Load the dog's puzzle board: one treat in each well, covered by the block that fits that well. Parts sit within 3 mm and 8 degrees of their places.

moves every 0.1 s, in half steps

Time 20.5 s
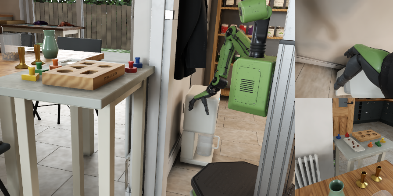C517 R582641661500600500420500560096t515488623i521606624m504606625r487607622e626528672

hold
Rm500498500
Ri498500500m500481499r500489501
Ri496500500m500456485r500458494
Ri495500500m502444462r502436467
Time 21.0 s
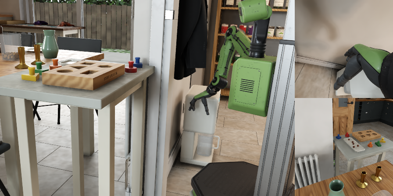C517 R582641661500600500420500560087t515488623i518605624m504575619r487580621e626528672

Ri496500500m502457456r503447447
Rm502480467r502475456
Rr501495477
Rm500498493r500499493
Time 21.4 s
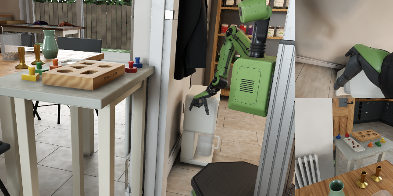C517 R582641661500600500420500560071t515488623i515605624m506544579r490540571e626528672

Rt500501500i500497501m500500495r500500494
Rt500509501i500486501r500501496
R502502500t500512501i500484501
R510504498496504501500t500515501i500486500
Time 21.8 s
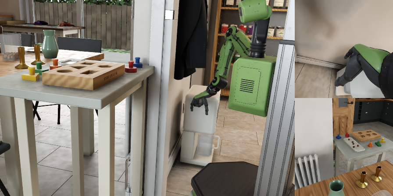C517 R583641661500600500420500560055t515497624i516591625m506544574r490540566e626528672

R520508497492506503500t500513500i500488500
R534514495489510506500t500513500i500487500
R543520491487514508500t500513500i500487500
R550526486483518511500t500513500i500488500
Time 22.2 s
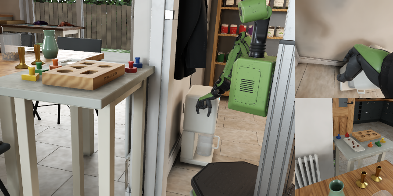C517 R590644660495599491425502566032t515513624i516576625m506544574r490540566e642536676

R554530481484520513500t500510500i500496500
R552530482486522514500t500509500i500496500
R548530480488526514500t500501500i500496500r500500499
R544532481490528514500t501511498i501484497m500500498r500500497
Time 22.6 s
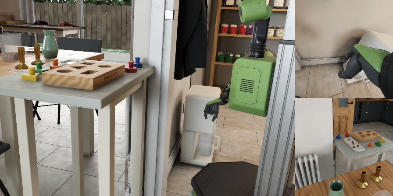C517 R600651655482597484438502578020t515521624i516570625m506544574r490540566e675558671

R541534479494528511500t500501500i500499500m501500500r501500500
R539534480495530509500t501513498i501490498m500500499r500500499
R535536478497532505500t499497501i499507502m500500501r500500502
R534540472496532501500i499505501
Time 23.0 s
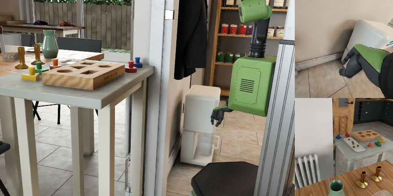C517 R607658651474595485456502590011t516528624i516565625m506543573r490540565e699584650

R531544467493534497500m500500501r500500501
R526546459491534493500
R523548452488532488500
R517548441483528482500
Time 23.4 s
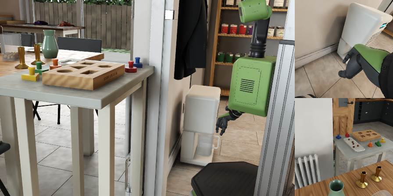C517 R613668642476596485478510597018t515524624i515570626m506543574r490540566e704610618

R509546430477524479500
R502540421472518478500
R495534414468510477500
R489524415466506479500
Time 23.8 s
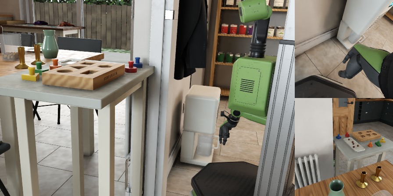C517 R613676625489594467493533594018t515524624i515570626m506543574r490540566e691628590

R484512424467502483500
R484504440474498488500
R487502455481496493500
R494500475489498496500
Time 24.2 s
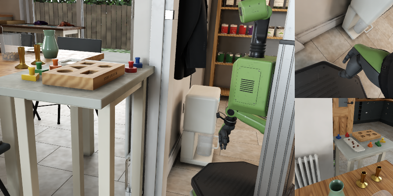C517 R611676613496587451495548587018t515524624i515570626m506543574r490540566e677635577

R496500488
R497500494498500498500
hold
R500500500
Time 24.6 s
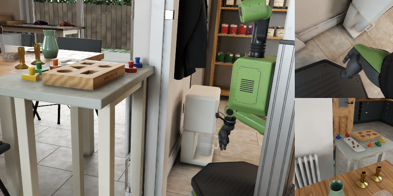C517 R611676612497586450495550586018t515524624i515570626m506543574r490540566e675636576

hold
hold
R500498500
R500492500e500492500
R500486500e500486500
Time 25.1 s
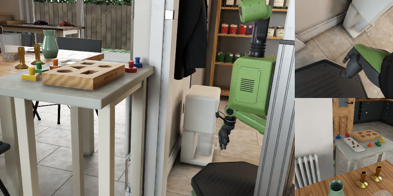C517 R611675612497587450495550587018t515524624i515570626m506543574r490540566e676635576

R500480500e500478500
R500474500e500472500
R500466500e500464500
R500460500e500460498
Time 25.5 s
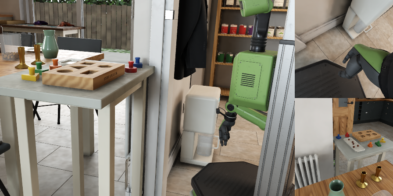C517 R611669612497587450495550587018t515524624i515570626m506543574r490540566e676629576

R500456500e500458500
R500450500e498458500
R500446500e498458500
R500450500e498458500
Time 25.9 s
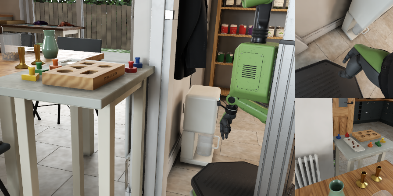C517 R611658612497587450496550587018t515524624i515570626m506543574r490540566e675621576

R500456500e500458500
R498460500e500458498
R500460500e500456498
R500458500e500456498
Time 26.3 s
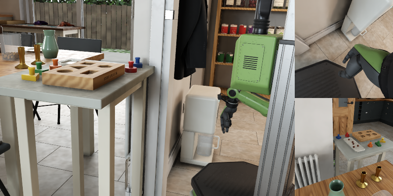C517 R611650612497587450496550587018t515524624i515570626m506543574r490540566e675612576

R500456500e500456498
R500454500e500456498
R500454500e500456498
R500456498e500456498
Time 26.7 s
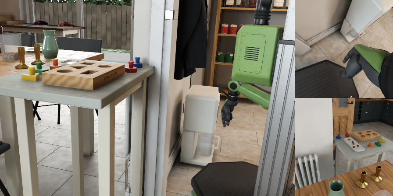C517 R611640612497587450495550587018t515524624i515570626m506543574r490540566e675602576

R500458500e500456498
R500456500e500456500
R500458500e500456500
R500456500e500458500
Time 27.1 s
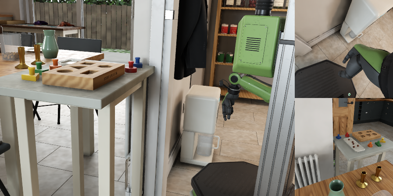C517 R611631612497587450495550587018t515524624i515570626m506543574r490540566e675593576

R500456500e500458500
R500458500e500458500
R498460500e500458498
R500460500e500456498
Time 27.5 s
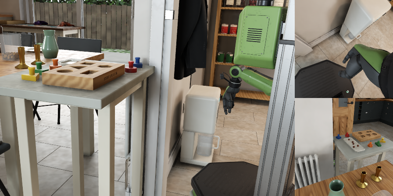C517 R611622612497587450495550587018t515524624i515570626m506543574r490540566e675584576

R500456500e500456500
R500456500e500456500
R500454500e500456500
R500458500e500456498
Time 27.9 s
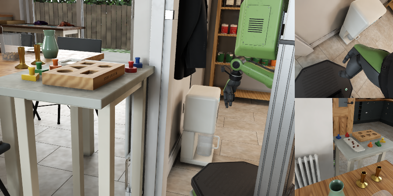C517 R611613612497587450495550587018t515524624i515570626m506543574r490540566e675575576

R500456500e500456498
R500456498e500456498
R500458500e500456498
R500456500e500456500
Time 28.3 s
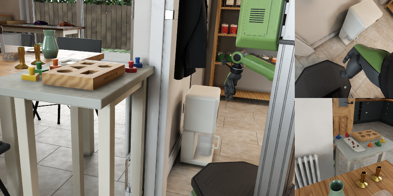C517 R611604612497587450495550587018t515524624i515570626m506543574r490540566e675566576

R500456500e500456500
R500456500e500456498
R500458500e500456498
R500456500e500456500
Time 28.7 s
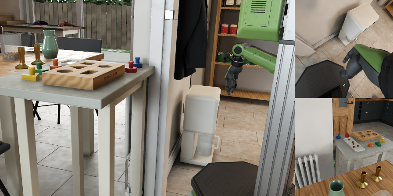C517 R611594612497587450495550587018t515524624i515570626m506543574r490540566e675556576

R500454500e500458500
R500456500e500458500
R498458500e500458498
R500458500e500456498
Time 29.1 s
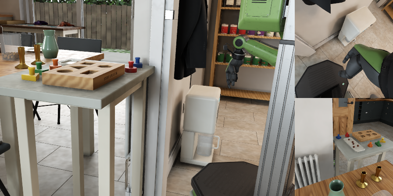C517 R611585612497587450495550587018t515524624i515570626m506543574r490540566e675547576

R500458500e500456498
R500464500e502456498
R500470498e501456496
R500476498e502466498
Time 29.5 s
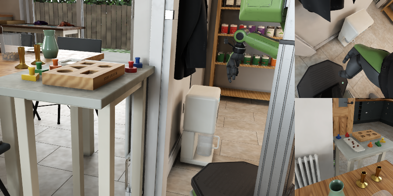C517 R611578612497586450495550586018t515524624i515570626m506543574r490540566e676538576

R500484500e500480500
R500490500
hold
hold
hold
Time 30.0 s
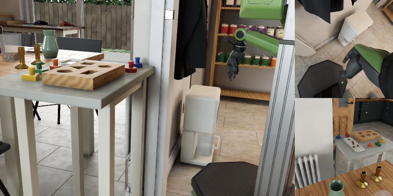C517 R611576612497587450495550587018t515524624i515570626m506543574r490540566e676536576

hold
R500492500e500490500
R500476500e500474500
R500458500e500460500
R500448500e498456500
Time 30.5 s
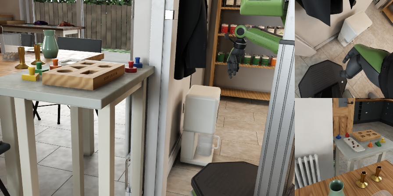C517 R611572612497587450495550587018t515524624i515570626m506543574r490540566e676531576

R500446500e498458502
R500452500e498458500
R498456500e500458500
R498466500e502456498
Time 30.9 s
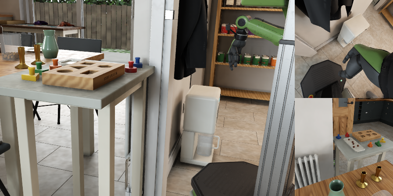C517 R611561612497587450495550587018t515524624i515570626m506543574r490540566e675522576

R500482500e501468496
hold
hold
hold
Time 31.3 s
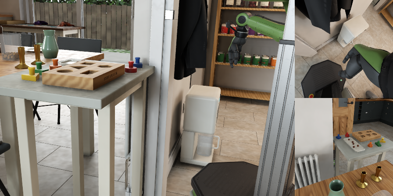C517 R611559612497587450495550587018t515524624i515570626m506543574r490540566e676518576

hold
hold
E487509
E462528
E427553
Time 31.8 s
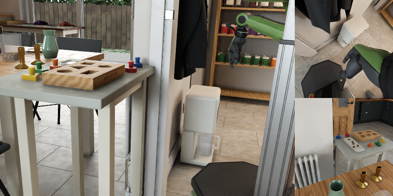C517 R611559612497587450495550587018t515524624i515570626m506543574r490540566e676518576

E394577
E370594
E359603
E361601
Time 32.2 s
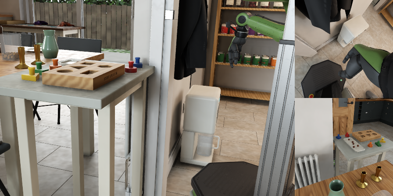C517 R611559612497587450495550587018t515524624i515570626m506543574r490540566e676518576

E378589
E408566
E445540
hold
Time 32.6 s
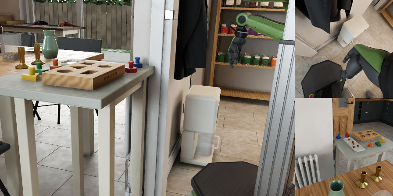C517 R611559612497587450495550587018t515524624i515570626m506543574r490540566e676518576

hold
hold
hold
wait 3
B500500504
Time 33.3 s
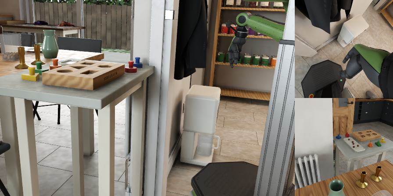C517 R611559612497587450495550587018t515524624i515570626m506543574r490540566e676518576

B500500510
B500500517
R498500499 B500500524
B500500531
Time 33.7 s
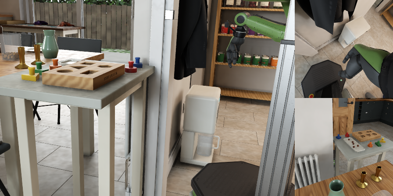C517 R608559611499587450492550586018t515524624i515570626m506543574r490540566e674518578

B500500537
B500500543
B500500549
B500500555
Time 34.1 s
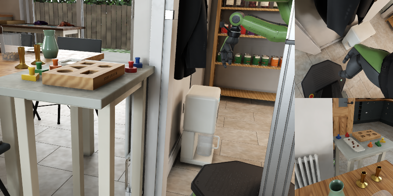C517 R601559609505586450481550585018t515524624i515570626m506543574r490540566e671518584

B500500560
B500500565
B500500568
B500500573
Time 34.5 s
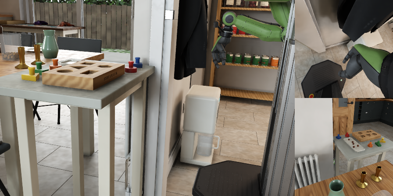C517 R590559603514586452466550580018t515524624i515570626m506543574r490540566e664518591

R499500499500498500500 B500500577
B500500580
R499500498500500500500 B500500582
B500500585
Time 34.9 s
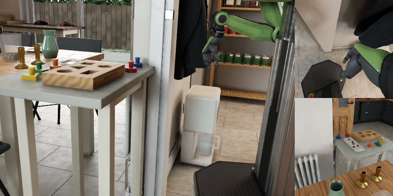C517 R579559593525586457448550569018t515524624i515570626m506543574r490540566e653518598

B500500587
B500500588
B500500588
B500500589
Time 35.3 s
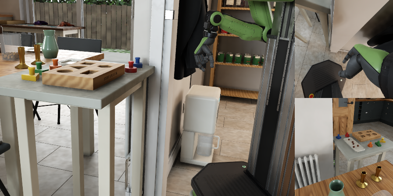C517 R570559579535586464432550554018t515524624i515570626m506543574r490540566e640518603

B500500588
B500500587
B500500585
B500500583
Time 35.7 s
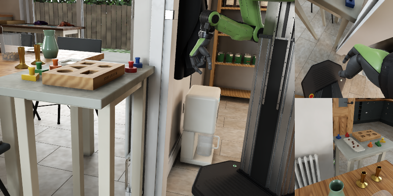C517 R564559564543586474421550535018t515524624i515570626m506543574r490540566e626518605

B500500581
B500500578
B500500574
B500500570
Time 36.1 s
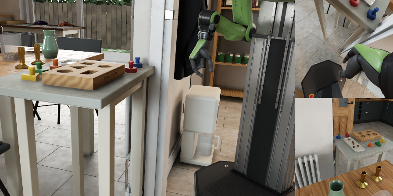C517 R563559549548586485415550516018t515524624i515570626m506543574r490540566e614518603

B500500566
B500500561
B500500555
B500500549
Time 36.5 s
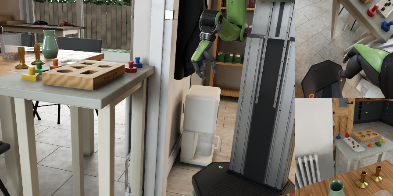C517 R564559538550586494413550501018t515524624i515570626m506543574r490540566e604518600

B500500543
B500500538
B500500532
R499500502 B500500525
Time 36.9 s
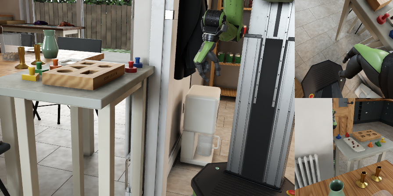C517 R566559530550586500414550491018t515524624i515570626m506543574r490540566e599518597

B500500518
B500500511
R502498501
hold
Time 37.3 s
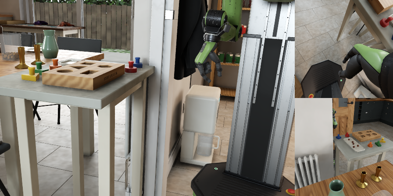C517 R566559529550587502414550488018t515524624i515570626m506543574r490540566e597518596

hold
hold
B502500500
B509500500
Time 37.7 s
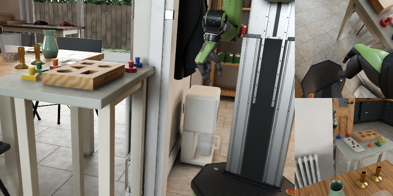C517 R566559528550587501414550488018t515524624i515570626m506543574r490540566e597518596

B518500500
B529500500
B538500500
B547500500
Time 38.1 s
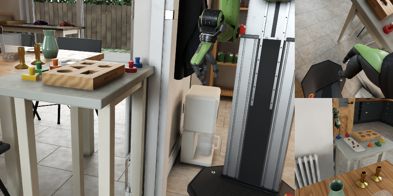C517 R560559517550587501414550488018t515524624i515570626m506543574r490540566e591518587

B554500500
B560500500
B565500499
B568500499
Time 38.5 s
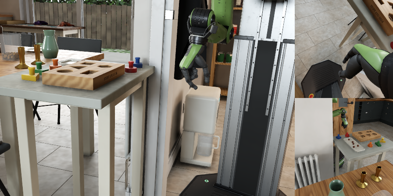C517 R546559495550587501414550488018t515524624i515570626m506543574r490540566e578518566

B571500499
B571500500
B571500499
B568500499
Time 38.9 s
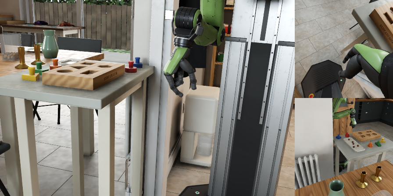C517 R530559470550586501414550488018t515524624i515570626m506543574r490540566e563518541

B566500499
B561500500
B554500500
B546500500
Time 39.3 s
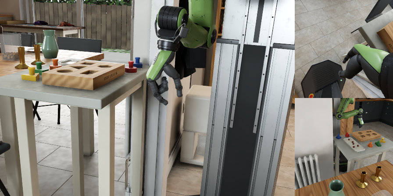C517 R517559449550586502414550488018t515524624i515570626m506543574r490540566e549518519

B538500500
B529500500
B520500500
B510500500
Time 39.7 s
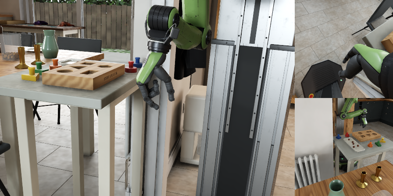C517 R511559439550586502414550488018t515524624i515570626m506543574r490540566e542518508

B503500497
B499500489
B499500478
B500500467
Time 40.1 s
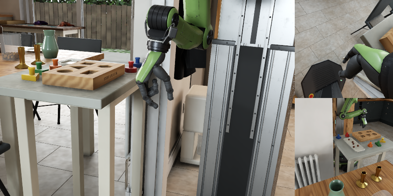C517 R510559442550587499414550492018t515524624i515570626m506543574r490540566e543518508

B500500458
B500500450
B500500442
R501500503 B500500435
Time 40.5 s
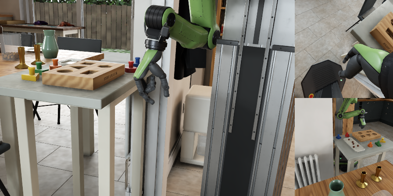C517 R508559452549587492413550505018t515524624i515570626m506543574r490540566e550518512

B500500428
B500500423
B500500419
B500500417
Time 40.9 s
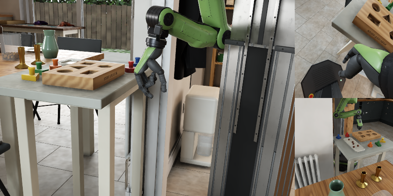C517 R508559467546587481417550524018t515524624i515570626m506543574r490540566e562518515

B500500417
B500500417
B500500418
B500500421
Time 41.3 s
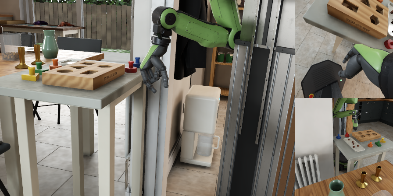C517 R511559482540587470425550543018t515524624i515570626m506543574r490540566e575518516

B500500425
B500500431
B500500437
B500500445
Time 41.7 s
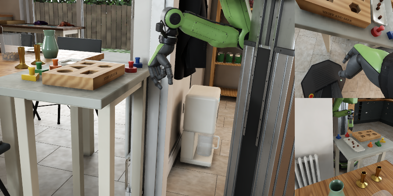C517 R516559493534587463435550557018t515524624i515570626m506543574r490540566e586518514

B500500453
B500500463
B500500473
B500500483
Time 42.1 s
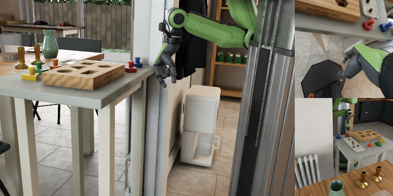C517 R520559499530587460441550564018t515524624i515570626m506543574r490540566e593518512

R497500499
hold
hold
hold
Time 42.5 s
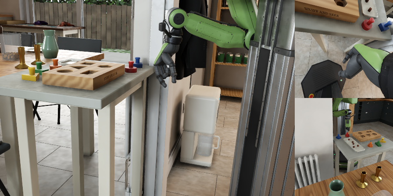C517 R520559499530586459441550564018t515524624i515570626m506543574r490540566e593518512

R499498503
R498498510504498500500
R492492527509494500500
R485486544515492499500
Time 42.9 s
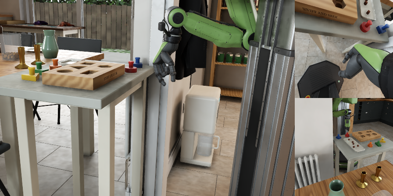C517 R519558503531588464440547564018t515524624i515570626m506543574r490540566e592518515

R477478564521490498500
R470472577527488500500
R463464585530486502500
R457458586530488502500
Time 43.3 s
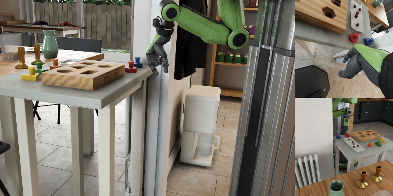C517 R512552519533593485434534567018t515524624i515570626m506543574r490540566e582518530

R450454582530490505500
R446454578529490508500
R440454572527492508500
R432456565524494512500
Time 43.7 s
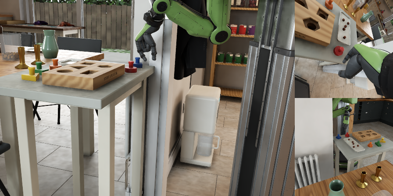C517 R500542536528596505428517568018t515524624i515570626m506543574r490540566e569515546

R420464555517494516500
R411474546514494518500
R404484537507498517500
R400496529500500518500
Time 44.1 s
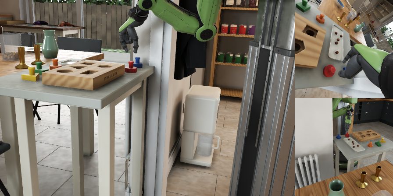C517 R480538545516598513426503567018t515524624i515570626m506543574r490540566e557513552

R398506526498504517500
R398510526495506516500
R399510530493510513500
R399512535494512510500
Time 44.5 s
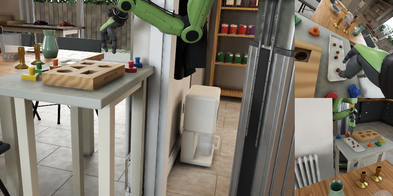C517 R459539551507599509429499571018t515524624i515570626m506543574r490540566e543515549

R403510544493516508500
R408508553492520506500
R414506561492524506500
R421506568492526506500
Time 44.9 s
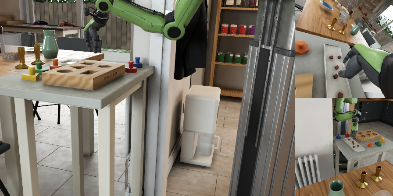C517 R439541562504600502441500581018t515524624i515570626m506543574r490540566e526512546

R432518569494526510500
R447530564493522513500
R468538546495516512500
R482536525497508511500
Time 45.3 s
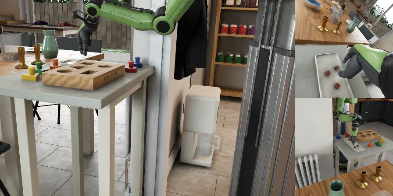C517 R429547573497600497452501588018t515524624i515570626m506543574r490540566e516508546

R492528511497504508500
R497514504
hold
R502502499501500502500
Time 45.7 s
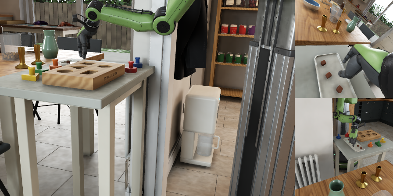C517 R428550574494600497453500588018t515524624i515570626m506543574r490540566e516508545

hold
hold
hold
R496498497502498499500
R493496495502494499500
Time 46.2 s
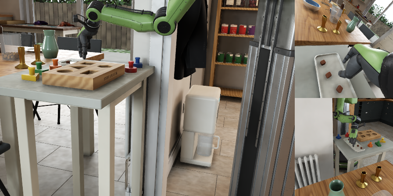C517 R428550574494600497453500588018t515524624i515570626m506543574r490540566e517508545

R485496488505484497500
R477496483507472496500
R469498475511462494500
R464498469514454493500
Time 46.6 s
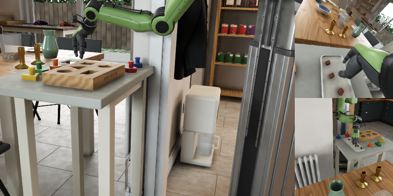C517 R423549571497600501437497578018t515524624i515570626m506543574r490540566e514508543

R462500466517452493500
R463500468518454495500
R467502472516462496500
R475502479512470498500
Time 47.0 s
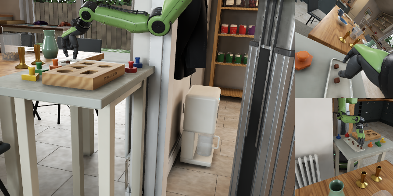C517 R416549565499599513416492553018t515524624i515570626m506543574r490540566e511509539

R485504485508482498500
R494502492504490498500
hold
hold
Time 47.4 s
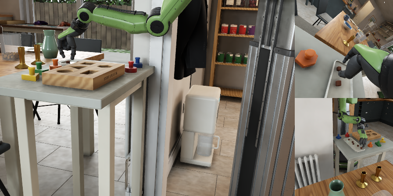C517 R414550563499599516411492545018t515524624i515570626m506543574r490540566e510509537

R500500500
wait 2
R500512500t500505500i500495500
R500522500501498502500t500506500
R501524502t500506500i500494500
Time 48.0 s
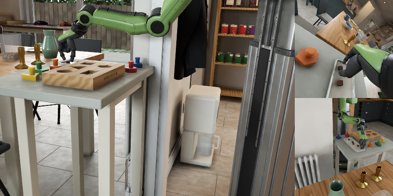C517 R414553563498599516411491544012t515528625i515566626m506543574r490540566e510509537

R501518502500498500500t500505500i500494500
R502510499t500504500i500494500
Rt500504500i500494500
Rt500505500i501494500
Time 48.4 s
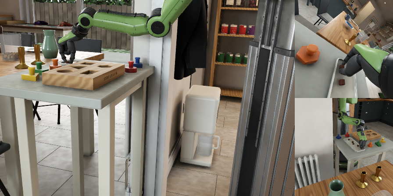C517 R414554563498599516410491544005t515532625i515561626m506543574r490540566e510510537

R500500500t500501499i500497499
Rt500506498i501494498m500500499r500500499
Rt501509497i502491496m500500497r500500497
R500492500
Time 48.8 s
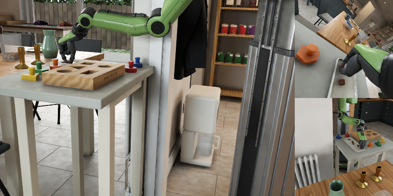C517 R414555563499599516410491544003t515532624i516559625m506544572r490540564e510510537

R499482498500502500500m500500497r500500497
R501464497i501492498m500500497r500500497
R505450493501502502500m500500497
R517448477504498503500m500500497r500500497
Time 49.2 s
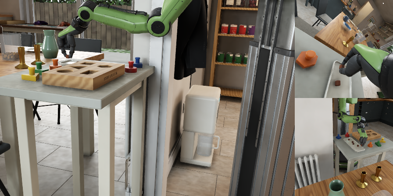C517 R415546562498599517411490545003t515533624i516559626m506544569r490540561e511509538

R530458457504492500500
R545476438505484497500m500500497r500501497
R552490423503480496500
R558500416502480495500
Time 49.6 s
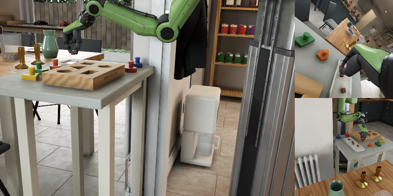C517 R424542549497598520406490534003t515533624i516559626m506544566r490541558e519514537

R557500414499480494500m500500497r500501498
R557502414496482493500
R557502414495484491500
R553502420493484490500m500501499r500501499
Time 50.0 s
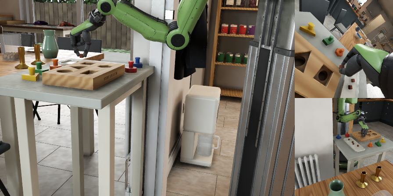C517 R437542532499599517402496522003t515533624i516559626m507544563r490542556e528521530

R545502431494488492500
R531506452495490494500
R518510470
R508510485496498497500
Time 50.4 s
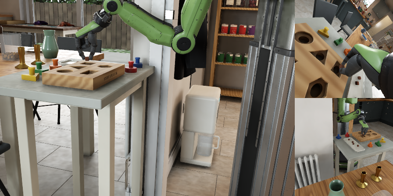C517 R443543523502599514401500516004t515533624i516559626m507545563r490543556e532524524

R503508492
hold
hold
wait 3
R501504502
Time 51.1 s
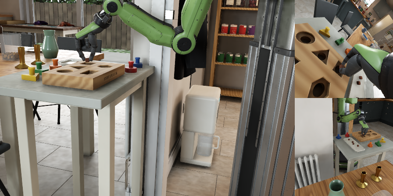C517 R443544522502599513401500516004t515533624i516559626m507545563r490543556e533524523

R502508504
R502510504
R501510502
R500506500501498502500
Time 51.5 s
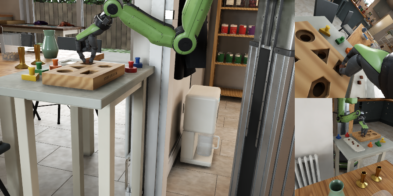C517 R443546523502599513401500516004t515533624i516559626m507545563r490543556e534524524

Rt502509497
R500498500500500500500
hold
hold
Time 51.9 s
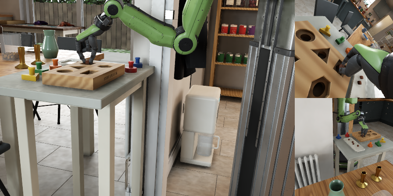C517 R443546523502599514401500515003t517533624i516559626m507545563r490543556e534524524

R500502500t500506499i501493498
Rt500502499i500498499
Rt500499500i500501500
Rt500498500i500502500
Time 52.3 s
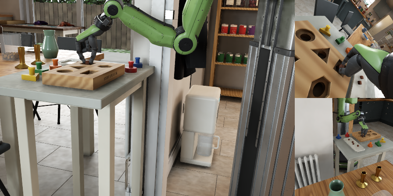C517 R443546523502599514401500515005t517532624i516560626m507545563r490543556e534524524

R500496500t500497500i500503500
R502490504500502500500t500496500i500504500
R502484512497510499500t499492500i499509500m500498503r500498504
R502486526495520498500t499494500m500497505r500497506
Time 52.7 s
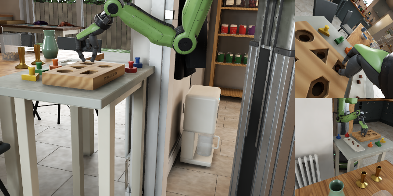C517 R443544524503599513402500518012t516528624i516565626m507544563r490542556e533524525

R503492544492534497500m500499509r500497507
R504498559492544497500r500499506
R504498568490552498500m500501506r500500504
R505498570490556498500m500500502r500501503
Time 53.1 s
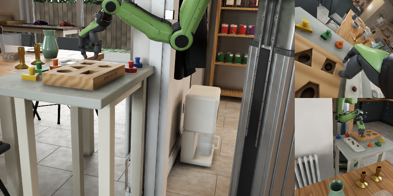C517 R444543535507600505411504546018t516524624i515570626m507543572r490540564e531521532

R507498571491556500500m500500502
R507500569494556501500
R506502567494556501500
R506506564495554503500
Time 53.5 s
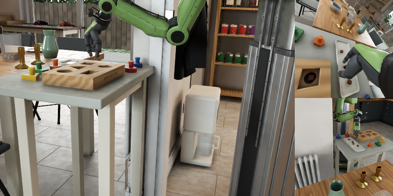C517 R445544548507600496437507578018t516524624i515570626m507543574r490541566e528516540

R508518559496546502500
R507528548496536502500
R504526529498520501500
R501516515501508502500
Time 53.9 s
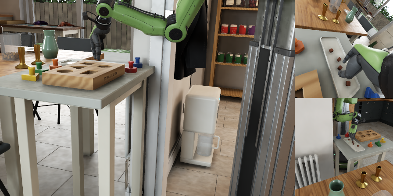C517 R446548558504600492460509591018t516524624i515570626m507543574r490541566e527514543

R501508506
hold
R502500499500500500500
hold
hold
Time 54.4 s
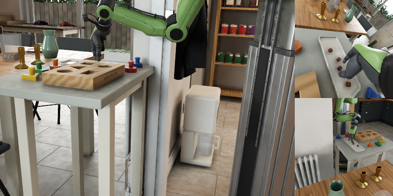C517 R446550559503600492461509591018t516524624i515570626m507543574r490541566e528514544

R500512500500496500500t500503500i500494499
R500524500500494500500t500504500
R500524500500494500500i500494500
R500518500500494500500t499503500i500496500
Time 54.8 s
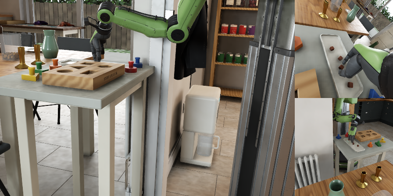C517 R446553559504600492457509590011t516527624i515565625m507543574r490541566e529515543

R500510500t499503500i500496500
Rt499503500i500495500
Rt500503500i500496500
Rt500504500i500496500
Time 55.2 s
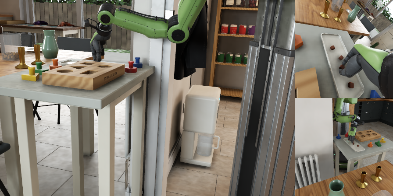C517 R446554559504600492456509589006t515530624i516560626m507543574r490541566e530515543

Ri501495500
R500498500t500501499i500497499
R500492500500502500500t501505498i501493497m500500498r500500498
R500482500500504500500t501508498i501492497m500500497r500500497
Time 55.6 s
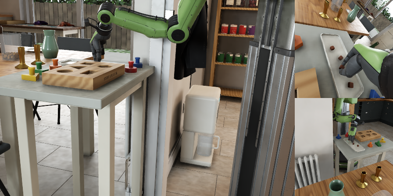C517 R446553559504600492457509590005t515530624i516557625m507543573r490541565e529515543

R502462495501506502500i501493498
R504446487m500500497r500500497
R511446469504490503500t501508498m500500497r500500497
R516460449504470503500m500500497
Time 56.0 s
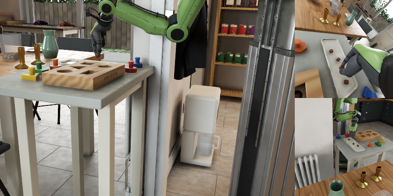C517 R448543554502600494454506588004t515532624i516558625m507543569r490541561e529514544

R521480433504456500500m500500497r500500497
R523492423504450500500
R525500415503446501500i501492497m500500497r500501497
R527502409503446501500
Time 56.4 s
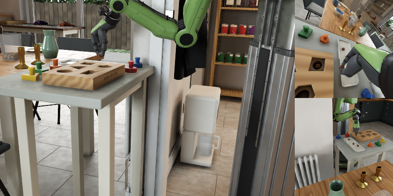C517 R453542538503600498425503566004t515532624i516558625m507544566r490541558e537519540

R528502406503446501500m500500497r500501498
R529502404501448502500
R528502406499452503500
R525502415500458504500t502508498i501493498m500501498r500501499
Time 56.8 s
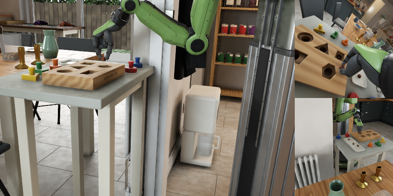C517 R459542520501600501406501535004t515532624i516558625m507544564r490542557e545525529

R519504436499470503500
R513510460498482501500
R505510479498490501500
R501508493
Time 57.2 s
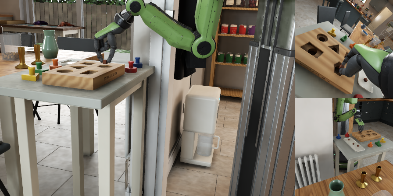C517 R461543512500600500403500523004t515532624i516558625m507545563r490543556e550527521

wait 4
R500500500
hold
hold
R500506500
R498512501
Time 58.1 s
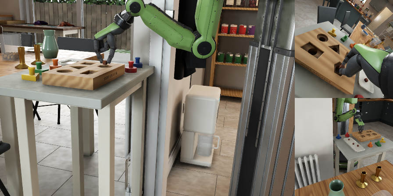C517 R461544512500600500403500523004t515532624i516558625m507545563r490543556e550527521

R498514501
R500512500
hold
R500502500
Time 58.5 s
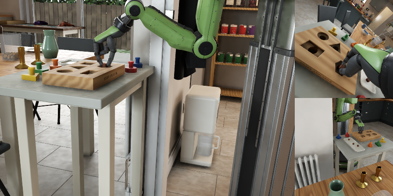C517 R461546512500600500403500523004t515532624i516558625m507545563r490543556e551527521

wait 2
R500500500t501506498i501494498
R500502500t500502500i500498500
Rt500499500i500501500
Rt500498500i500502500
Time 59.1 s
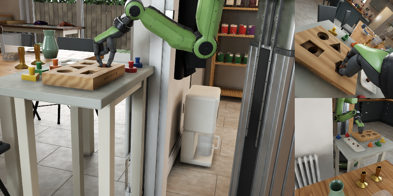C517 R461547513500600500403500523006t515531624i516559626m507545563r490543556e551527521

R500494500t500497500i500503500
R500488500t500496500i499504500
R501484506500504500500t500493500i499510500m500499505r500498504
R500484518500510500500t500495500m500499504r500497506
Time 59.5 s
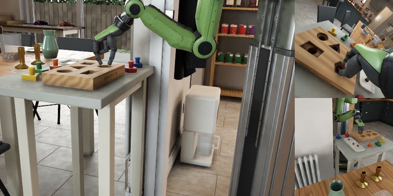C517 R461545513500600500403500524012t515527624i515564626m507544563r490542556e550527521

R501488540499522498500m499499508r500497507
R501494563500532496500r500499506
R503500580500542496500
R503500589501548497500m500501503r500501503
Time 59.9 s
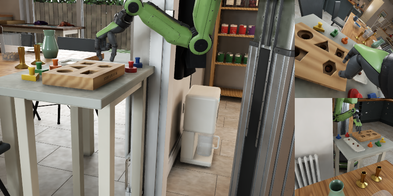C517 R461543524502600499410502544018t515524624i515571626m506543571r490540564e548524531

R504500590502550499500m500500502
R504500590502550499500m500500502
R503504589503552501500m500500502
R503508584501548502500
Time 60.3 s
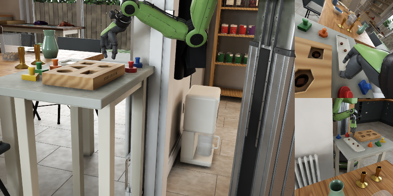C517 R462544543502600499432502573018t515523624i515571626m506543573r490540566e546518544

R504520572502538504500
R504528559502526504500
R504524538501514502500
R501512520501506502500
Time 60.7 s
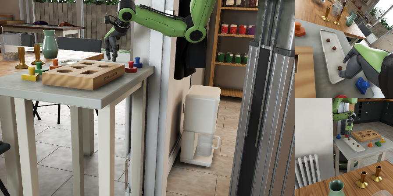C517 R462549555500600500449500586018t515523624i515571626m506543574r490540566e547514550

R501504506
hold
R500500500
R500500500
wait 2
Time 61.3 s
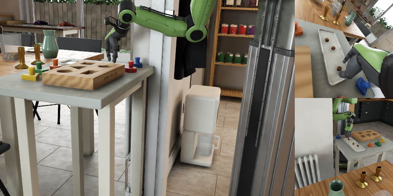C517 R462549556500600500450500586018t515523624i515571626m506543574r490540566e547514551

R500512500500496500500t500504500i500494500
R500524500500490500500
R500526500499490498500t500504500i500494500
R500518500500492500500t500504500i500494499
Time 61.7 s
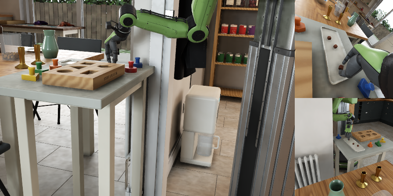C517 R462554556500600500445500584012t515527624i515565626m506543574r490540566e549514550

R499510498500496500500i500494500
Rt500503500i500494500
Rt500503500i500495500
Rt500504500i501494500
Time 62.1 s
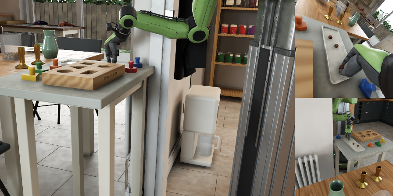C517 R462554556500600500444500583005t515530624i516559626m506543574r490540566e549515550

Rt500501500
R500498500t501503499i501495498
R500492500500504500500t501508497i501492496m500500497r500500497
R500484500500506500500t501509497
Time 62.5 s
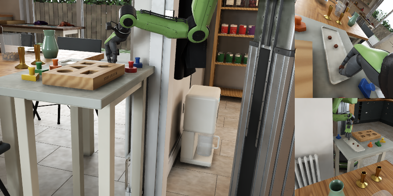C517 R462553556500600500445500584004t515531624i516557625m506544573r490540565e549515550

R498464496500510500500t501510498i501492498m500500497r500500497
R498446488501510502500m500500497r500500497
R494446467500496500500m500500497r500500497
R492460446499478498500t500508498m500500497
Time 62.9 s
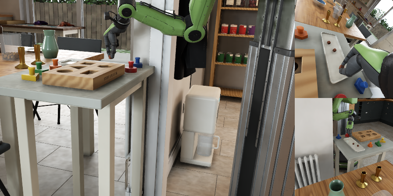C517 R462544551500600500446500584004t515532624i516557626m506544569r490541561e546514550

R488476425498462496500m500500497r500500497
R488490412497452495500
R487500405495448496500i502491497m500500497r500501497
R485502402496448497500
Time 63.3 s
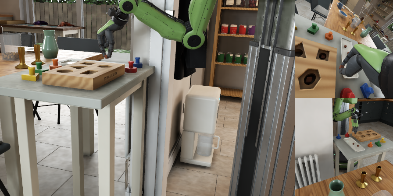C517 R459542534503600498421503561004t515532624i516557626m506544566r490541558e544520539

R485500397496448497500m500500497r500501498
R486500395497448499500
R486500395498446501500
R485500393499446503500t501508498m500501499r500502499
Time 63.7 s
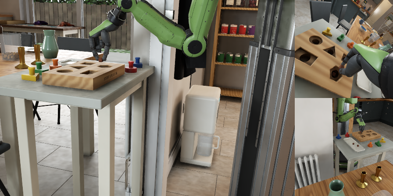C517 R456542512504600499404504526004t515532624i517557626m506544564r490542556e542526522

R485500393499448503500
R486502392499450503500
R487502398500452504500
R489502409501458506500
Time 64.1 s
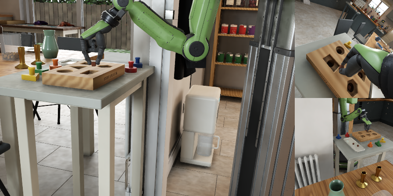C517 R453542491502600500400502491004t515531624i517557626m506545563r490544555e540528501

R493504434500470504500
R497508459501482502500
R499508480501490502500
R500506491
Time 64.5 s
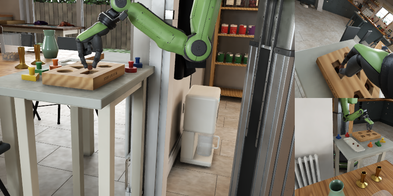C517 R452543484500600501402500478004t515531624i517557626m506545563r490544555e540527492

R501504497
hold
hold
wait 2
R499504503500502500500
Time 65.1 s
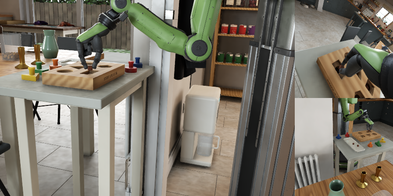C517 R452544483500600500402500479004t515531624i517557626m506545563r490544555e540527492

R499510503t502509498
R499512503500502500500
R498508501
hold
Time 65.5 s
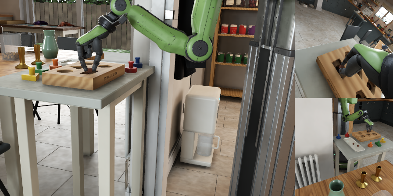C517 R452546484500600500402500480004t516531624i517557626m506545563r490544555e541528492

hold
R500500500
hold
Rt501506498i500493498
Rt500502499i500498499
R500502500t500499500i500501500
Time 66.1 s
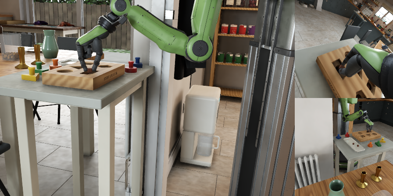C517 R452546484500600500402500480005t516531624i516557626m506545563r490544555e541528492

Rt500498500i501502500
Rt500497500i500503500
R500494500t500496500i500504500
R501490502t500492500i499512500m500498503r500498504
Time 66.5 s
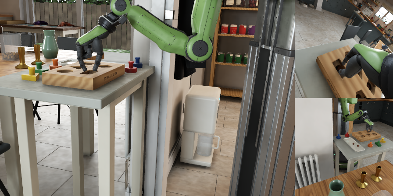C517 R452545484500600500402500480011t516527624i516561626m506545563r490544555e541528492

R499486512500504500500t500495500i499510500m500497505r500497506
R496488527500512500500m500500506r500498507
R490492555501522497500t499500500m500500506r500499506
R486498582501532497500m500501506r500499505
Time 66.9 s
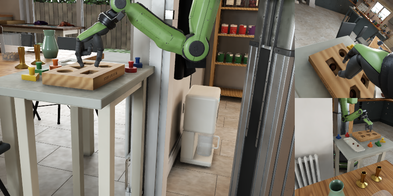C517 R451543492501600501400501491019t515523624i516570626m507543570r490541563e539528498

R483500601502542499500
R481500611502546499500
R481498614502548499500m500500501
R481500616502550499500
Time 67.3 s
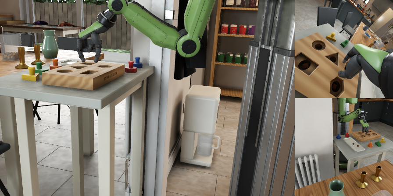C517 R447543515502600501403502524018t515523624i516570626m507543574r490540566e536526517

R481500616500552500500m500500501
R482498617499554503500
R483498615500554504500
R485500614498554505500
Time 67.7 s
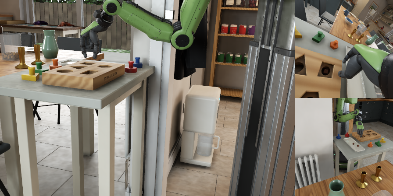C517 R443543538500600499419501559018t515523624i516570626m507543574r490540566e532521534

R484502612497556506500
R484506608497554506500
R488518594497546506500
R491528577497536506500
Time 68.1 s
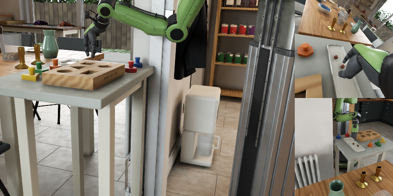C517 R439546559495600497446500584018t515523624i516570626m507543574r490540566e528514544

R496526549497522504500
R500514525
R500506509500502500500
hold
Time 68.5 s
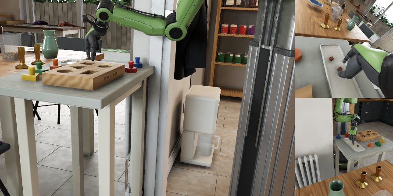C517 R439549564494600496452500588018t515523624i516570626m507543574r490540566e528513546

hold
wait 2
R502512499500496500500t500505500i499493500
R500524500500494500500
R500526500500494500500t500505500i500493499
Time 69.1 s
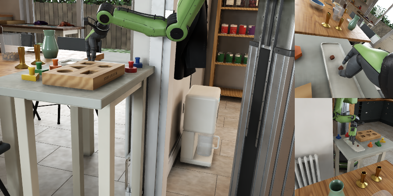C517 R439553564494600496450500586012t515527624i515565626m507543574r490540566e528514545

R500518500t500505500i501492499
R502510499500498500500t500504500i501493500
Rt500504500
hold
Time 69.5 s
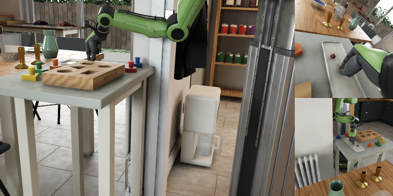C517 R439554564494600496448500586005t515531625i516559626m507543574r490540566e529514545

Rt501504499i501496498m500500499
Rt501508497i501492496m500500497r500500497
Rt501509497
R499492498t501510497i501491497m500500497r500500497
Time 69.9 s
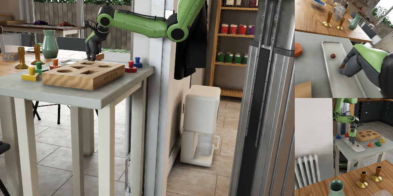C517 R439554564494600496448500586004t515532624i516558625m507543572r490540563e529514545

R499480498500504500500t501509498i501492498m500500497r500500497
R499460494501506502500m500500497r500500497
R500444487m500500497
R500446462503490501500m500500497r500500497
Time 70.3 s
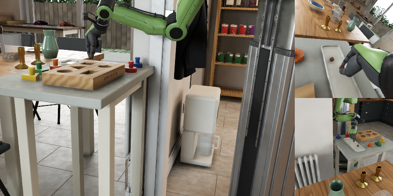C517 R439545562493600497450499587004t515532624i516558625m507544568r490540560e528513546

R499460437503474501500
R499480412502460499500m500500497r500501497
R498494397501454497500
R498500388500450496500m500500497
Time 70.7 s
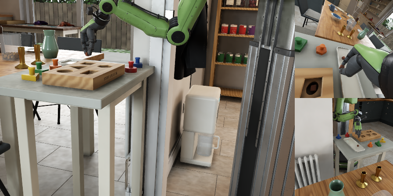C517 R439542543495600497427499569004t515532624i516558625m507544565r490541557e529517540

R497502386499452498500r500501499
R499500386497454499500
R500500387497454499500i501491497m500501499r500502499
R499500390497456499500
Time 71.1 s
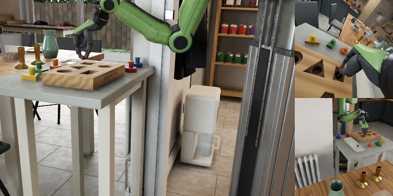C517 R439542520498600495409500541004t515532624i516558625m507544563r490542556e529523525

R497502395498460501500
R499506415498468501500
R500510439498478501500
R500510466498488501500
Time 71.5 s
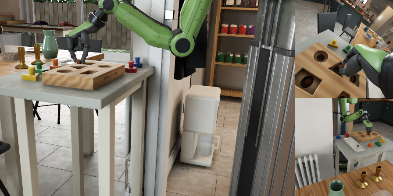C517 R439543505498600493402500521004t515532624i516558625m507545563r490543556e530525512

R501506484500494500500
R500504496500498500500
hold
hold
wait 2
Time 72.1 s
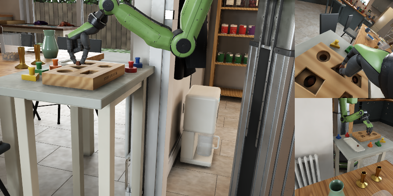C517 R439544504498600493402500519004t515532624i516558625m507545563r490543556e530526510

R500504500
R500510500
R500510500
R500508500
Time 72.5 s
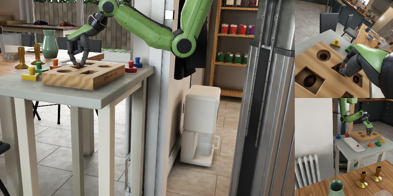C517 R439545504498600493402500519004t515532624i516558625m507545563r490543556e531526510

R500506500
hold
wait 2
Rt501504499i501496499
R500502500t500501500i500499500
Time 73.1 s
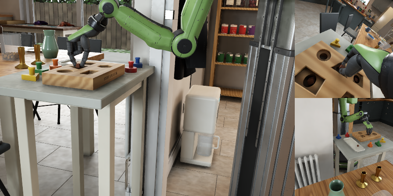C517 R439546504498600493402500519004t515532624i516558625m507545563r490543556e531526510

Rt500498500i500502500
R500500500t500497500i499503500
R500494500t500496500i499504500
R501490502t500493500i499509500m500500502r500499502
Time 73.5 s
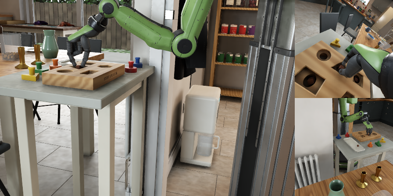C517 R439546504498600493402500519009t515529624i515561626m507545563r490543556e531526510

R499486507500502500500t500495500i499509500m500499505r500499505
R496486518503504501500i500507500m500499504r500499506
R491490539507506501500m499499507r500499505
R485496562510508502500m499500504r500499505
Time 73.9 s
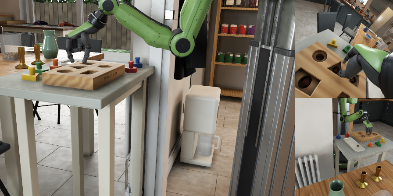C517 R438543508498600496402499522017t515524624i515570626m507544568r490542562e529525513

R482500582513512502500m499501504r500499504
R479500594515514503500m500500502
R478500600514516502500m500500502
R477500602514516502500m500500502
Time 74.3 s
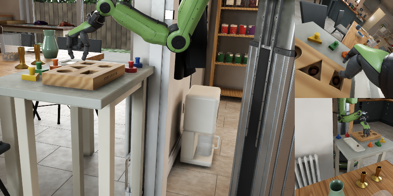C517 R434543527497600506405495531018t514524624i515570626m506543572r490541565e527522526

R476500601513518502500m500500502
R478500600510518502500
R478504600509520500500
R478510597508518498500
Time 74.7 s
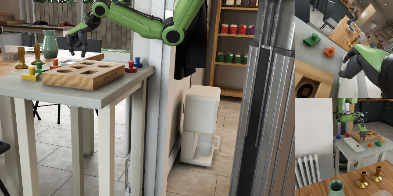C517 R428544548497599513410492543018t514524624i515570626m506543574r490541565e523516536

R484520581506514499500
R488526563504510500500
R494524539
R497512520
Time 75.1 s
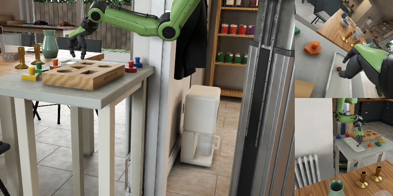C517 R425549561499599516413491549018t514524624i515570626m506543574r490541565e521513541

R499504507
R501500502500500500500
hold
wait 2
R500512500t501505500i500494500
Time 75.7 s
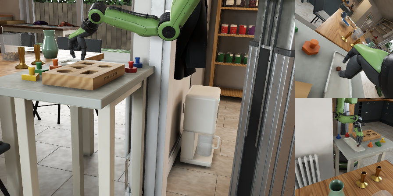C517 R425549562499599516414491550018t514524624i515570626m506543574r490541565e521513541

R500524500500498500500
R502528499500496500500i500493500
R502520499t500504500i500493500
R502510499t500504500i501493500
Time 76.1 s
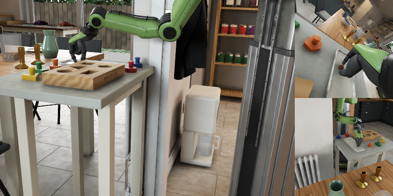C517 R426554562499599516413491548009t515529624i515563626m506543574r490541565e522514540

Ri501493499
Rt500504500i501493499
Rt500502500i500496499
Rt500507498i501493498m500500498r500500499
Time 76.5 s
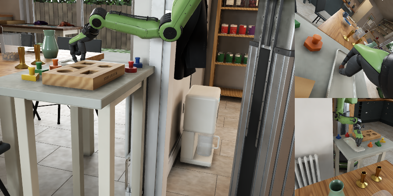C517 R426554562499599516413491548005t515531625i516558626m506543574r490541565e522514540

R500500500t500509497i501491497m500500497r500500497
R500494500
R499482498500502500500t501510497i502490497m500500497r500500497
R500460496m500500497r500500497
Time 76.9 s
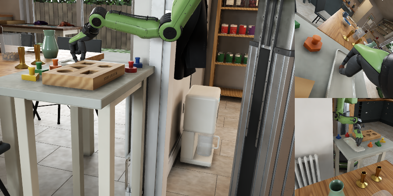C517 R426553562499599516413491548004t515532624i516558626m506544571r490541563e521514540

R500444487501502502500m500500497
R502446465503492501500t500509498i501490497m500500497r500500497
R504458439504480500500
R507478415504470498500m500500497r500501497
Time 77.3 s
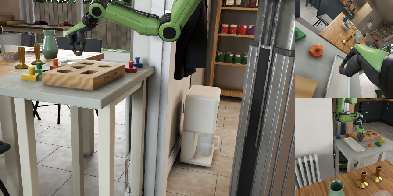C517 R426543555498598518410490543004t515532624i516557626m506544567r490541559e521514540

R508492399502466495500
R509500392501464493500t501510497m500500497
R506502391502462495500m500500497r499501498
R507502388500462496500
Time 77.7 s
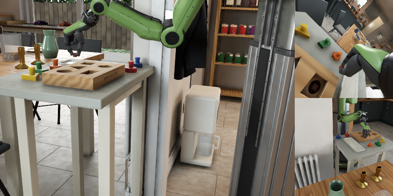C517 R428542534496598519402493518004t515532624i516557626m506544564r490542557e523520528

R508500390497464495500
R508500390497466495500
R507500388497466495500m500501499r500501500
R507500388497466495500
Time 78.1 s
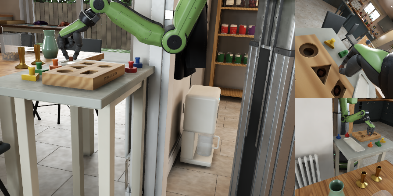C517 R429542511495598517400496493004t516532624i516557626m506544563r489543556e523523513

R506500391497466495500
R507500397497466495500
R506502409497470495500
R505506432498478496500
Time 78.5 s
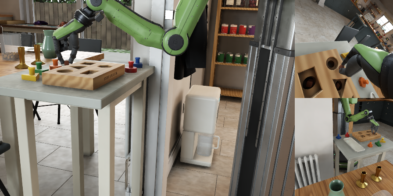C517 R431542490495599514405500469004t516532624i516557626m506545562r489543556e522523497

R504508455497486499500
R501508477
R501506493
R501504497
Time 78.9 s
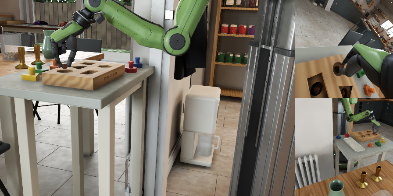C517 R431543484495599513407500463004t516532624i516557626m506545562r489543556e522523493

hold
hold
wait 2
R501508502
R503516501
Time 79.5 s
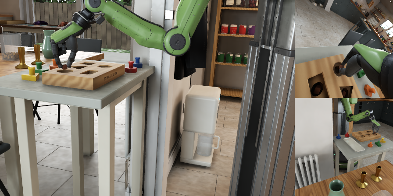C517 R431544484495599513407500463004t516532624i516557626m506545562r489543556e523523493

R503518501
R500512500
hold
R500504500
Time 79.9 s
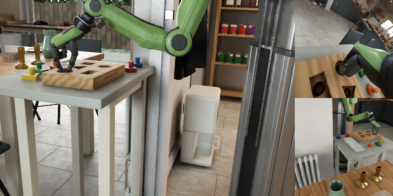C517 R432547484495599513407500464004t516532624i516557626m506545562r489543556e524523493

R500502500
hold
Rt500507498i501493497
R500500500t500502499i500498499
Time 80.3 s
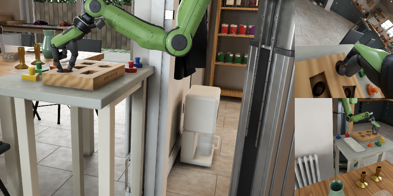C517 R432547484495599513407500464005t516532624i516558626m506545562r489543556e524524493

R500502500t500499500i500501500
Rt500498500i500502500
R500500500t500497500i500503500
R500494500t500496500i499504500
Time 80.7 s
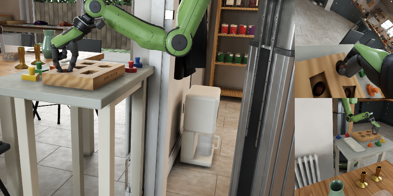C517 R432547484495599513407500464008t515529624i516560626m506545562r489543556e524524493

R500484500t500494500i499508500m500499505r500498504
R500470500t500498500m500499504r501497506
R500456500500498500500m500499508r501498507
R500450500t500502500i500501500m500500505r500499506
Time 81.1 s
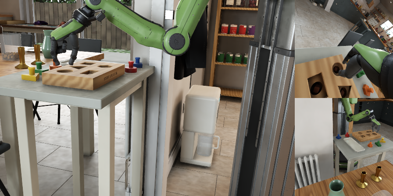C517 R432540484494599513407499463015t515526624i515567626m507544568r490541562e522523493

R500454500m500500503r500500504
R500468500m500500502r500500503
R499482498m500500502
hold
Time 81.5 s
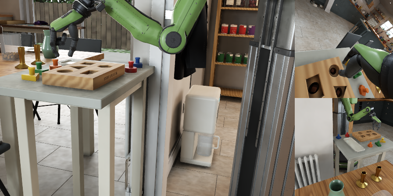C517 R432534484494599513407500463013t515527624i515567626m507543572r490541566e519522492

Rm500500502
Rm500500502
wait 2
Rt499496501i500506501m499500505
Rt499484502i501516502m499502520
Rt500471501i504529501m497528545
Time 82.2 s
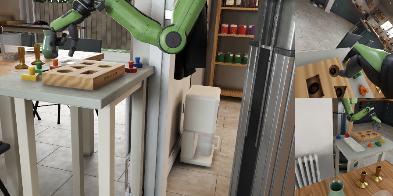C517 R431534484494599513407500463020t515523625i515573627m506543580r490541566e519521492

Rt500466498i508531498m499552546
Rt501475496i507523496m501559530
Ri505511497m502535509
Rm502519500
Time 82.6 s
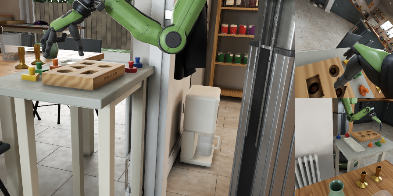C517 R431534484495599513407500463096t515490623i523603625m506599626r490541566e519521492

Rt500498500
hold
hold
hold
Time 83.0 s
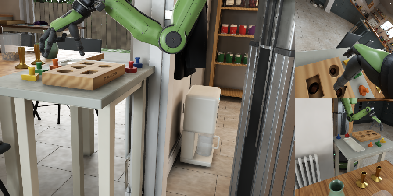C517 R431534484495599513407500463096t515488623i523603625m506606625r490541566e519521492

R498500505t500509501i500497500m500496500
R496500513502504499500t500516501i500490500m500488500
R485500532499514498500t500515501
R477500551499524498500t500512500m500488500
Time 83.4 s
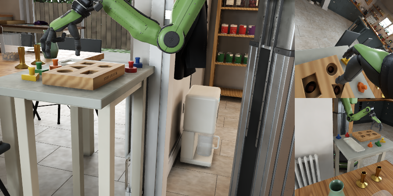C517 R430535489496599513405500469076t516503624i523592626m506596625r490541566e518521495

R465498572497534499500t499513500i501493499m500488500
R461500586496540497500t499514500i500489500m500488500
R459500594495544498500t500514500i500488500m500488500
R458500596495544498500t500511500i500488500m500488500
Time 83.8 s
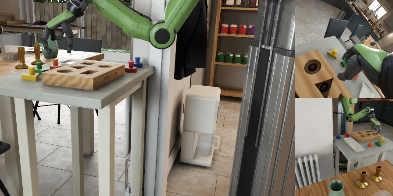C517 R422535506501599510400502498048t515518624i523581626m506581626r490541566e511518507

R458498596493546499500i500488500m500488500
R458500596492548497500t500501500i500495500m500495500
R458510596491548496500t500501500i500495500m500495500
R460520593489546497500t500502499m500498499
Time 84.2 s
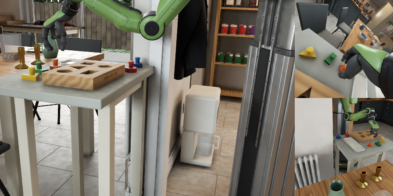C517 R413536526506600502405505531035t515522624i524573626m506572626r490541566e503512519

R468534577492540497500t500501500i500497500m500497500
R478540561492530497500t500503499m500498499
R487530536495518498500t500498500m500501500
R494514519t500500501m500500501
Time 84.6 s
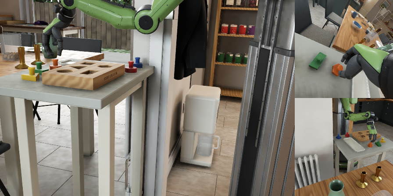C517 R408543536508600495413509549032t515524624i524570626m506571625r490541566e499507524

R498506505t500499501m500500501
R501502502
R502500499500500500500
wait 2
R500510500t500505500i500495500m500495500
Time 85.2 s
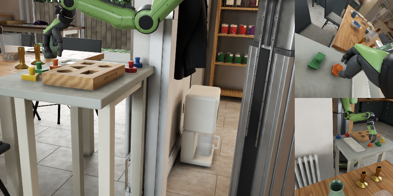C517 R408543536508600496413509549032t515523625i524570626m506570626r490541566e499507524

R501522502500498500500t500506500m500494500
R502528499t500506500i500494500m500494500
R502528499t500506500i500494500m500494500
R502522499t500505500i500494500m500494500
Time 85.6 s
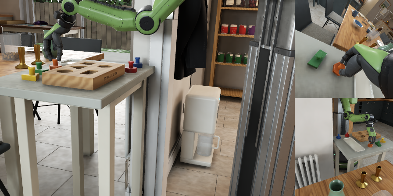C517 R408548537508600496413509548019t515529625i524564626m506564626r490541566e500507524

R500514500t500505500i500494500m500494500
Rt500502499i500498499m500498499
Rt501506498i500498499m500498498
Rt501511496i499497498m500497497r500500497
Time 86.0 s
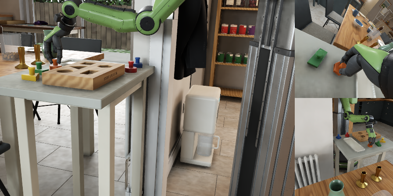C517 R408550537508600495413509548014t515531625i524561625m506560625r490541566e500508524

R500498500t501510497i499496499m500496498
R502490499t500508498r500500497
R504480498501500502500t500506499i499495499r500500497
R516458492503496505500
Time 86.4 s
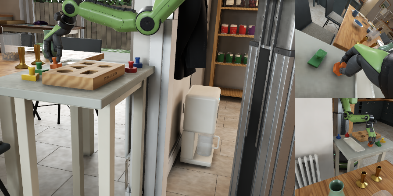C517 R409548536507600496413508548011t515534624i524561625m506560625r490541562e500508524

R535442484506492508500r500500497
R558444472508488511500
R577456462509484513500r500501497
R592476456510480511500
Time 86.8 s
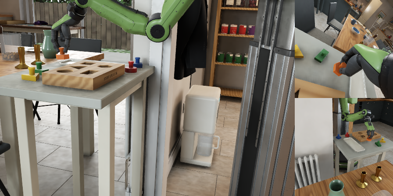C517 R419537532499600502409499541011t515533624i524560625m506559625r490541559e511515525

R601492452508478507500
R604500448506478503500m500497499r500501498
R604502448505478502500
R602502449504480498500
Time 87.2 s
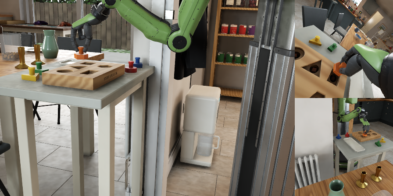C517 R440536522494600507404492526011t515533624i524560625m506559625r490542557e531523525

R600504450501482497500
R585504456498486496500
R567504465498490496500
R543504478498494496500
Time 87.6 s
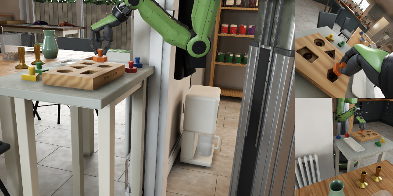C517 R458536514494600507401493516011t515533624i524560625m506559625r490542556e547527522

R520506487499496498500
hold
R501502497
hold
hold
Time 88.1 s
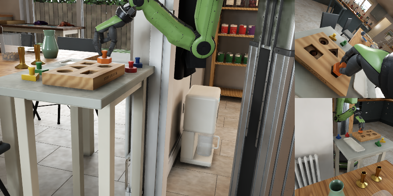C517 R461537512495600506401494514011t515533624i524560625m506559625r490542556e549527521

hold
R502510499499498503500
R504518500499498507500
R504520500499498507500
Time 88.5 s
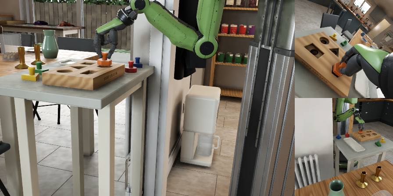C517 R462539512492600506401491513011t515533624i524560625m506559625r490542556e552527521

R502516499
R500514500500498500500
R500514500
R500512500
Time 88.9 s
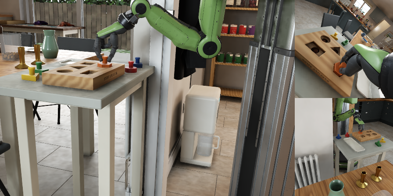C517 R462542512492599506401491512011t515533624i524560625m506559625r490542556e555527521

R500510500
hold
hold
hold
Rt500504499i500498499m500499500
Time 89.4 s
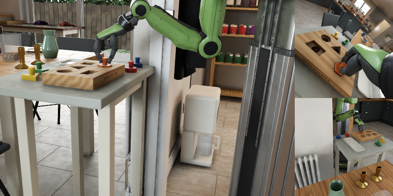C517 R462543512492599505401491512011t515533624i524560625m506559625r490542556e556527521

R500502500t501500500i500500501m500499500
Rt500498500i500502500m500502500
Rt500497500i500503500m500503500
Rt500496500i500504499m500504500
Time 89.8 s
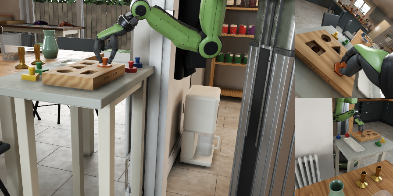C517 R462544512492599505401491512015t515532624i524562626m506561625r490542556e556527521

R500496500t500492500i500508500m500508500r500499502
R500484500i500507500m500508500r500499505
R500474500r500499505
R500466500501502502500r500499506
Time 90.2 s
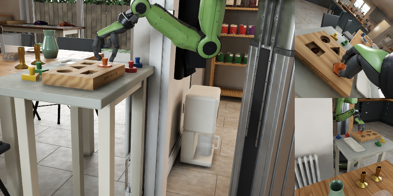C517 R462541512491599506401491512030t515524624i524570625m507570625r490541560e554527521

R505464506498506501500t500499500r500499505
R518474522496516497500r500499504
R530488541496526493500
R545498560497536490500r500500501
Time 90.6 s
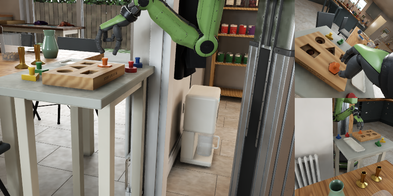C517 R465536516494600505403493523032t515524624i524570625m507570625r490540565e554525527

R555500575497546490500
R561506583499552489500
R562514580502550490500
R555530571503538494500
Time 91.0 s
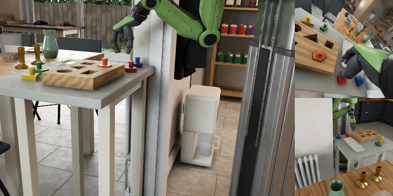C517 R478537532502600505416499554032t515523624i524570625m507570625r490540566e560517546

R544538558504524495500
R528532537504512495500
R514518518
R503508505
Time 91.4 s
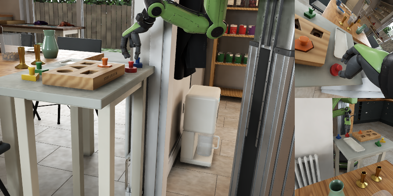C517 R484543541506600506423500564032t515523624i524570625m507570625r490540566e567510554

hold
hold
hold
hold
R500510500500494500500t500505500i500495500m500495500
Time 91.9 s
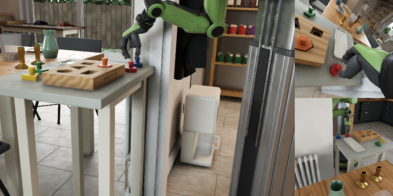C517 R484544541505600507423500563032t515524624i524570625m507570625r490540566e567510554

R498520501500490500500
R498526501500488500500t500505500i500495500m500495500
R498526501500488500500t500504500i500494500m500495500
R500522500500490500500t500504500i500495500m500495500
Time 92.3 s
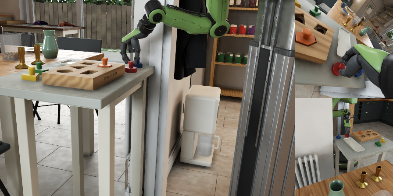C517 R484549541505600507417500557019t515529624i524563626m506564625r490540566e569509554

R499514498t500504500i500494500m500495500
Rt500499500i500500499m500494500
Ri500501500m500494500
Rt500501500i500499500m500499500
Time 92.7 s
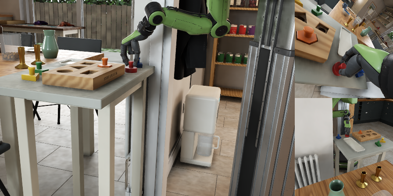C517 R484550541505600507417500556016t515528625i524562625m507558626r490540566e570509554

R500498500t501508499i499496500m500500499
R500490500500502500500t501509498r500500497
R498478496500508500500i499496499m500498499
R489454488497512504500t500505499m500497499r500500497
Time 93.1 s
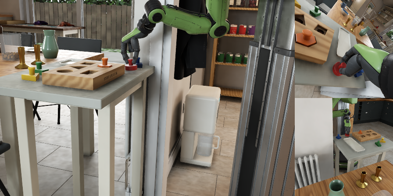C517 R484547541505600507419500559012t515533624i524560626m507560626r490540563e569509554

R478432475497512506500i500495499m499496499r500500497
R465420459497502511500t500506499
R454426447495488512500r500501497
R442444436495476512500t500507498
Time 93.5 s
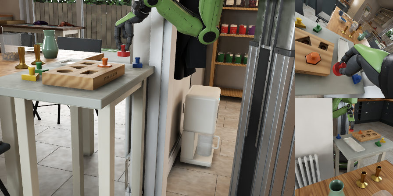C517 R475532532497600504418496557011t515532625i524559626m506558626r490541560e559516548

R433464429496468509500r500501498
R428482423494464505500i499496498
R426494419495462503500r500501499
R426500419498460501500t501507498
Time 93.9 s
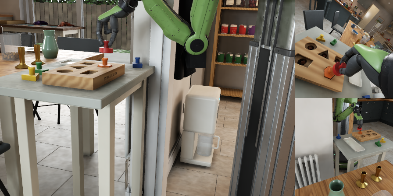C517 R460528515494600499406494534011t515533624i524559625m506559626r490542558e545525528

R428500418501458502500t501508498i499495499m500496498r500501499
R427500416504456503500r500501498
R427502416505456502500
R427508416509454500500
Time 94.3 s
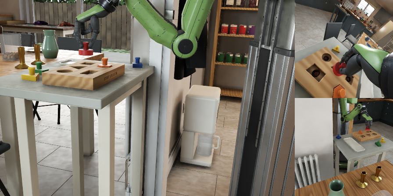C517 R445529499494600500400494503011t515533624i524559626m506558625r490543557e531526508

R429518420511454499500
R439532430512460501500
R453540445510468502500
R473534466505480502500
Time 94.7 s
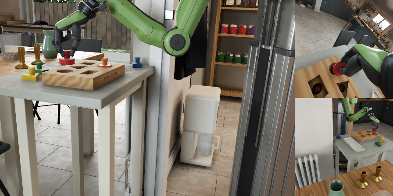C517 R433535485493600506403495475011t515533624i524559626m506558625r490543556e523523495

R489520483503492501500
R497508495
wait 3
R502500499500500500500
hold
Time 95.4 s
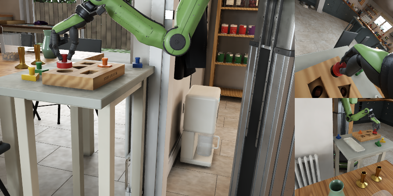C517 R432537484493600506404495473011t515533624i524559626m506558625r490543556e523523493

R500500500
hold
Ri498494498
R501504502496506500500
R501510502492512502500
R502512504489514501500
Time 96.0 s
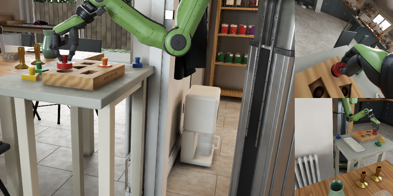C517 R432538484493600503403494478011t515533624i523559626m506558625r490543556e524524494

R502510504491512500500
R501512502
R500514500
R500514500
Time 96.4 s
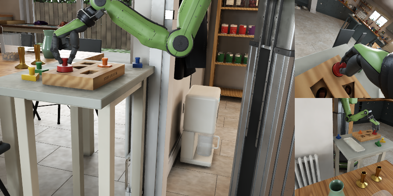C517 R432541485493600500402493483011t515533624i523559626m506558625r490543556e525524494

R500516500500500500500
R500512500
R500508500
R500504500
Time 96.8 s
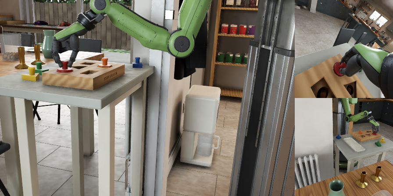C517 R432543485493600500402493483011t515533624i523559626m506558625r490543556e526525495

hold
hold
R500502500t501506498i499496498m500498499
Rt500502500i500498500m500499500
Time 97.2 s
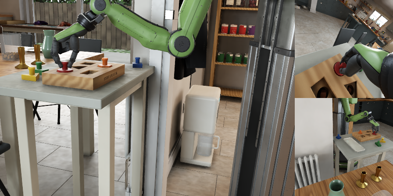C517 R432544485493600500402493483011t515533624i523559626m506558625r490543556e526525495

Rt500499500i500501500m500501500
Rt500498500i500502500m500502500
Rt500497500i500503500m500504500
R500496500t500496500i500505500m500505500
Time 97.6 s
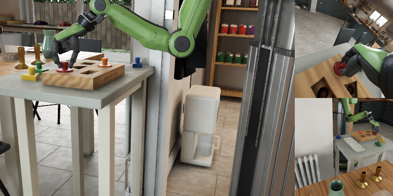C517 R432544485493600500402493483016t514530624i524561626m506561625r490543556e526525495

R500486500t500492500i500510500m500510500r500498504
R500474500r500497506
R498464501t501496500r500497507
R492462502503498501500r500499506
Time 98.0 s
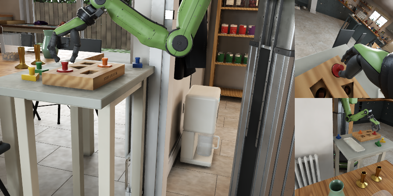C517 R432538485492600500402493483032t515523624i524571626m506570625r490540563e525524494

R473474505507492501500
R452488507514488497500
R425496512520482490500
R409502516522478486500r500500501
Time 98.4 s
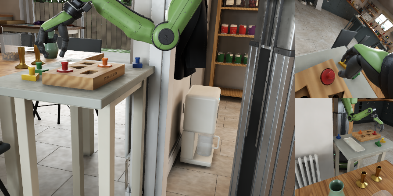C517 R420535487496599510404499472032t515523624i524571626m506570625r490540565e513519495

R407510517523478483500
R417518514519480481500
R434524512514482479500
R450530508512486480500
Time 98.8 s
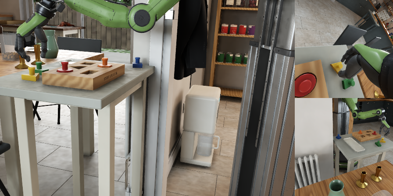C517 R405540491509597523410518460032t515523624i524571626m506570625r490540566e493505497

R469526505508492485500
R483516502503496489500
hold
hold
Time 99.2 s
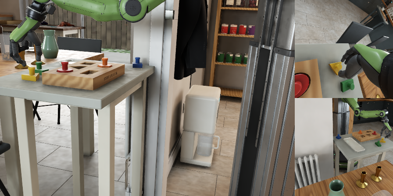C517 R402543491515595526413525458032t515523624i524571626m506570625r490540566e486497497

hold
hold
hold
R500512500t500505500i500494500m501495500
R500524500
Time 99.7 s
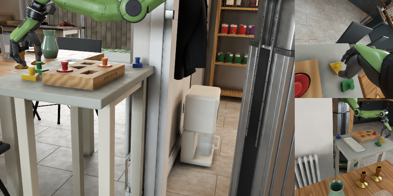C517 R402543491514596526412524458031t515524624i524570626m506570625r490540566e486498497

R500530500t500505500i500494500m500495500
R500528500t500505500i500493500m500495500
R501522502t500504500i500494500m500495500
R501514502t500504500i500493500m500495500
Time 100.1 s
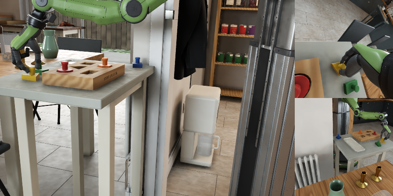C517 R402549491514595526413525458018t515530625i524562626m506563626r490540566e487498497

R500508500t500499500i500497500m500494500
R500504500t500503499i500497499m500499499
Rt501508498i499496498m500499499r500500499
R500500500t501513497i499495498m500499498r500500497
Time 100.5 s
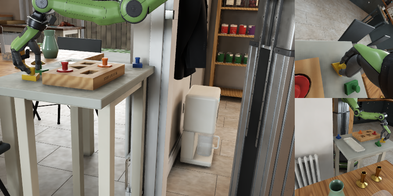C517 R402550491514596526412524458016t515529625i524559626m506560625r490540566e487498497

R500492500t501510497
R503482501498502501500t501509498r500500497
R514460506497506504500t501507498m500497499r500500497
R529444512496512505500t501506499r500500497
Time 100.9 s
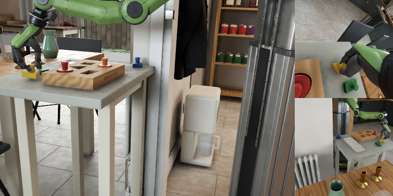C517 R403546492514596525411523460014t515531624i524560626m507561625r490540562e488500498

R545442517492520506500r500500497
R560452520491526509500t501507498r500501497
R575470526490530512500t502509498
R585484532490532514500i499494498r500501498
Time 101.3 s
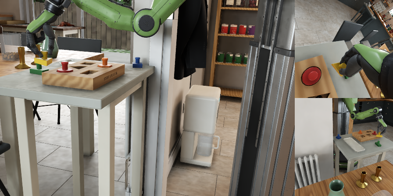C517 R414536496510598517404514474014t515531624i524560626m507561625r490541559e499511501

R595494534490532514500m499497499r500501498
R597498535490532516500
R586504530490526516500
R569508525493520513500r499501499
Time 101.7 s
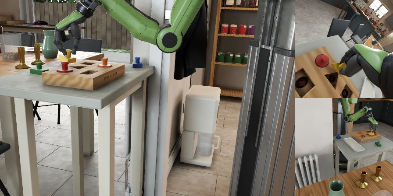C517 R433535502501600508400501495014t515531624i524559626m506561625r490542557e520523507

R541508514497512506500
R520506508499504503500t501508498i499495498
Rt501506498m500498499
Rr500500501
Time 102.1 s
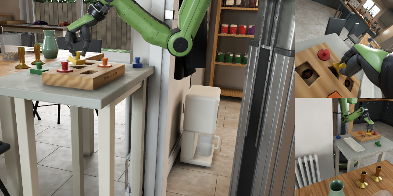C517 R439537504498600506400498500014t515531624i524559625m506561625r489543556e527525509

Ri499496499r501499502
hold
hold
R499500498501500497500
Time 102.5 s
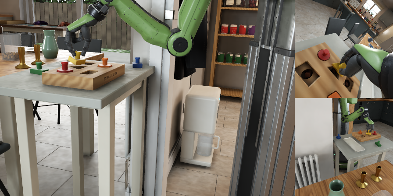C517 R439537504498600507400498500014t515531624i524560626m506561625r490542558e527525509

R499500498501500493500
R498500496502498486500
R498500496503496480500
R496498497503494476500
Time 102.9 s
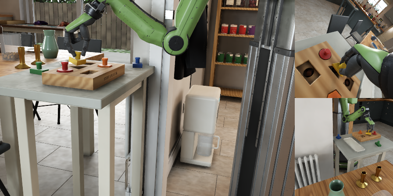C517 R439537504507599508400507499014t515531624i524560626m506561625r490542558e522523508

R498500496503494476500
R498500496502496483500
hold
R500498500501500497500
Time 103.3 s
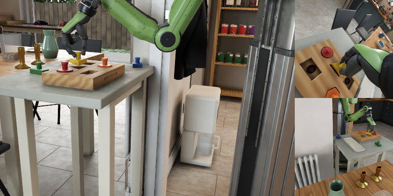C517 R439537503519598509402519496014t515531624i524560626m506561625r490542558e516521507

hold
hold
hold
hold
R502508499499498503500
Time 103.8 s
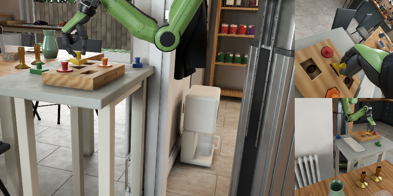C517 R439537503519598510402519496014t515531624i524560626m506561625r490542558e516521507

R502516499500498504500
R501518497
R499516498
R500516500
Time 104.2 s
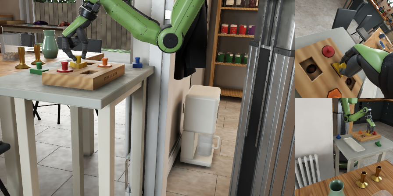C517 R439540503517598510402518495014t515531624i524560626m506561625r490542558e518522507

R500516500
R500512500
R500508500
hold
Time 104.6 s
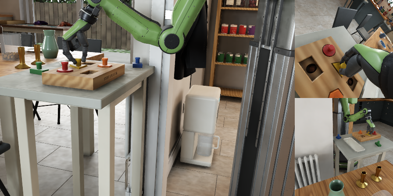C517 R439543503517598510402518495014t515531624i524560626m506561625r490542558e520522507

hold
hold
R500502500t500503500i499497500m500499500
Rt499500500i500499500m500499500
Rt500498500i500502500m500502500
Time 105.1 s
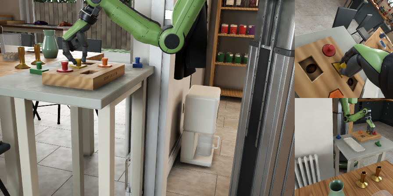C517 R439543503517598510402518495015t515530624i524560626m506561625r490542558e520522507

Rt500497500i500503500m500503500
R500500500t501496500i500505500m500505500
R500496500t500493500i500510500m500507500r500499502
R500486500t500496500m500506500r500499505
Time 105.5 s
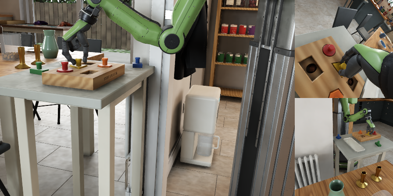C517 R439543503517598510402518495024t515526624i524565626m506566625r490542558e520522507

R500474500r500499506
R500466500i500502499m500502500r500499505
R500464500r500500503
R500476500r500500502
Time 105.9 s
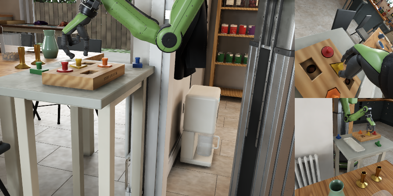C517 R439537503517598510402518495032t515524624i524571625m506570625r490540565e517521507

R500488500
hold
hold
hold
R499500498 B500500496
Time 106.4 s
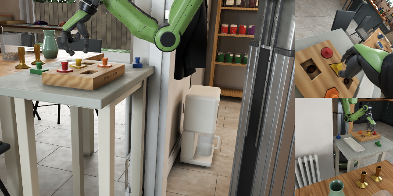C517 R439535503517598510402518495032t515524624i524571625m506570625r490540566e516521507

B500500486
B500500471
R501500502 B500500456
B500500444
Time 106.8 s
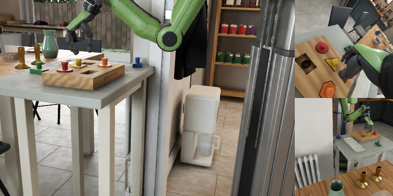C517 R442535512518598509402518502032t515524624i524571625m506570625r490540566e519521511

B500500435
R503500501 B500500428
B500500425
B500500425
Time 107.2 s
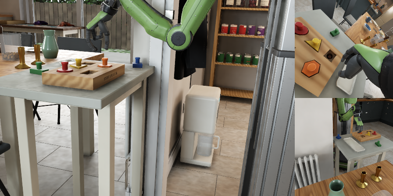C517 R456535538519598505404518522032t515524624i524571625m506570625r490540566e531521520

B500500428
B500500435
B500500445
B500500456
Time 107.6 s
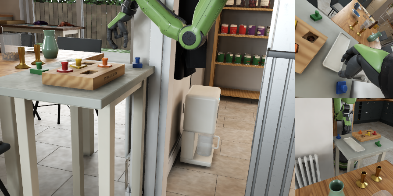C517 R473535558520598501410518540032t515524624i524571625m506570625r490540566e543521527

B500500469
R498500499 B500500485
hold
hold
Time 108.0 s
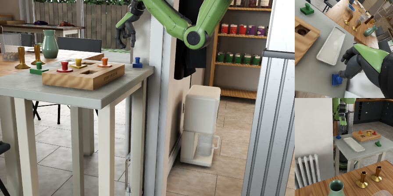C517 R478535564520598500413518545032t515524624i524571625m506570625r490540566e547521528

hold
hold
R506500502502500501500
R512502503504502505500
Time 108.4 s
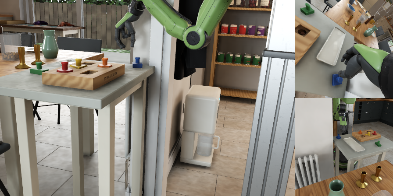C517 R478535564520598500412517545032t515524624i524571625m506570625r490540566e547521528

R528510508511502509500
R543522515518502513500
R550534518518502513500
R547538516517500511500
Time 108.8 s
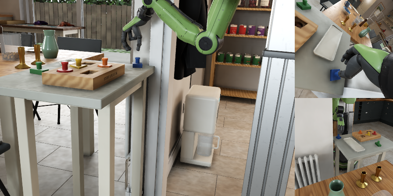C517 R486539567512599510412506548032t515524624i524571625m506570625r490540566e561525527

R529528511512498507500
R513516506
R503506502502500501500
hold
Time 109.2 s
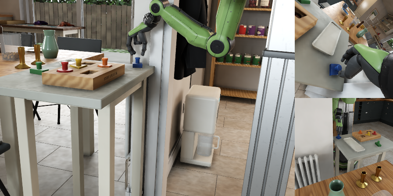C517 R490544568508598515412500547032t515524624i524571625m506570625r490540566e569526526

hold
hold
R500500500
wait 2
R500510500t500505500i500496500m501495500
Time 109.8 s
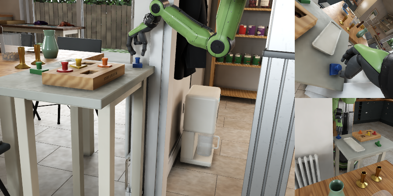C517 R490544569508598515412500547032t515524624i524571625m506570625r490540566e569526526

R500520500
R499526497500498500500t500505500m500495500
R499526497t500504500i499496500m500495500
R498520499500498500500t500504500i500496500m500495500
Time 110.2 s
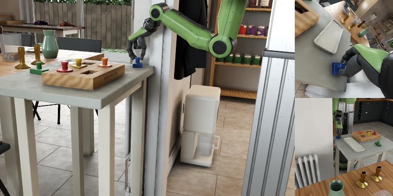C517 R490549568508599515411500546020t515529624i524566625m506564625r490540566e571527525

R500514500t500504500m500495500
Rt500499500i500496500m500501500
Ri500496501
Ri500496500
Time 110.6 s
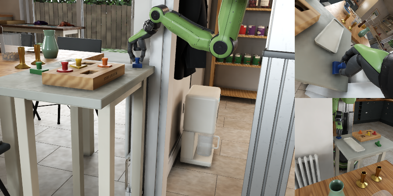C517 R490550568508599515411500546018t515529625i524561626m506563625r490540566e571527525

R500498500i500495500m500501500
R500490500i500494500
R500476500498502499500
R497450501498504499500t501506499i499499499m500498499
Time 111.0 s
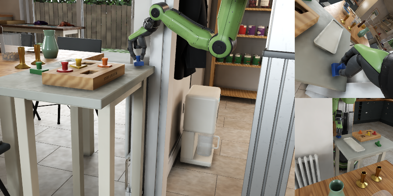C517 R490547568509599515412501547018t515528625i524557626m506564625r490540566e570527525

R497426501500504500500t501508498m500497499r500500497
R500412500502504501500
R503418499i499497499m500498500
R500444500500502500500t500503500i499495499r500500497
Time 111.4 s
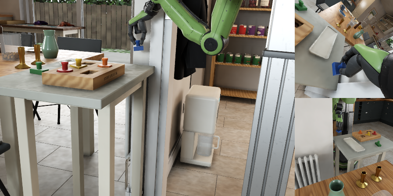C517 R490530568508598515413500549013t515532624i524560626m506561625r490540563e564525530

R500472500
R500490500
Rt501505499i500495499m500499500r500501498
Rt501506499m500498500
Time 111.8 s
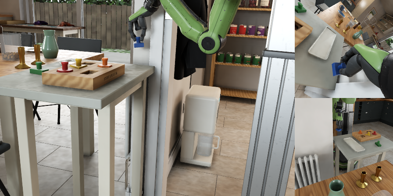C517 R490528568508598515413500549013t514531624i524559626m506560625r490541560e562524531

hold
Rt501507498i499495498m500498499
Ri498494498
hold
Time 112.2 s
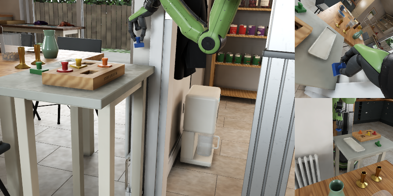C517 R490528568509598515413500549012t514532624i524558626m507559625r490541559e562524531

Rt502506499r500500499
hold
B500500505
B500500514
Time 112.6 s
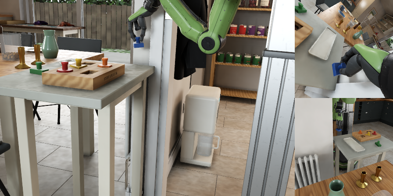C517 R489528568508598515413500549012t514531625i524558626m506559624r490541558e561524531

B500500527
R498500499 B500500538
B500500548
R498500499 B500500556
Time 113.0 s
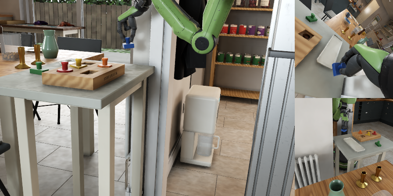C517 R477528557507599516408500538012t514531625i524558626m506559624r490541558e554524529

B500500563
B500500570
B500500575
R499500499 B500500580
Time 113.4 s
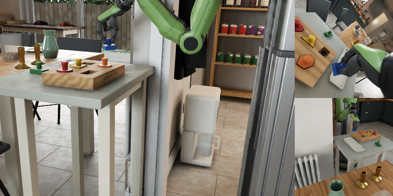C517 R459528536503599517402500518012t514531625i524558626m506559624r490541558e541524525

B500500582
B500500583
B500500582
B500500580
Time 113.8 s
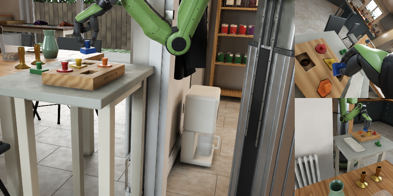C517 R444528506499599517400500494012t514531625i524559626m506559624r490541558e527524515

B500500576
B500500571
Rt503507498m499500500 B500500564
B500500556
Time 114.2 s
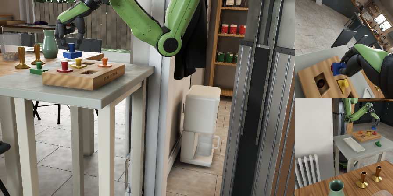C517 R438528480496599517403500474012t515532624i524559626m506559625r490541558e516524505

B500500548
R500498502 B500500537
B500500527
B500500516
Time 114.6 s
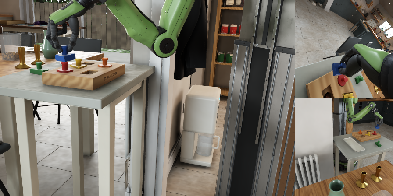C517 R437528466494598516406500465012t515532624i524559626m506559625r490541558e511524498

R500500502
Rt501506499m501499500
Rr500501500
Rt502507498i499493497
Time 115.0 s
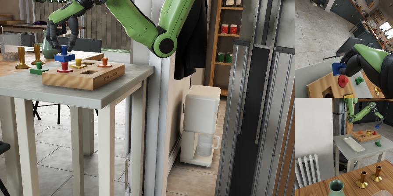C517 R437528466494598516407500464012t515532625i524559626m506559625r490542558e511524498

Rt502507498r500501499
hold
hold
R500500504500502500500
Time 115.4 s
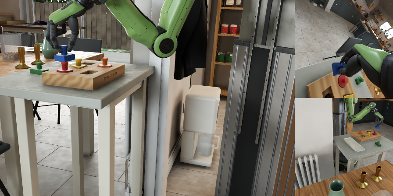C517 R437528466494598516407500464012t515532624i524558625m507559625r490543557e511524498

R501500512498508500500
R504500532496520499500
R506498552496532499500m499498499
R507498572494542499500
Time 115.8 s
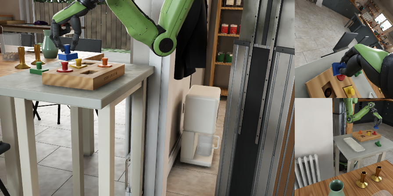C517 R438528474497599514402500481012t515532624i524558625m506559625r490543557e511524504

R508500582494550499500
R509500586494554501500
R511498585496554502500
R511498585497554504500
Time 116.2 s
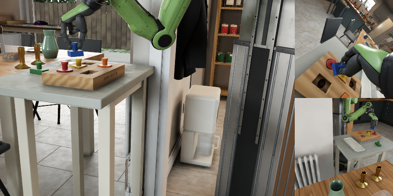C517 R440528491501599510402499519011t515532624i524558625m506558624r490543557e511520521

R511498585499554506500
R511500585499554508500
R511500585499554508500
R511506585501556510500
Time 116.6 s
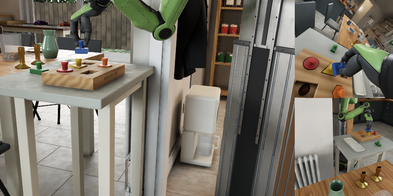C517 R442528509499600509417494555011t515532624i524558625m506558624r490543557e512512536

R510514581501554508500
R509528569502550502500
R507538556501544496500
R504532536501530494500
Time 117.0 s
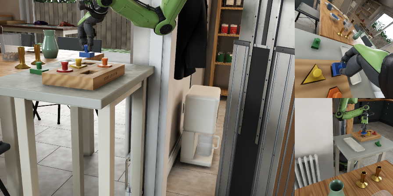C517 R444535522502599510440493580011t515532624i524558625m506558624r490543557e513508543

R502520516500516496500
R501508506
hold
hold
hold
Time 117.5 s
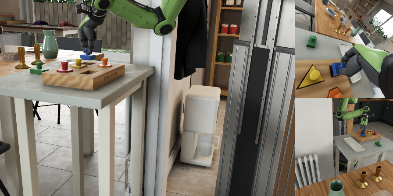C517 R444536524503599510444494582011t515532624i524558625m506558624r490543557e513508543

hold
R500504500500496500500
R500510500502492498500
R500512500502492498500
R500512500500494498500
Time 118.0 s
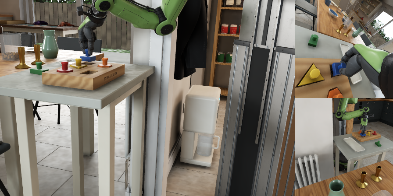C517 R444538524504599511440494580011t515532624i524558625m506558624r490543557e514508543

R500512498500494500500
R498512498500492500500
R500514500500490500500
R500516500500490500500
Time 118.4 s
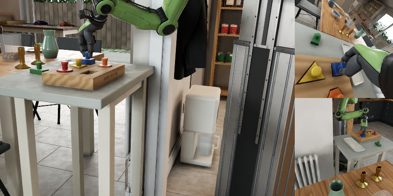C517 R444541524504599511436494576011t515532624i524558625m506558624r490543557e516508544

R500512500
R500510500500496500500t502508498
R502508502
Ri498492498r499500499
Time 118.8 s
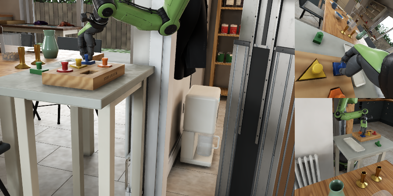C517 R444543524503599511433494574011t516532624i524559625m506557624r490543557e518508545

hold
hold
R500502500t501504499i499496499
Rt500501500i500500499r501500501
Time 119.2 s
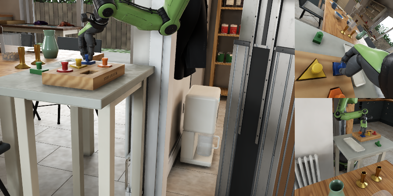C517 R444543524503599511433494574011t516532624i524559626m506557624r489543557e518508545

Rt500499500i500502500m500502500
Rt500497500i500503500m500503500
Rt500496500i500504500m500505500
R500496498t500492500i500509500m500509501r500499502
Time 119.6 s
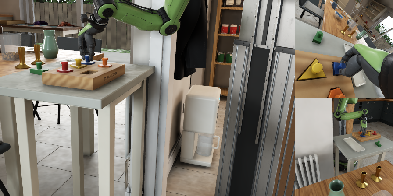C517 R444543524503599511433494574017t516529624i524562626m506560624r490543557e518508545

R500488498500506500500i500509500m500509501r500499505
R500478498500514500500t500496500r500498506
R498468498500518502500m501504501r500499505
R494464499499518504500r500499504
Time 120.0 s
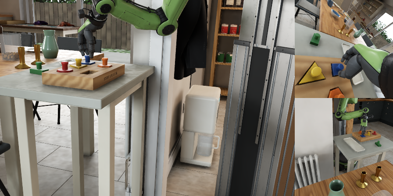C517 R444539523504599510439494579032t515523625i524571626m506569625r490541563e515508543

R479474497495518507500
R463488491491518507500
R439496483483524510500
R423498477479530513500
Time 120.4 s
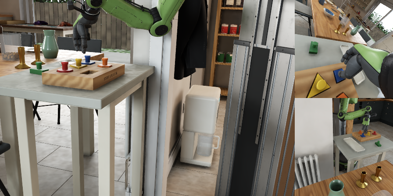C517 R436536521499600503452497588033t515523625i524571626m507570626r490540566e508510538

R410500475475534513500
R406500473475536511500
R406500473475538507500
R408502473476538503500
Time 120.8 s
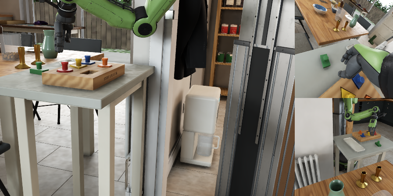C517 R416536515491599486476511596033t515523625i524571626m507570626r490540566e493509524

R416508476477534497500
R427516481481528492500
R442524485484522488500
R456528489486516486500
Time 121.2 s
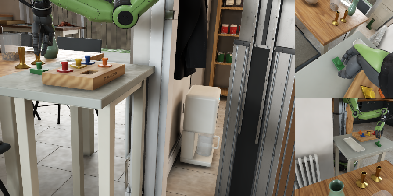C517 R400539510492596474498526597033t515523625i524571626m507570626r490540566e477500510

R473524493490510485500
R486514498495506489500
R496506500497504494500
hold
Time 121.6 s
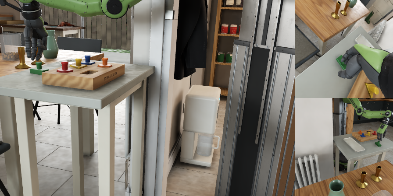C517 R397542509498595469506531595033t515523625i524571626m507570626r490540566e471493506

hold
hold
B500500496
B500500487
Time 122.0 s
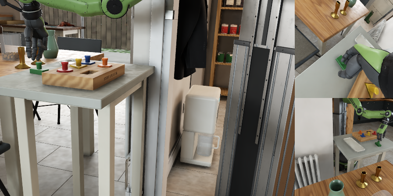C517 R397542510498595469506531595033t515523625i524571626m507570626r490540566e471493506

B500500480
B500500482
hold
hold
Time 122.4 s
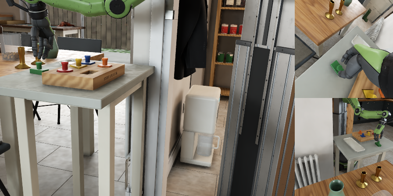C517 R399542518497595469510531594033t515523625i524571626m507570626r490540566e473493510

hold
hold
hold
hold
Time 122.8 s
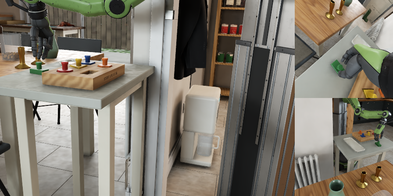C517 R399542517497595469510531595033t515523625i524571626m507570626r490540566e473493510

hold
R500498498500498500500
R500498500500496500500
R500500500500496500500
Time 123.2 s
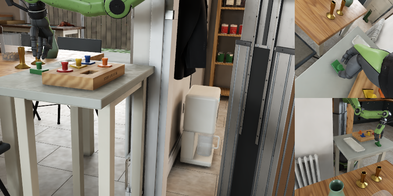C517 R399542517497595469509531595033t515523625i524571626m507570626r490540566e473493510

R500502500500496500500
R500502498
hold
hold
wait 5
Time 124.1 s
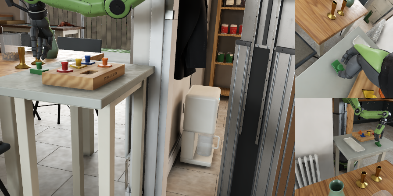C517 R399542517498595469507531595033t515523625i524571626m507570626r490540566e473493510

R500512500500496500500t500506500i500493500m500494500
R502524498500490502500
R502532498500488500500i500493500m500494500
R502530498500490500500t499505500i500493500m500494500
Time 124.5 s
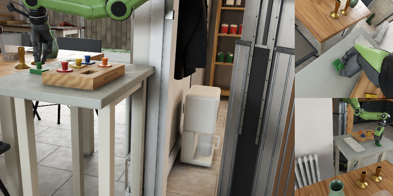C517 R399547517500595469501531595020t516528625i524564626m507564626r490540566e474495510

R500522500500494500500t499504500i500493500m500494500
R500514500500496500500t500504500i500493500m500494500
R500506500t500502499i499497499m500498499
Rt501507498i499497498m500498498
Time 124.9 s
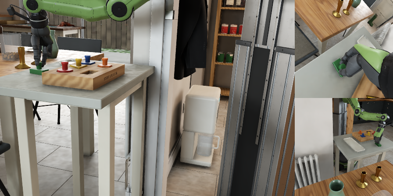C517 R399549517500595469499531595016t515529625i524559626m507560626r490540566e474495510

Rt501512497i499496498m499496498r500500497
R500500500
R502492500500504500500t501511497
R504480499500506500500t501509498m500495498r500500497
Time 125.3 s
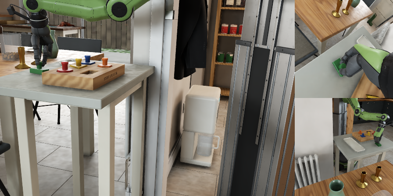C517 R400549516500595469500531595014t515531624i524559626m506560626r490540563e474496510

R507454495502502500500
R516430489504492499500
R526422483506474499500i498494498r500500497
R531430478506456497500
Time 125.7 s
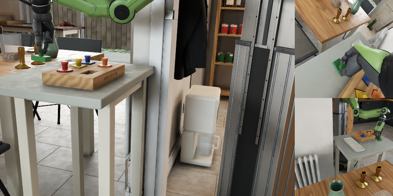C517 R404535514503596472489528595014t515531624i524559626m506560626r490540559e476497512

R534450474508448497500
R536466472508446499500r500501498
R539482469508446501500
R541490469508446501500
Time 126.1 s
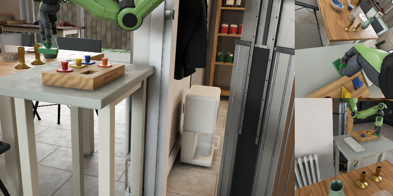C517 R412529509513598482453522586014t515531624i524559626m506560626r490541557e483503515

R545498466508446501500r499501499
R547500464509448503500
R550500463509448505500
R554500462509448507500r500501499
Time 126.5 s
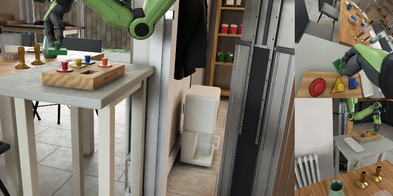C517 R422528502515599495424515563014t515531624i524559626m506560626r489542556e492511517

R556500462509448507500
R558500460509448507500
R558500460508452509500
R558502460506454509500
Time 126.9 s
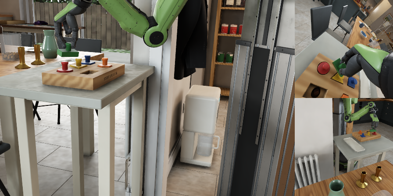C517 R434528495508600506405506532014t515531624i524559626m506560626r490543556e505517519

R558500460506456509500
R558502460506456509500
R558508462504458510500
R559516464504460510500
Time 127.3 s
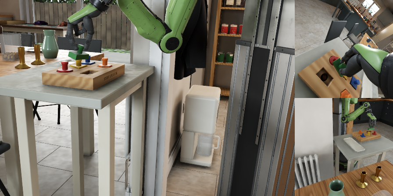C517 R446529487498599511400498501014t515531624i524559626m506560626r490543556e518522519

R551528469502464510500
R538538475501472508500
R524534484501482504500
R510520490500492502500
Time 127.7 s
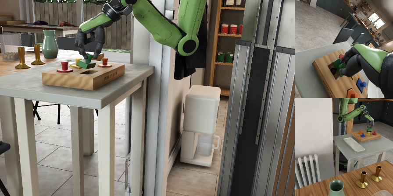C517 R453536483491599511402493483014t515531624i524559626m506560626r490543556e533525520

hold
R502502498
R502500500500500500500
hold
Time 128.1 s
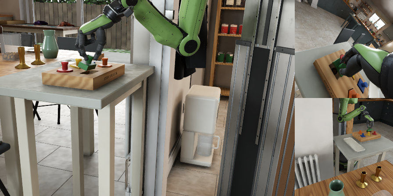C517 R453536483491599511402493482014t515531624i524559626m506560626r490543556e534525520

hold
hold
R500498498502500498500
R498496498503502493500
R495496497506504485500
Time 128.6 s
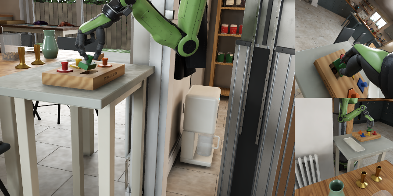C517 R453536483494599512402497483014t515531624i524559626m506560626r490543556e533525519

R495496497508504476500
R495498497511504470500
R495498497511504470500
R495498497506502479500
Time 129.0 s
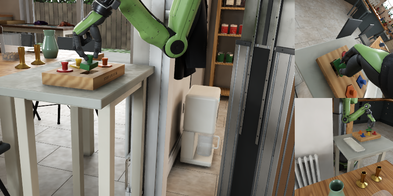C517 R453535482515597519403517486014t515531624i524559626m506560626r490543556e522525510

R498498498504500489500
R500500500501500496500
hold
hold
Rt500509498i499495499
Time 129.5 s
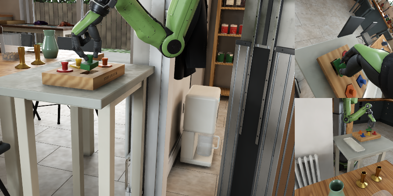C517 R453535482518596520403521486014t515531624i524559626m506560626r490543556e519525508

hold
hold
R500508500
R500516500500498500500
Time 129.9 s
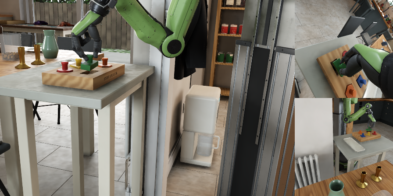C517 R453536482518596520403520486014t514531625i524559626m506560626r490543556e519525508

R500518500500496500500
R500514500
R500514500
R500516500500498500500
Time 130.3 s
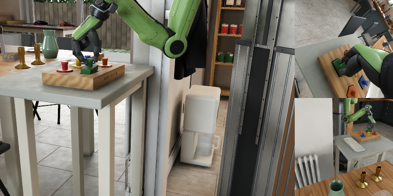C517 R453539482517596520403520485014t514531625i524559626m506560626r490543556e521526509

R500514500
R500508500
hold
R502504502500500500500
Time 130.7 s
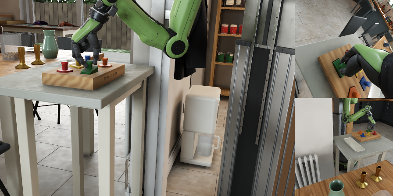C517 R453541482517596520403520484014t514531625i524559626m506560626r490543556e522526509

hold
hold
R502504502t501506498i499496498m500497498
R502506502t500502499i500499499m500499499
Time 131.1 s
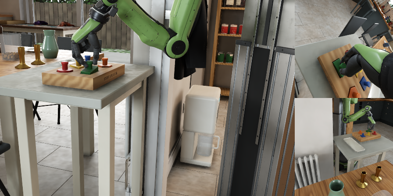C517 R453541482516597520403520484014t514531624i524560626m506560625r490543556e522526509

Rt500499500i500501500m500501500
Rt500497500i500502500m500502500
Rt500496500i499503500m500503500
R500496500t500495500i499504500m500504500
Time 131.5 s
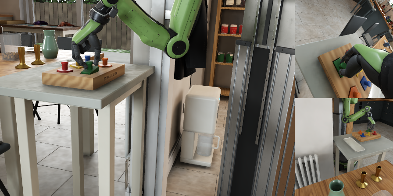C517 R453542483517596520403520484020t514528624i524563626m506563625r490543556e523526509

R500478498500502500500t500489500i500513499m500511500r500498504
R499458496499504504500t501488500i500517499m500514500r500499505
R498432490494504513500t501491500i500512499r500500507
R499412484488502524500r500499506
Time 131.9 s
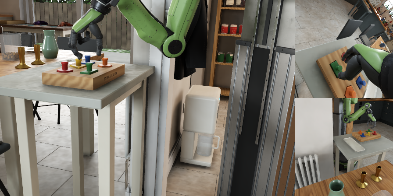C517 R452531481511598517402514485046t515517624i524578625m506577625r490542561e520525508

R497402472482500536500r500499505
R496406462478498538500
R493424461478498528500
R492448463480500516500r500500501
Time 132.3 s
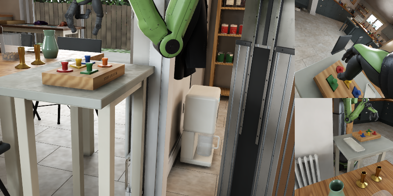C517 R451513473488599502402489484047t515516624i523578625m506578625r490541565e517525505

R492474475487502506500
R496490487
R499500496498500500500
hold
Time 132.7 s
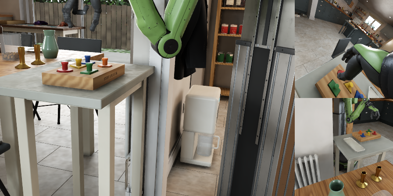C517 R450511471486599498402486486047t515516624i523578625m506578625r490541566e515525501

hold
hold
hold
hold
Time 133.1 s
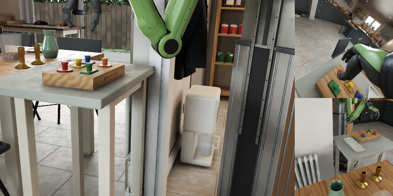C517 R450511471486599498402486486047t515516624i523578625m506578625r490541566e516525502

hold
hold
hold
hold
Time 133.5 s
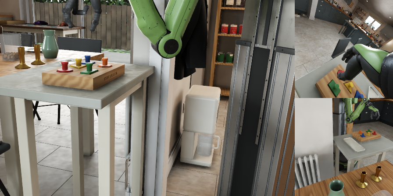C517 R450511471486599498402486486047t515516624i523578625m506578625r490541566e516525502

done
